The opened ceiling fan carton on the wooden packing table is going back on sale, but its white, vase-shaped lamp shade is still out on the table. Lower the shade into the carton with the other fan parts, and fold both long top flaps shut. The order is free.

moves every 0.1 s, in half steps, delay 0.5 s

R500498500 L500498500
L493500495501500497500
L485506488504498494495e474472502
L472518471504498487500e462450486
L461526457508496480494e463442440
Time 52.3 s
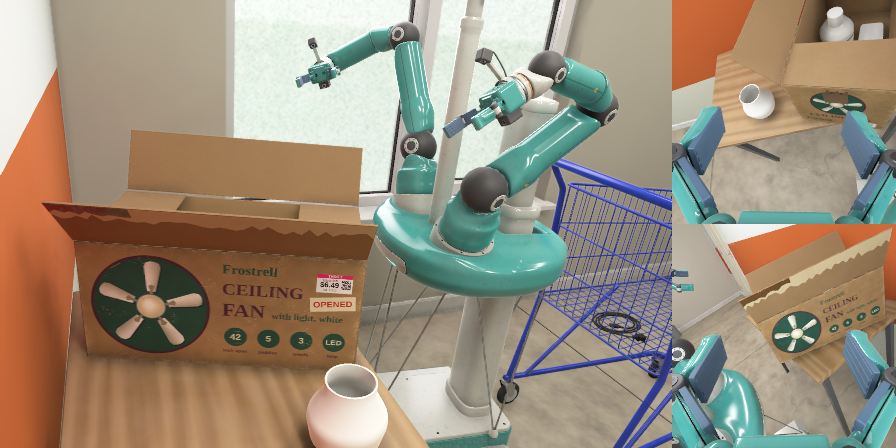C522 R493549648485507401408534517096e558515672 L565548496423550460476536590096e663541563

L452534444511494477500
L450544431511494477494
L453550425511494477500
L463552422512496480495
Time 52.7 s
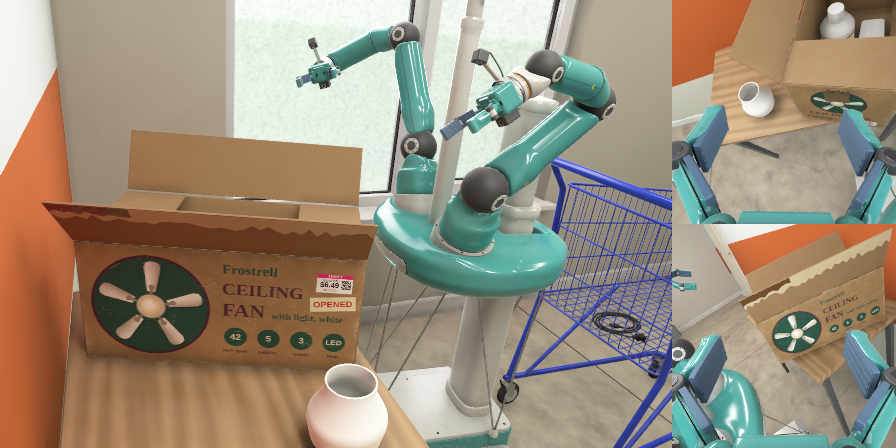C522 R493549648485507401408534517096e558515672 L563549494425553460477535591091e660538563

L472554418512498485500
L479554414512500487495
L483554417512500492500
L485556416513502494496
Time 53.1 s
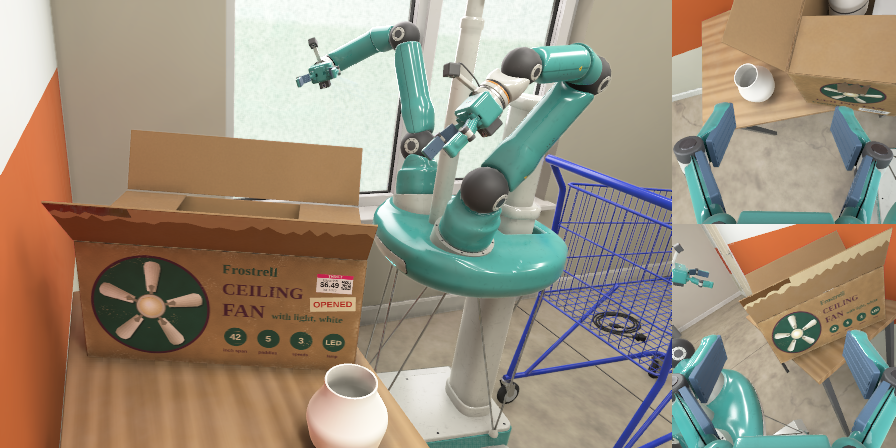C522 R493549648485507401408534517096e558515672 L553558481437569463480532593080e646522551

L485558418513504494500
L485560418512504496495
L483560421513504498500
L479562423513504500495
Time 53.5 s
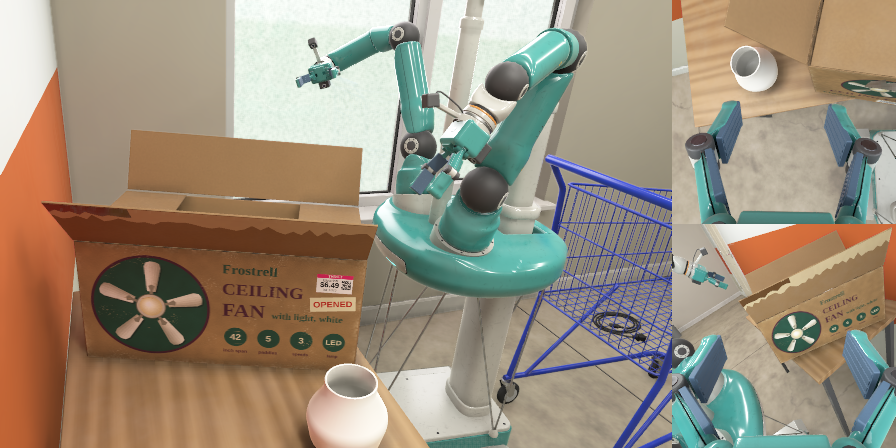C522 R493549648485507401408534517096e558515672 L546571463446579470482524595071e623511538

L472564427512504501500
L466566432510504502495
L454566445510506502500
L445568458508506503495
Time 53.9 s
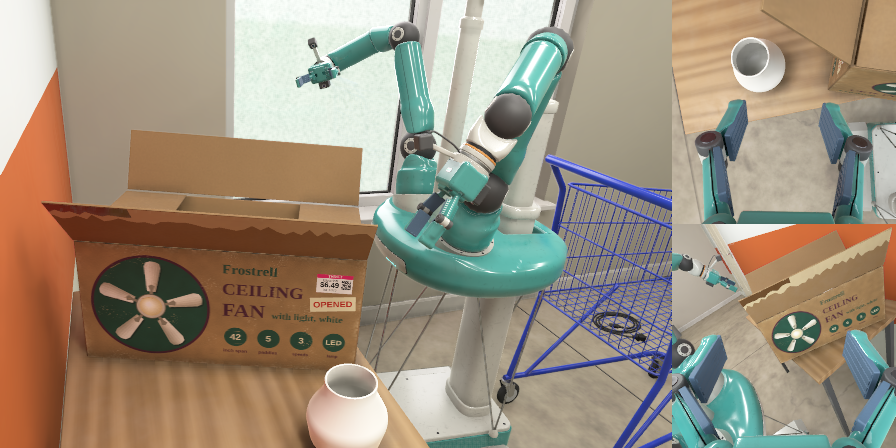C522 R493549648485507401408534517096e558515672 L543584445448583480486515598062e608510519

L438570475506504504500
L434566493504502500500
L441556507502502499500
L455546514
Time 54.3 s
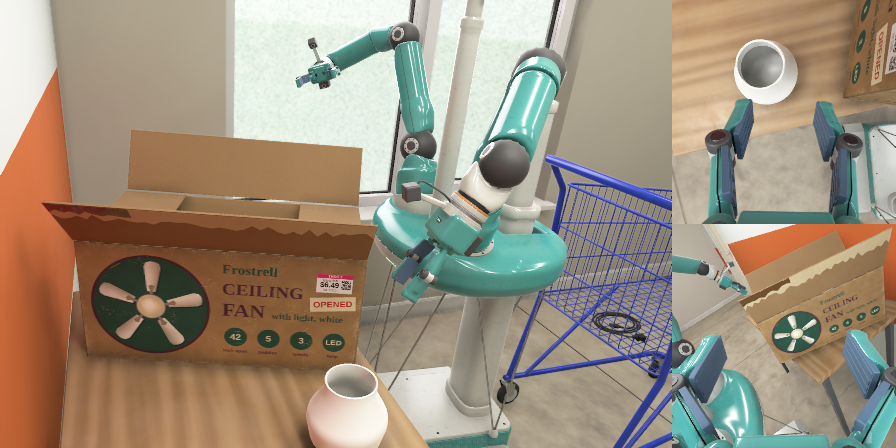C522 R493549648485507401408534517096e558516672 L537599429448585490490505599053e597519497

L477538512497500499500
L496532504
L503520501500500500497
L502508499501500502497
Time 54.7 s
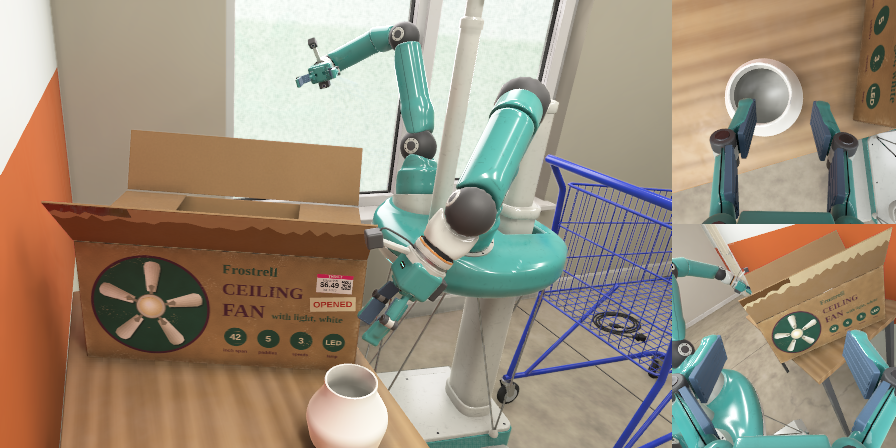C522 R493549648485507401408534517096e558516672 L523615425447585497493499600048e587531483

hold
hold
hold
hold
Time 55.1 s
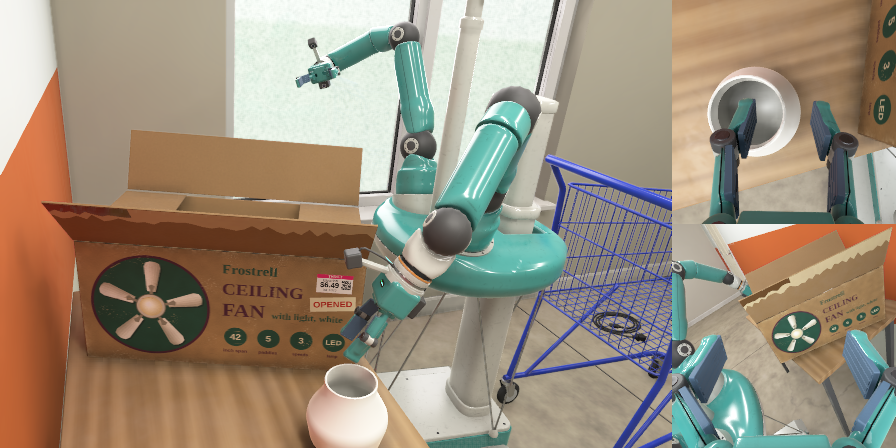C522 R493549648485507401408534517096e558515672 L519624427448585496493500600048e583535480

hold
hold
L501494502
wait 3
L502510499
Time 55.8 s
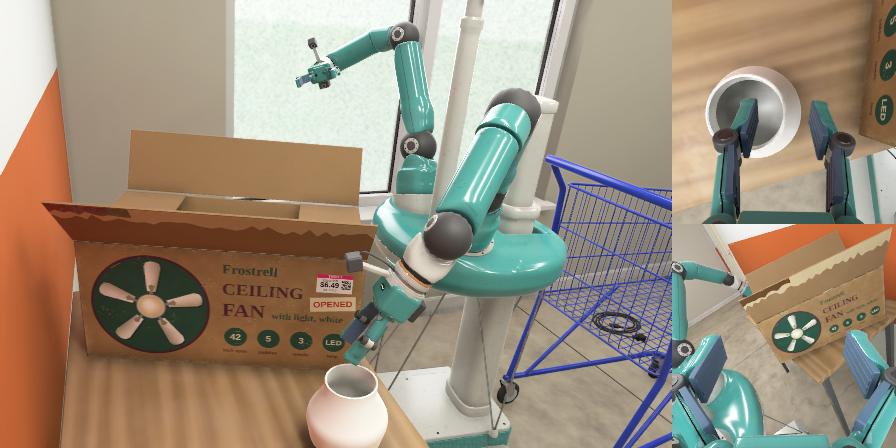C522 R493549648485507401408534517096e558516672 L519624426447585497493500600045e583536480

L502522499
L502532499
L502538499
L503536501
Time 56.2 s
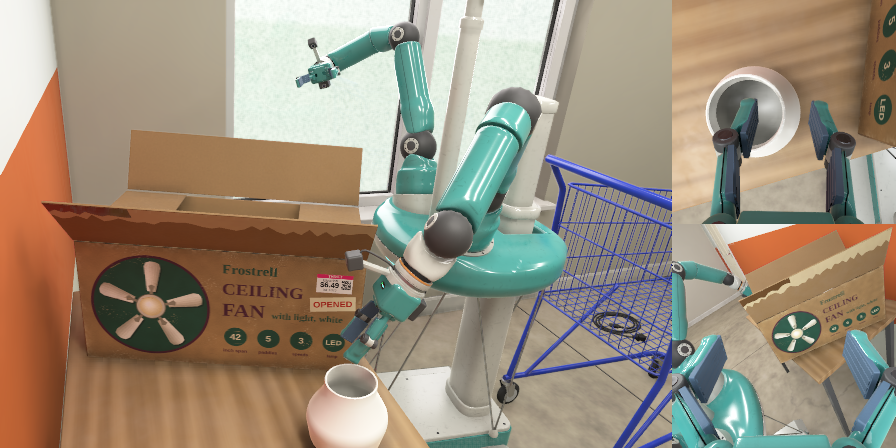C522 R493549648485507401408534517096e558516672 L519624427447585497493500600045e583536480

L503526501
L503512501
L500502500
hold
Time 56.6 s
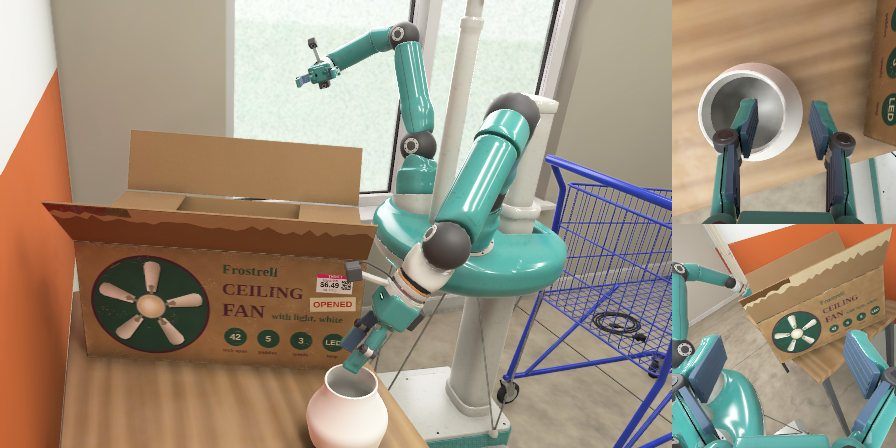C522 R493549648485507401408534517096e558515672 L519629426447585497494500600045e582538478

L500498500500500500460
L500496500500500500460
L500496500500500500460
hold
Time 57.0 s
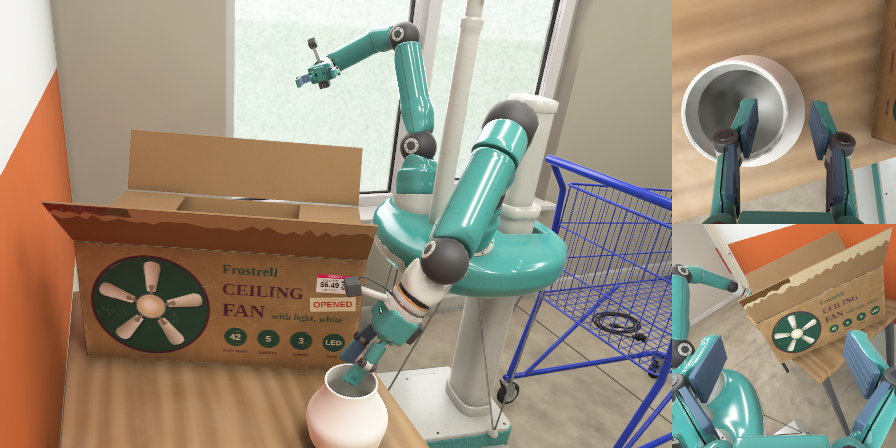C522 R493549648485507401408534517096e558516672 L519635427447585497493500600045e581541476

L503498501500500500463
hold
L500498500
hold
hold
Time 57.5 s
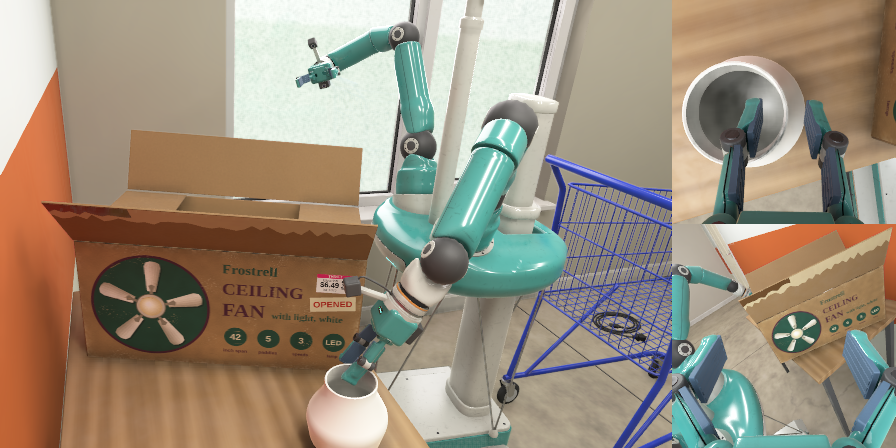C522 R493549648485507401408534517096e558516672 L519635427447585497493500600031e581541476

hold
L500482500
L502464499
L504440496496498502500
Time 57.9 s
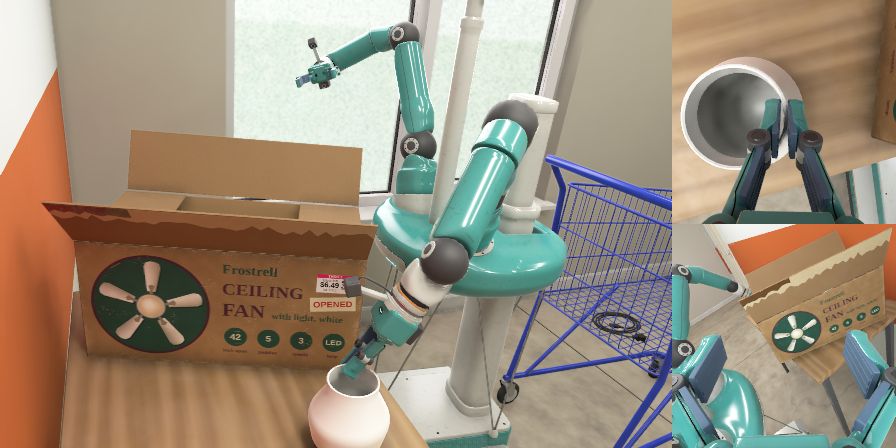C522 R493549648485507401408534517096e558516672 L519635427447585497493500600005e581541476

L510422488492494506500
L516408478488488513500
L521402471484482517500
L523404470480480519500
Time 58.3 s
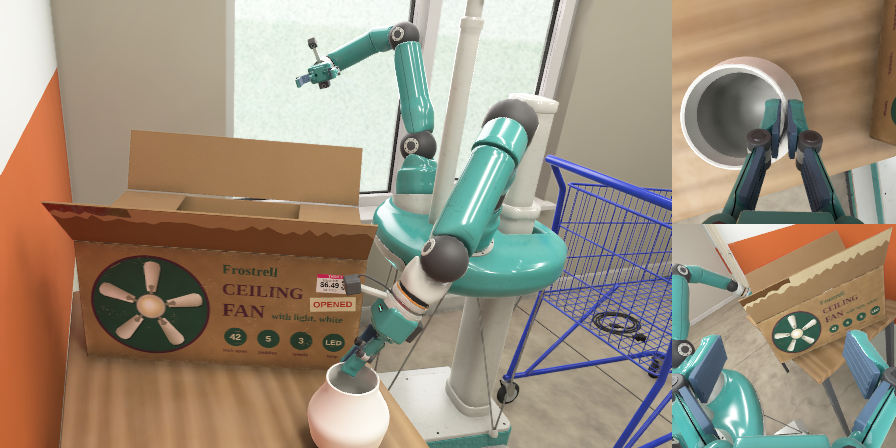C522 R493549648485507401408534517096e558516672 L519633426447585497493500600005e581540477

L520408472479478520500
L514412479479478520500
L508416485479476520500
L500416496478476518500
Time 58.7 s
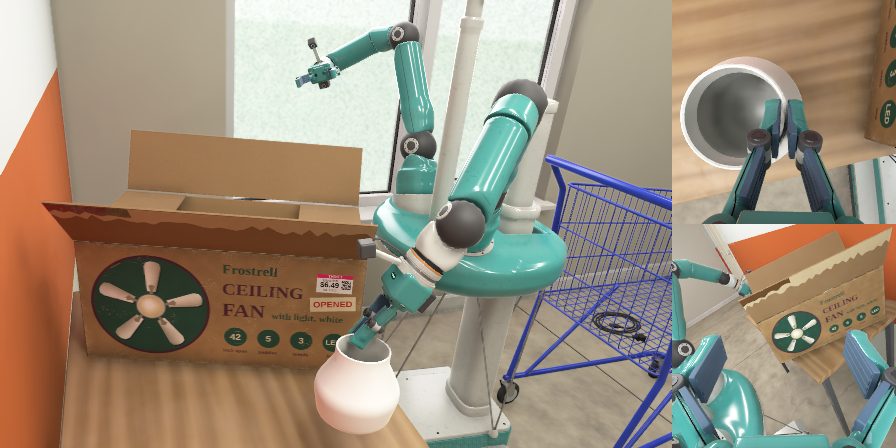C522 R493549648485507401408534517096e558515672 L522615423442581487486506599005e586532482

L494414505479474515500
L482410518481474512500
L475410526483474511500
L477430521488482508500
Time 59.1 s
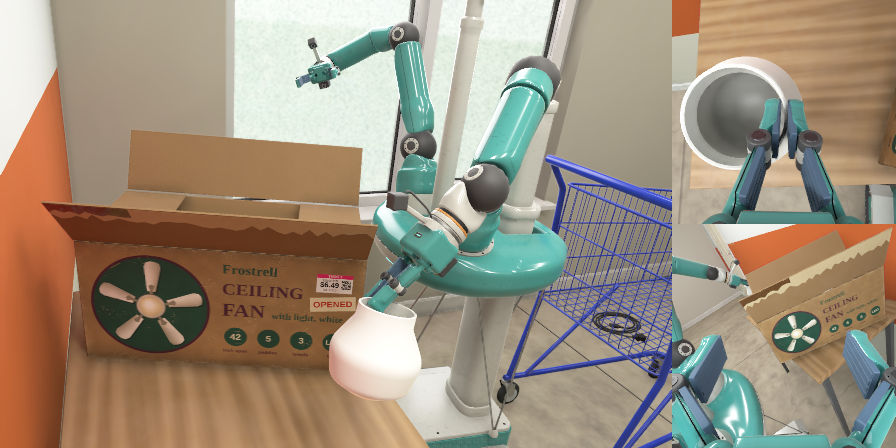C522 R493549648485507401408534517096e558516672 L525596418435568465468518593005e593523492

L483460515496490504500
L488474511500494500500
Re500500500 L488474513500494500500e504496507
L488470513500494500500
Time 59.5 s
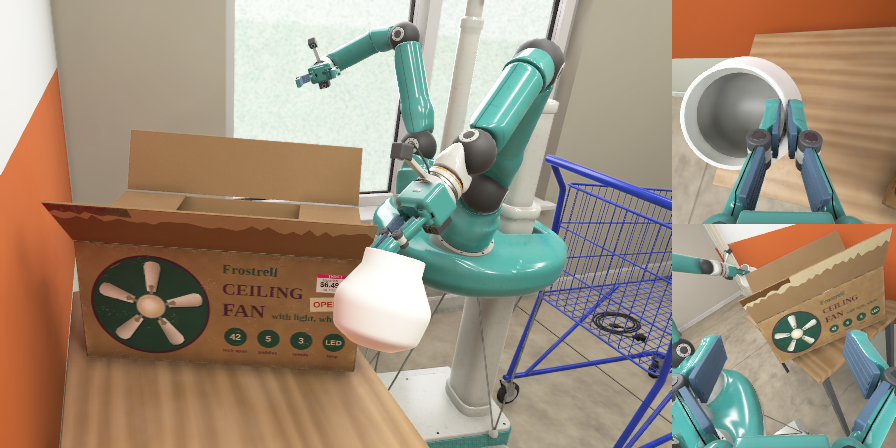C522 R493549648485507401408534517096e558515672 L523577420438554443449528581005e598516503

L488474515498496501500
L488468513498496501500
L480460519498492501500
L463436534500486500500
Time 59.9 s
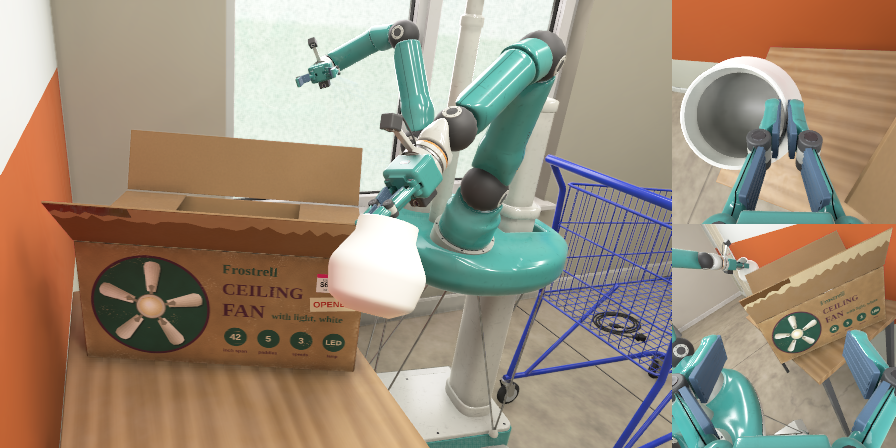C522 R493548648485507401407534517096e558514672 L519569423442550436441529575005e600512508

L454422550502484499500
L448424557503486501500
L446430558505486502500
L442440563507486501500
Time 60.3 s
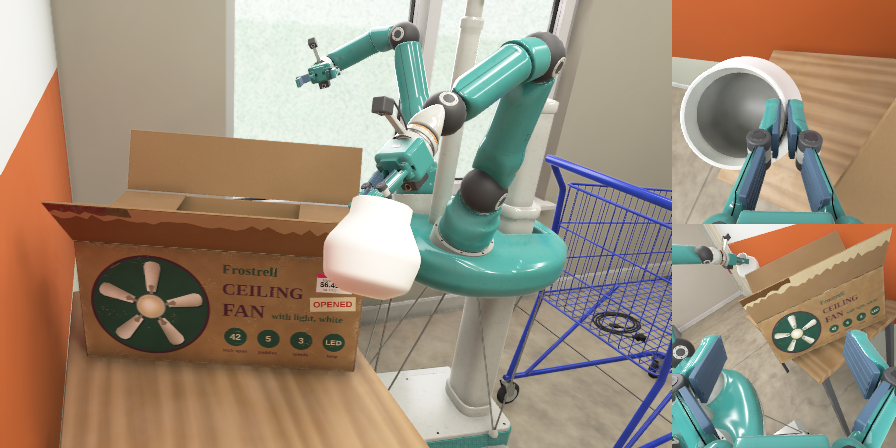C522 R493549648485507401408534517096e558515672 L516564426445550433438529573005e601513510

L439454571507486501500
L438470578510486502500
L438488581513486503500
L438508582515486504500
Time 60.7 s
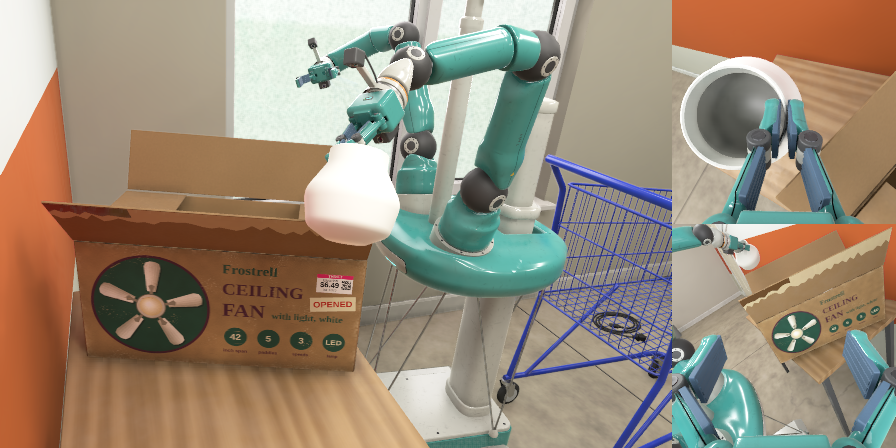C522 R493549648485507401408534517096e558515672 L506548437453551428430528565005e598513511

L440524582517486503500
L444536580517488503500
L446548574517488503500
L448556571517488503500
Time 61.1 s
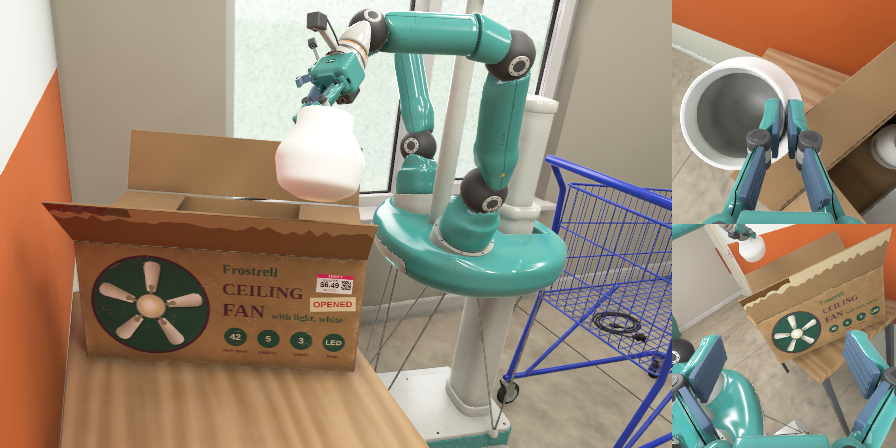C522 R493549648485507401408534517096e558515672 L492540453461556427423522559005e587513511

L452560565517490503500
L461560556516490501500
L471550541512492501500
L482536527507494501500
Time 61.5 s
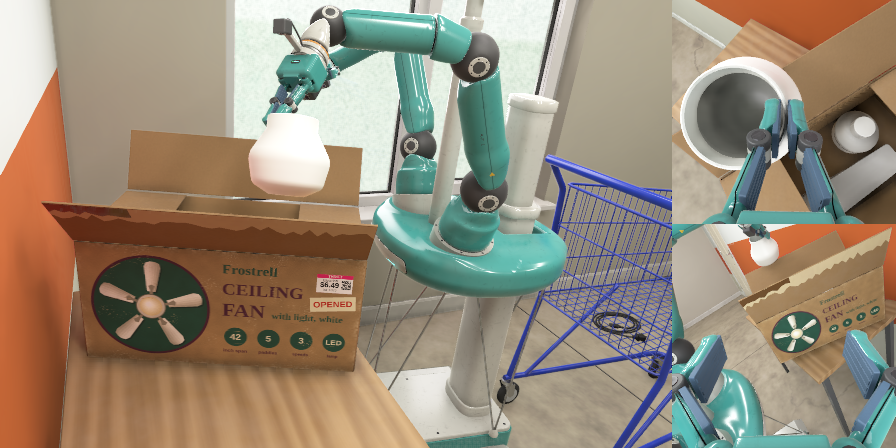C522 R493549648485507401408534517096e558515672 L479547471467565431416513553005e571516515

L490520516505496502500
hold
L501498502
hold
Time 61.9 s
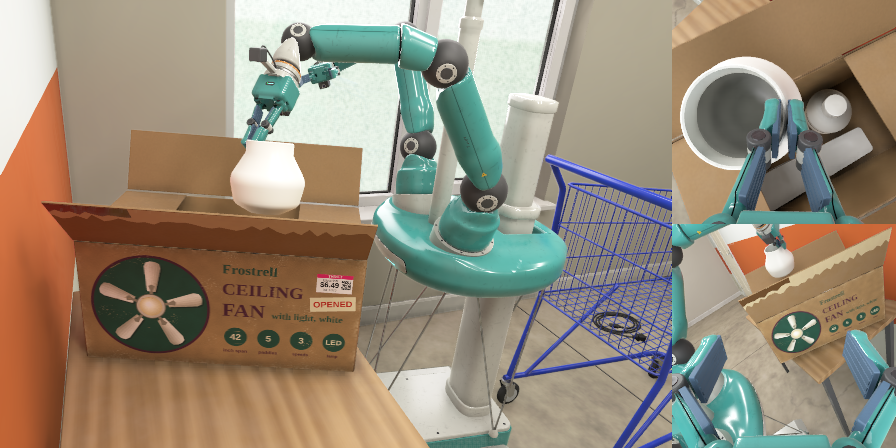C522 R493549648485507401408534517096e558515672 L469560484472573437412506547005e558520519

hold
L496510506502498499500
L489526514506496499500
L484548522509494500500
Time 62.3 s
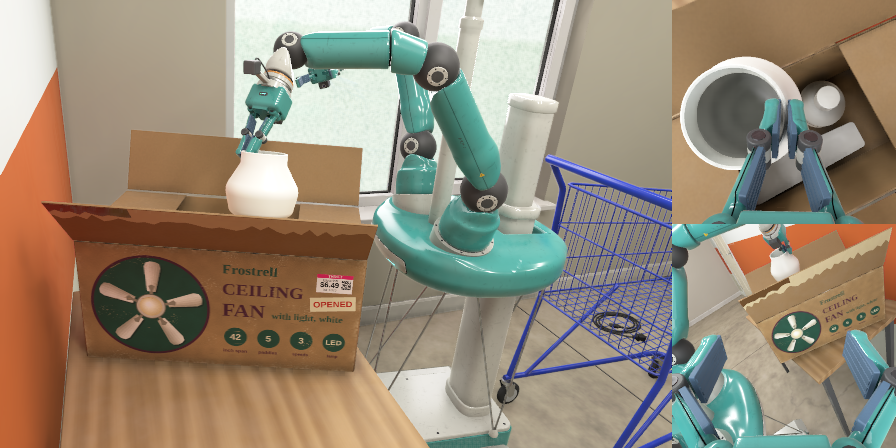C522 R493549648485507401408534517096e558515672 L466565487473574439411504545005e554522520

L480566523509492500500
L485574519509492500500
L490576512509492500500
L497576504509492500500
L503578496508492498500
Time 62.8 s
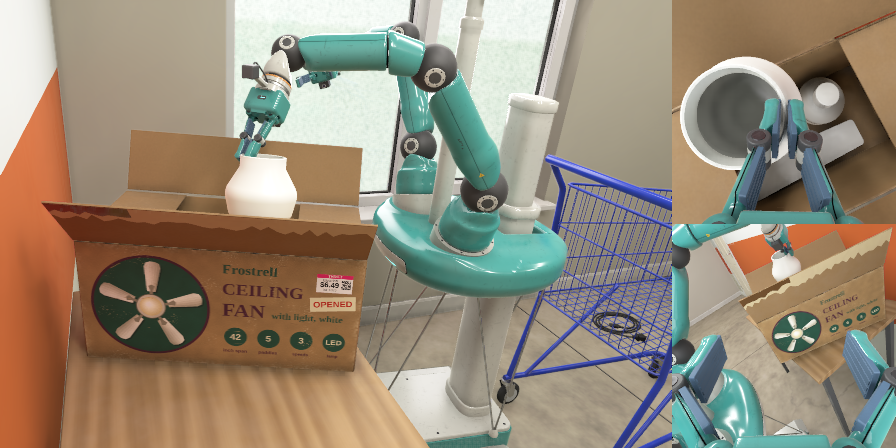C522 R493549648485507401408534517096e558515672 L465568489474576440410503543005e552523520

L506586490507492496500
L510592484505492497500
L512592480505494497500
L513584482504494498500
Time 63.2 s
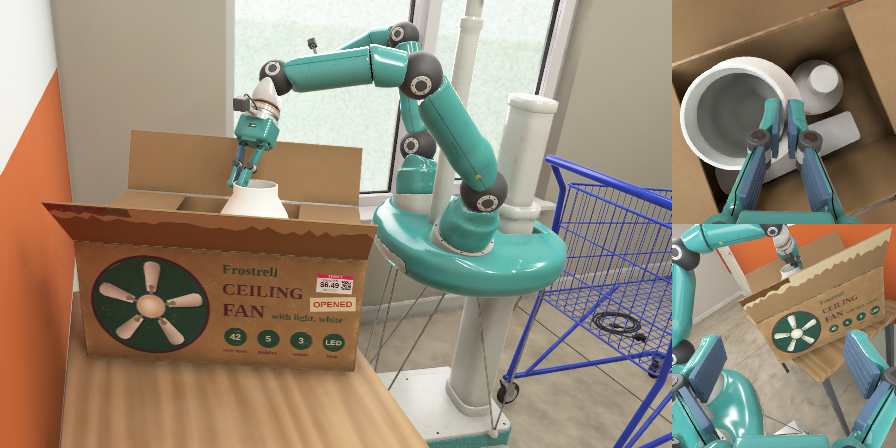C522 R493549648485507401408534517096e558515672 L462584493477580444407500538005e546528521

L512574483502494499500
L511566486502496499500
L508556489
L506546495
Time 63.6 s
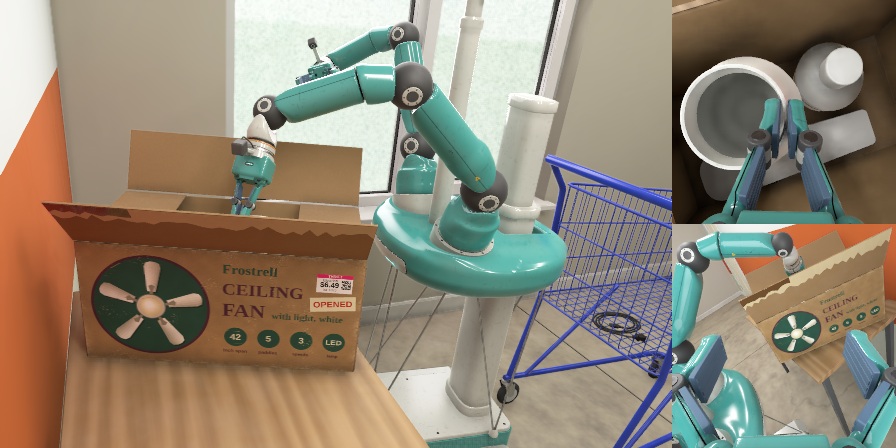C522 R493549648485507401408534517096e558515672 L463604490482583447405500532005e542533518

L502536499
L501532502
L501524502
L501518502
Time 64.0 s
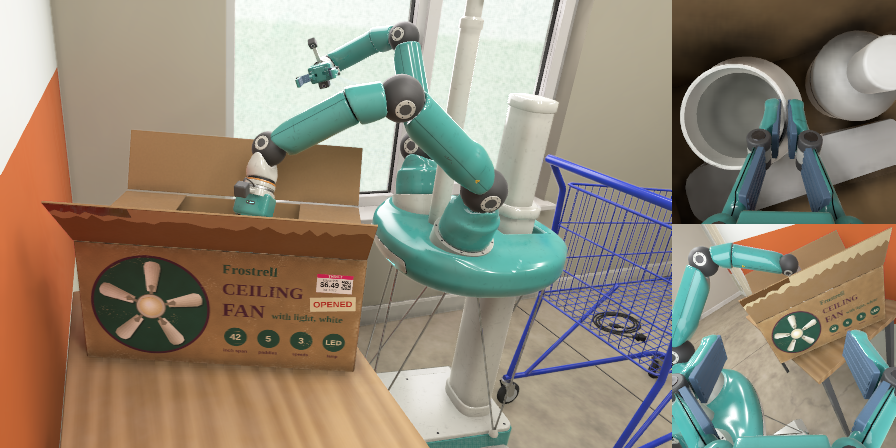C522 R493549648485507401408534517096e558515672 L465621487485584449404500528005e538539514

L500508500
L500500500500500500522
hold
L503498501
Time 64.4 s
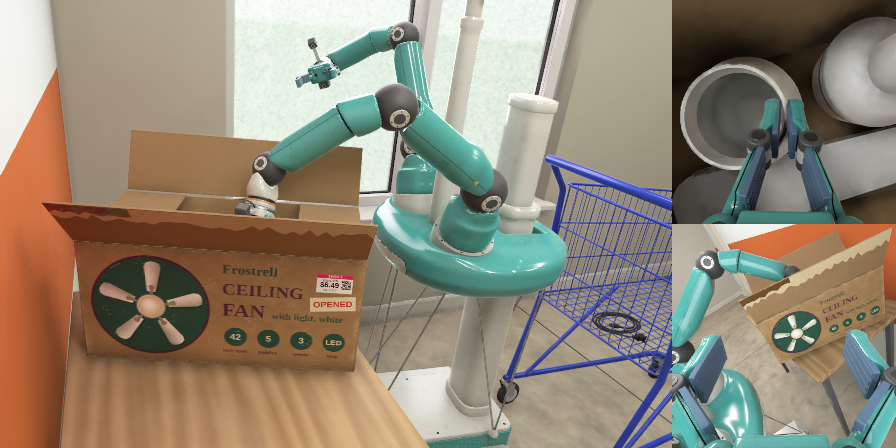C522 R493549648485507401408534517096e558515672 L465631486485585449404500528005e535543513

hold
hold
L500498500
hold
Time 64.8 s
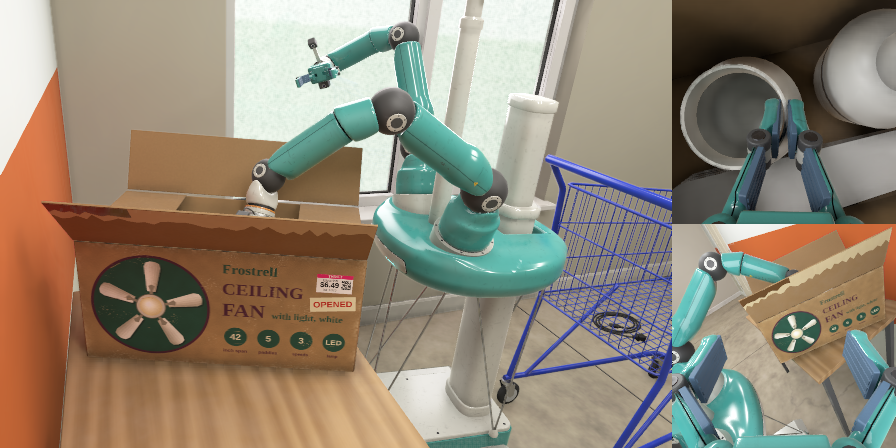C522 R493549648485507401408534517096e558515672 L465634486485585449404500528005e534544513

hold
hold
R499500494 L502484499
R495502485503500501496 L502470499
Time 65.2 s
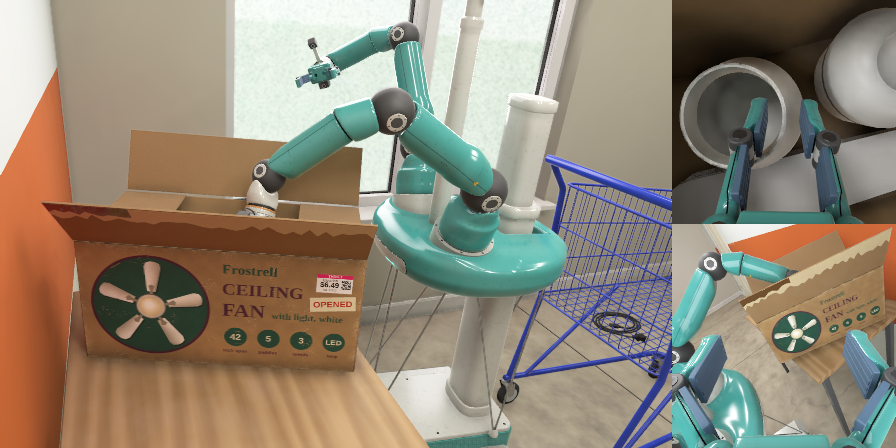C522 R493549648485507401408534517096e558515672 L465634486485585449404500528028e534544513

R490504476505500502500 L503460505
R487508469507500501488 L504452512500500500496
R479512459507500501500 L508438507497504504500
R476514452510502502491 L509422496495512507489
R474514444511502504500 L512410479490518512500
R474516439513502503488 L513404464486522516484
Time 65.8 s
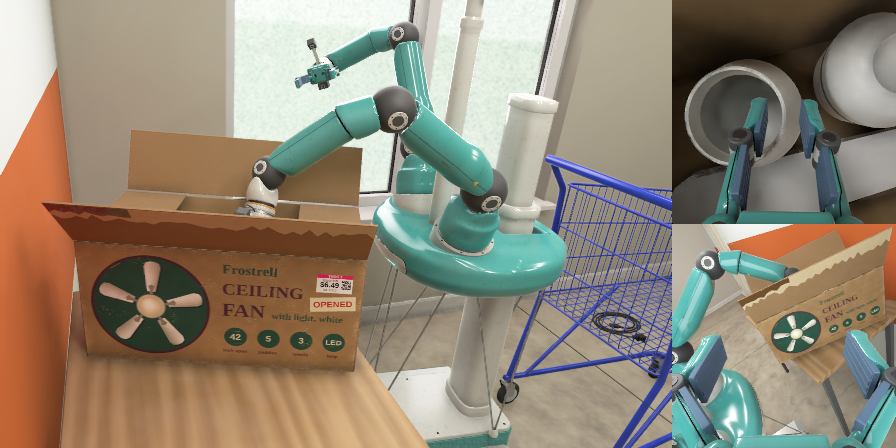C522 R492550647485508401407534517096e558515671 L465631486485585449404500528028e535543513

R472518440513502503500 L512406453484526517500
R470518441513502503487 L512412449484528517481
R469518439511502504500 L511418447484528517500
R471518438511502504487 L511422445484526517494
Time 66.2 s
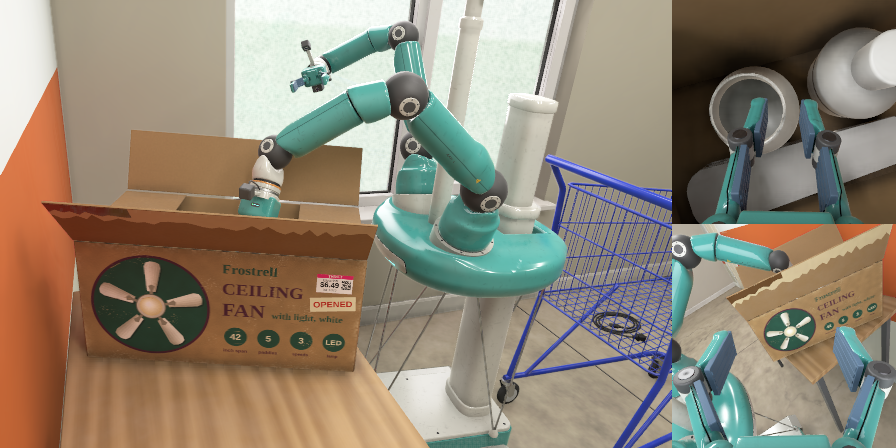C522 R488553638485514402407532519079e558515670 L467618487480583448405498532028e541535514

R471518438513502503500 L511424445485526519500
R471518438513502503488 L511428443485528519495
R471518438511502504500 L513432442484530517500
R471518438511504504487 L512436440486530516500
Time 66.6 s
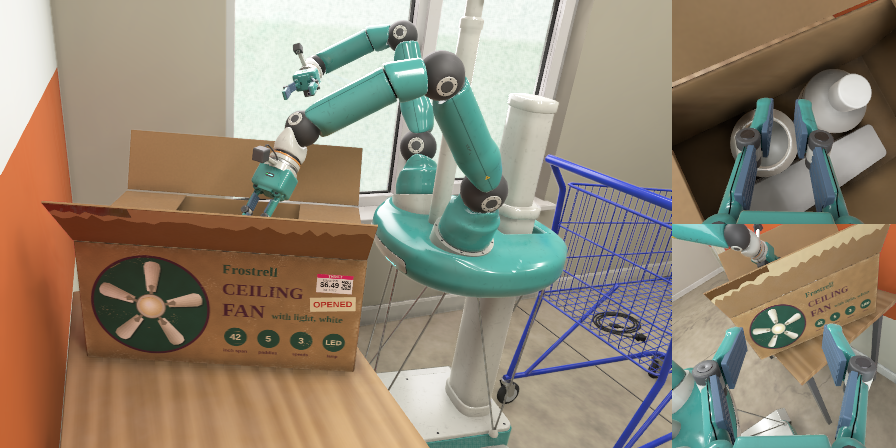C522 R482557624484522404407528522062e556515669 L469598477460573445414491550013e557524510

R471518438511504504500 L511442438488530515500
R473516442511502504487 L512448440487528513500
R478512455508502503500 L511464454491522509500
R485508470505502502500 L506478468494518505500
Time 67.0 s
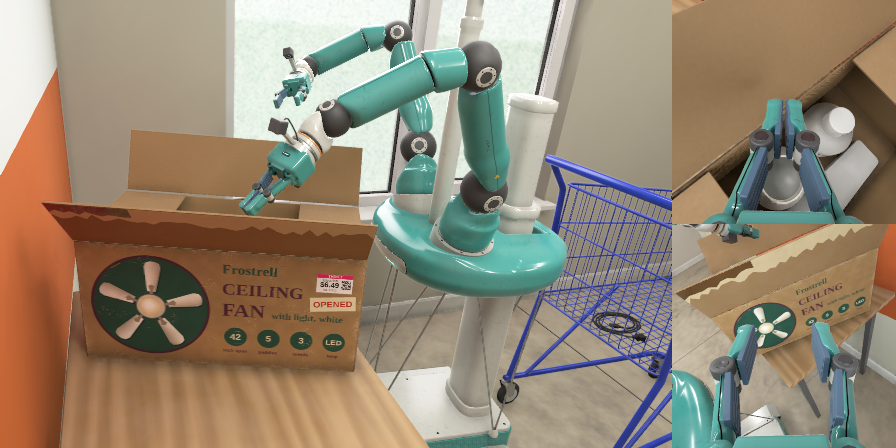C522 R475561611483530406406524525044e551515667 L472582465440560447428488568000e572519506

R488506477505502502500 L502480472494514505500
R491506478505502502500 L504486473497512504500
R489506474505500502491 L505488470496514502500
R483512462505502502500 L506490459496522502500
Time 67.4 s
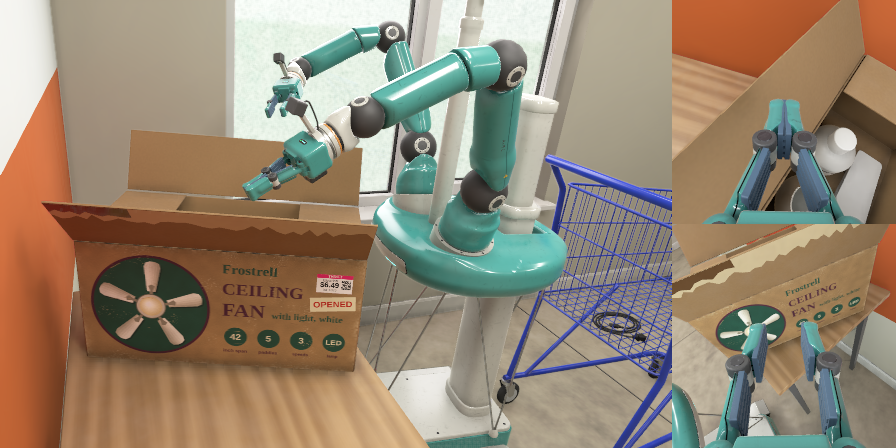C522 R469566597481537409406519528026e545516663 L474570452423547457446489584000e582518503

R476516447508502503491 L510496444495530503500
R473518437511502504500 L511508436494534501500
R475518437511502504500 L511518441494536501500
R474520439511504504500 L512528452494536501500
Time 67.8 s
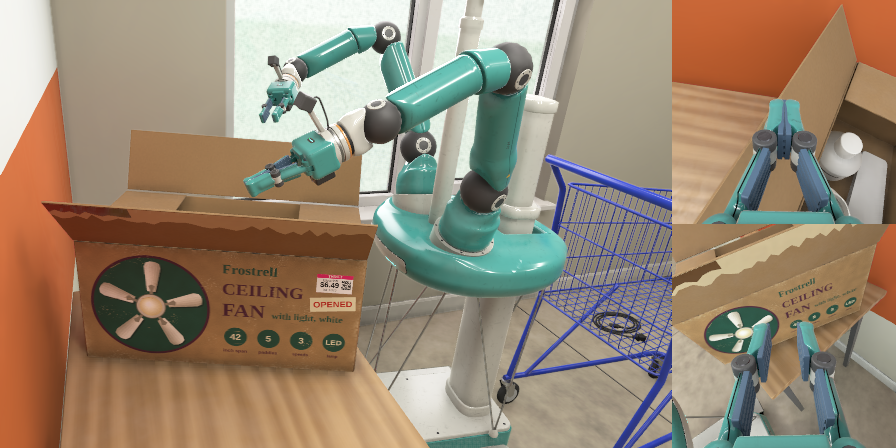C522 R466568591479541411406517530023e542516661 L476567445417542464457491590000e583519501

R474520439512504505493 L512536461495536498500
R476518438510502506500 L511544472496538497500
R476518438509502504500 L510550484496538497500
R476520443509504504500 L509550500496536497500
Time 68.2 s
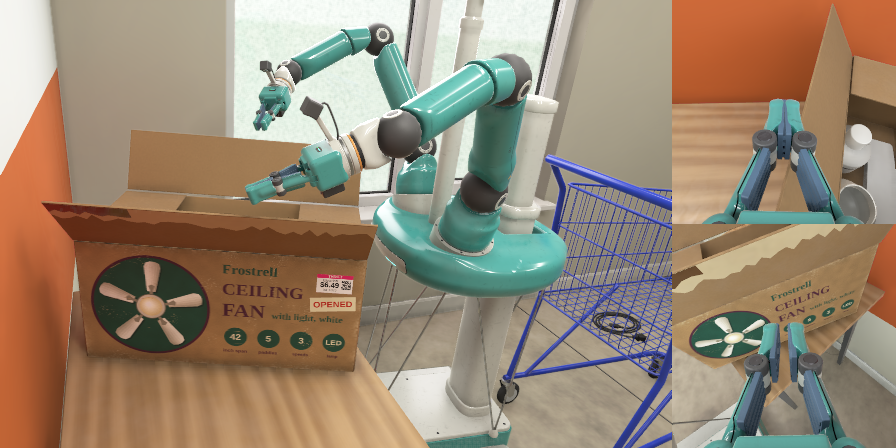C522 R461572580478546414406513532007e536518655 L478567434411540481477494597000e581524493

R478518448507504505500 L507548514496536497500
R482514455504502504500 L506540530496536497500
R486510464504502504500 L506530544497534495500
R491506473504502503500 L505518545497528495500
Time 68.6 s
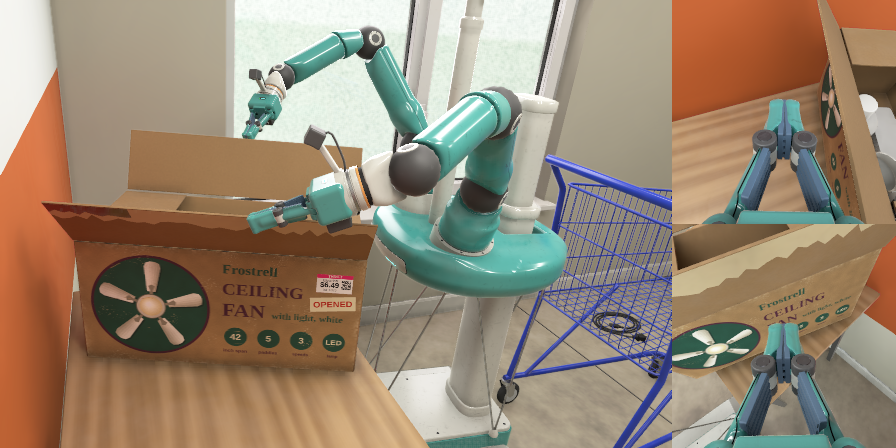C522 R456576566474552419406507534000e529521647 L480575425409542505504498600000e574539480

R495502485 L504508538498520496500
R498500492501500502500 L503502523499512498500
hold
hold
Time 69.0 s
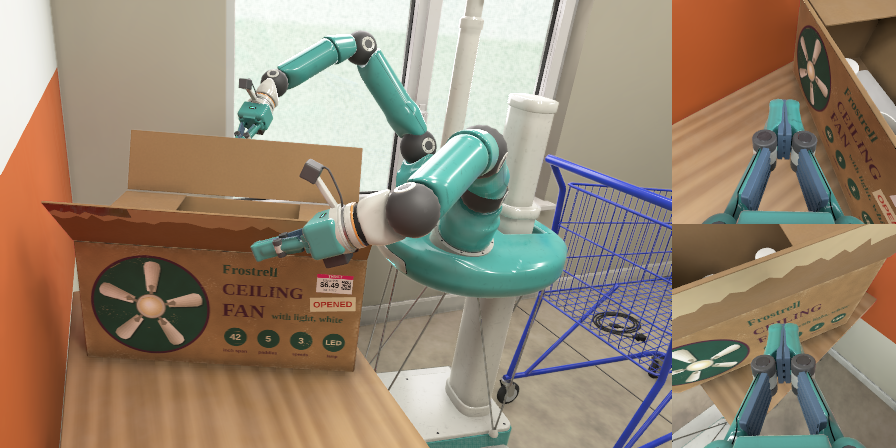C522 R450581554471556422407502536000e523524638 L482586428415544528531500595000e569553473

hold
hold
hold
hold
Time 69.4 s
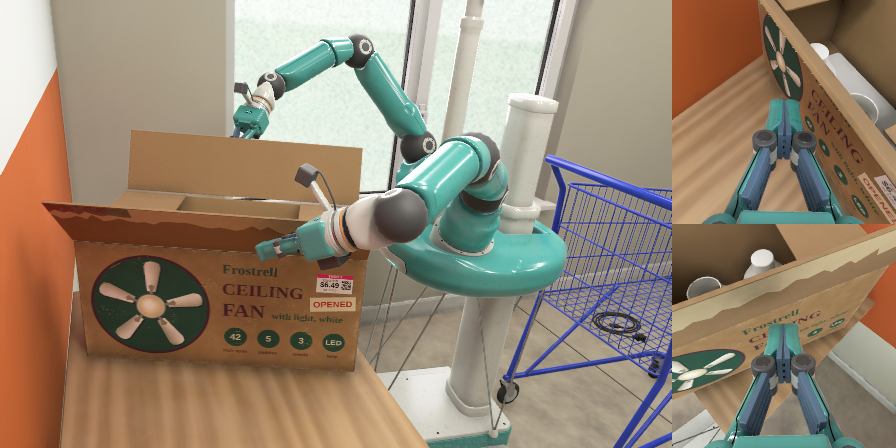C522 R449583550470557424407500537000e521526634 L482589435422547541546500589000e566555472

R503494501
hold
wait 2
R502492490 L501488511
R500486478 L501476524
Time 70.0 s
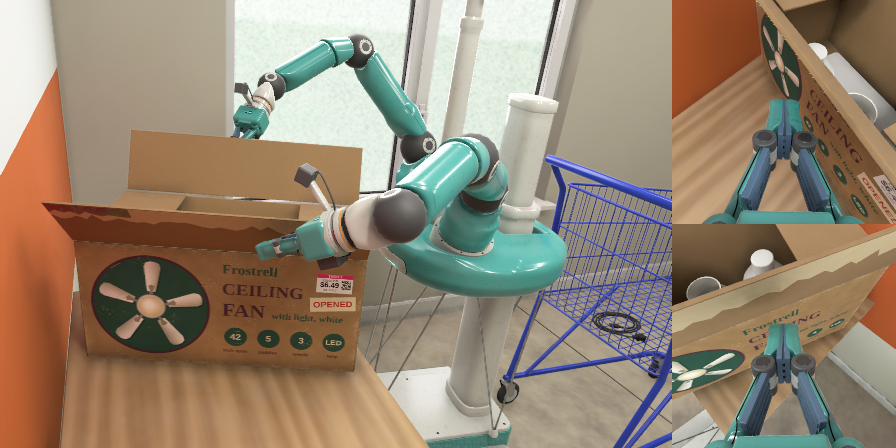C522 R449583550470557424407500537000e521525634 L482589435422547541546500589000e566556472

R501484466 L502468535
R501482457 L502464544
R502486450 L502466553
R502490445 L501470560
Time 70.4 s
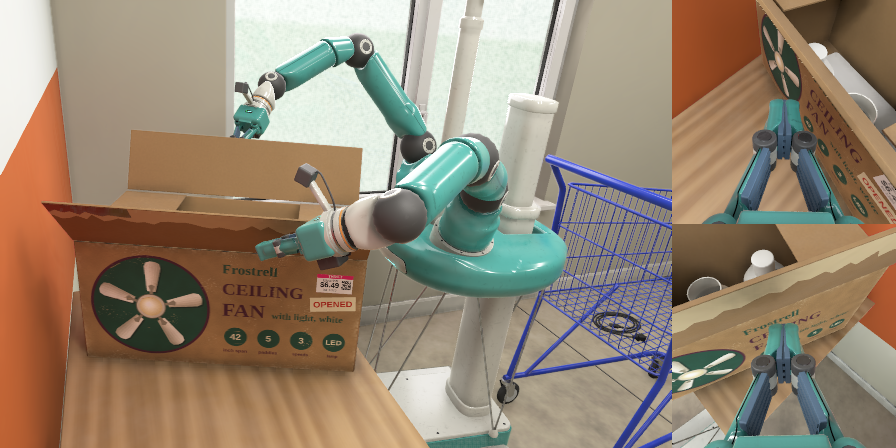C522 R449582550470557424407500537000e522525634 L482589436422547541546500589000e566556472

R502496441 L500474567
R500498437 L498480572
R498504434 L495486579
R499508431 L494494581
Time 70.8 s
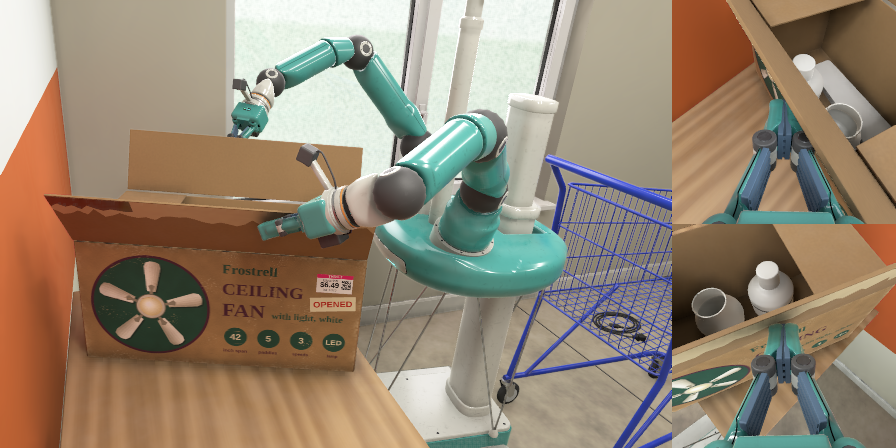C522 R449579542470557424407500537000e521526630 L482583444422547541546500589000e569546477

R500516433 L495510579
R499524436 L498528572
R503538445 L499546561
R504550455 L501556551
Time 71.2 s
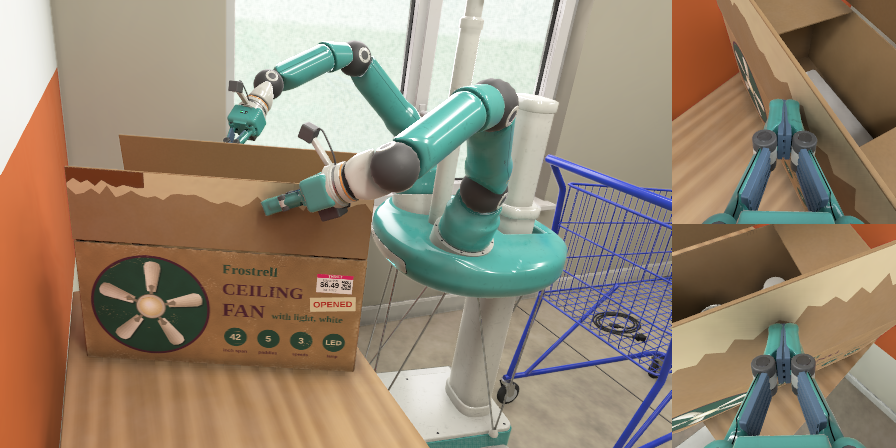C522 R449579528470557424407500537000e519530621 L481579459422547540546500589000e574533485

R504550469 L504558538
R504544482 L505552529
R505536493 L505540518
R505528497 L505530511
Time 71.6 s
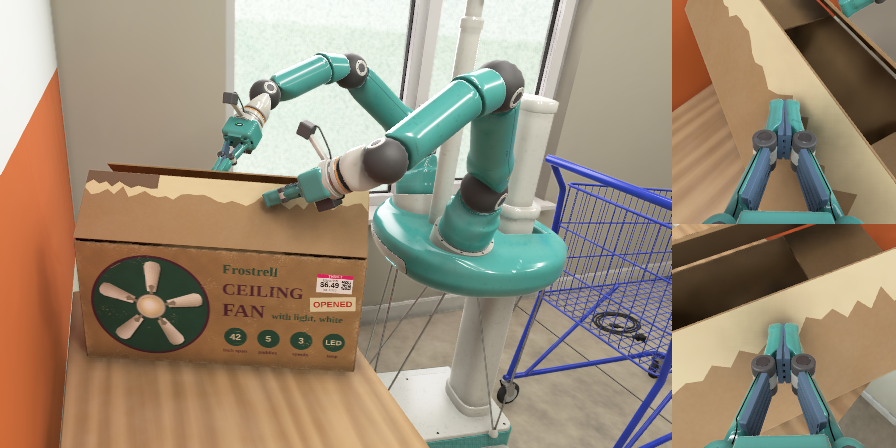C522 R449584514470557424407500537000e516537609 L480583475422547541546500589000e578526492

R504520498 L505522506
R504516498 L504514504
hold
hold
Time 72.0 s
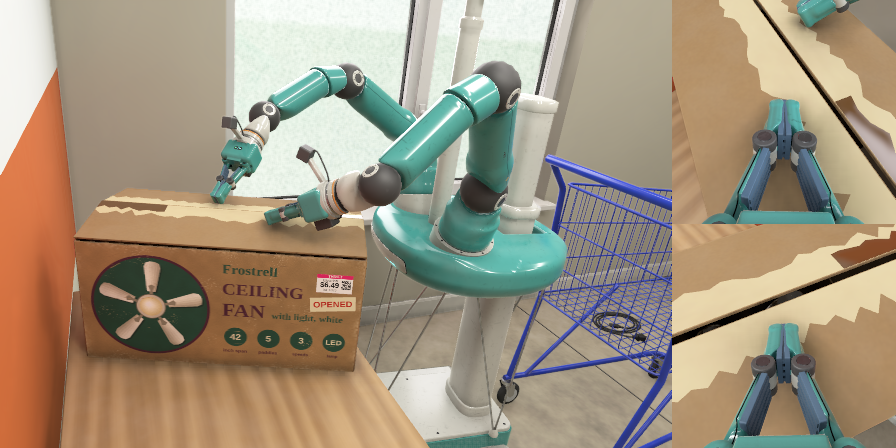C522 R450595508470557424407500537000e515543603 L480595483422547541546500589000e576527492

R504504503503498496510 L505502502
R505488506503498496520 L511488499502502495520
R510462515504500498500 L520462495
R513432525503500501540 L528436488500500500540
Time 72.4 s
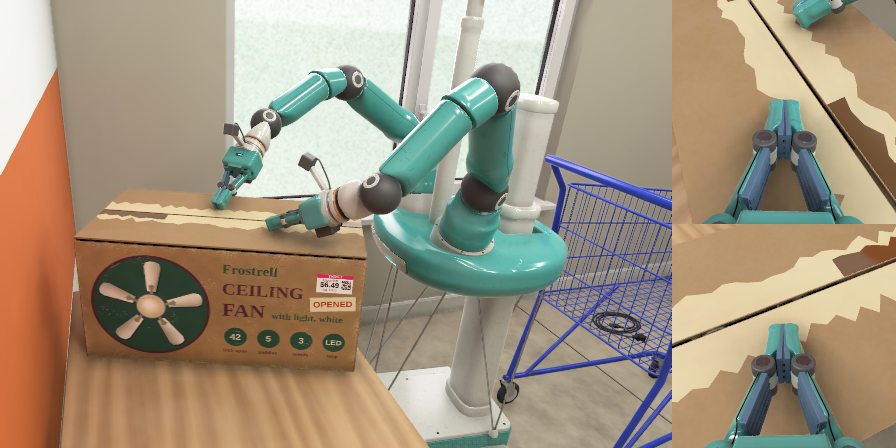C522 R450597507469556423407499537000e514544603 L481598484421546540546501589000e575528491

R519418538500500500540 L540424482498500501540
R521418546500500500540 L547424474500500500540
R519426546500500500540 L547430474500500500540
R516436541500500500538 L543442478500500500540
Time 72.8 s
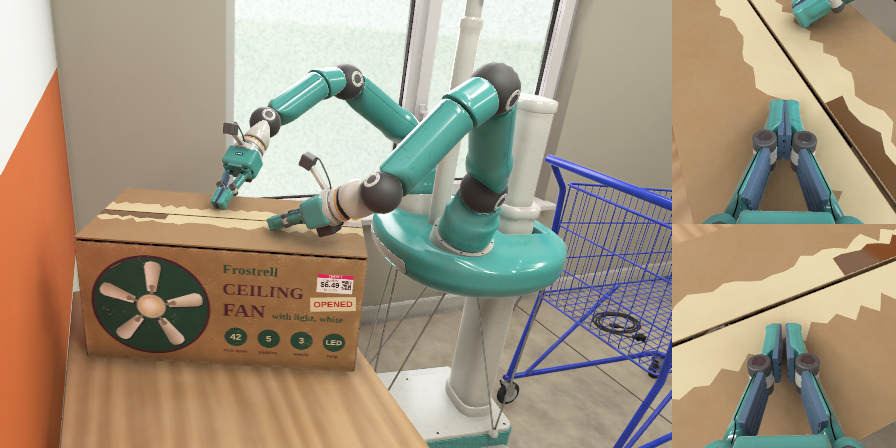C522 R450596508470557424407500537009e514543603 L482597484422547541546500589000e576527491

R513454529 L530458485500502500540
R509470518 L519472488500502500534
R504486507 L508486494
R501492502
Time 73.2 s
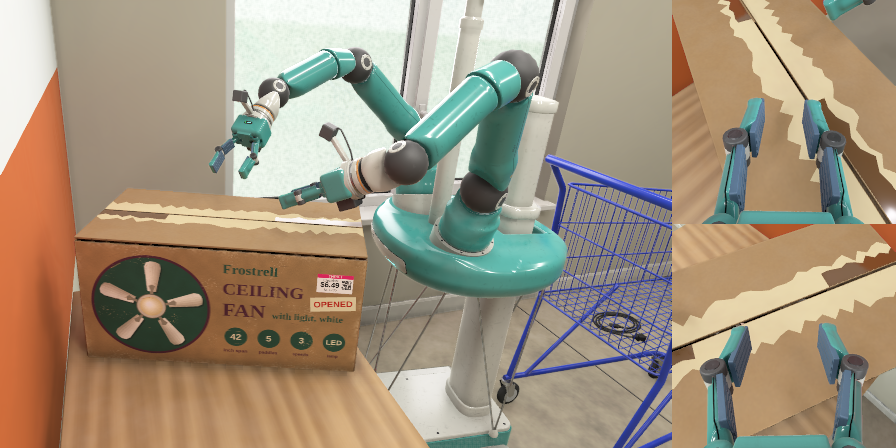C522 R454579517470557424407500537065e519533611 L491581479421547541546500589041e585521496

hold
hold
hold
hold
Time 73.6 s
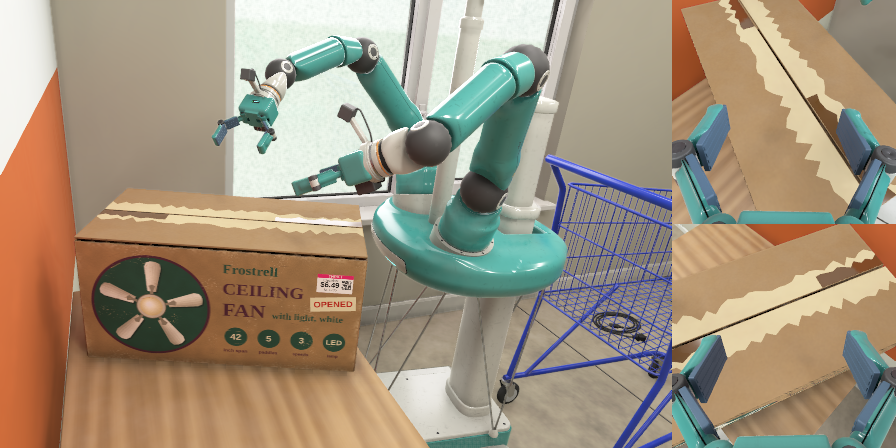C522 R456571522469557424407500537096e523527618 L497573476422547541547500588095e590519499

hold
hold
hold
hold
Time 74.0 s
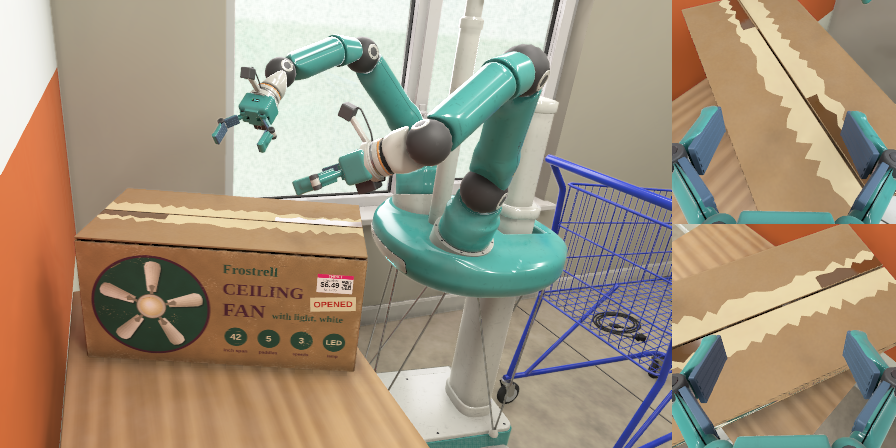C522 R456571522470557424407500537096e524527618 L497573476422547541547500588096e590519499

hold
hold
hold
hold
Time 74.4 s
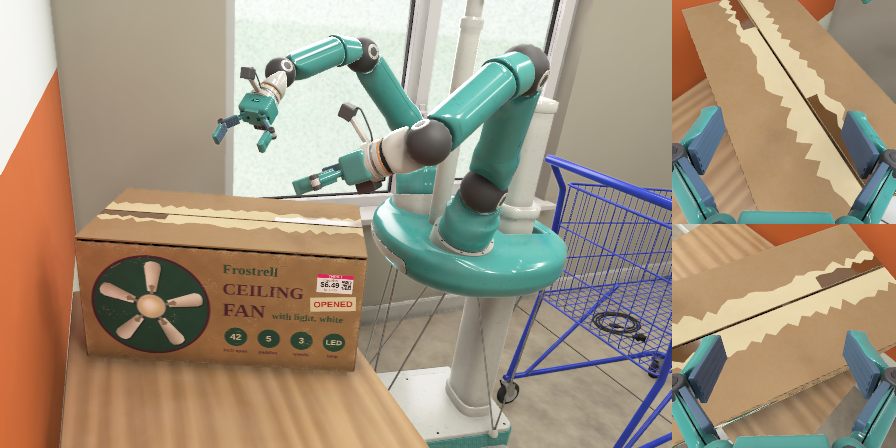C522 R456571522470557424407500537096e524527618 L497573476422547541547500588096e590519499

hold
hold
hold
hold
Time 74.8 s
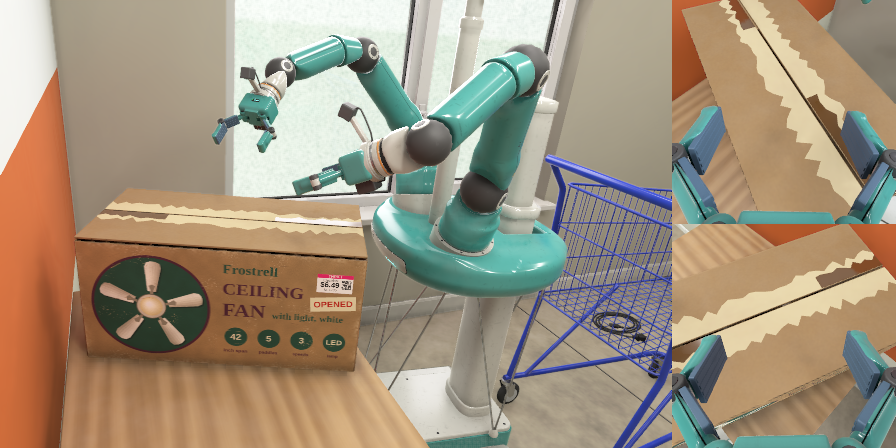C522 R456571522470557424407500537096e524527618 L497573476422547541547500588096e590519499

done
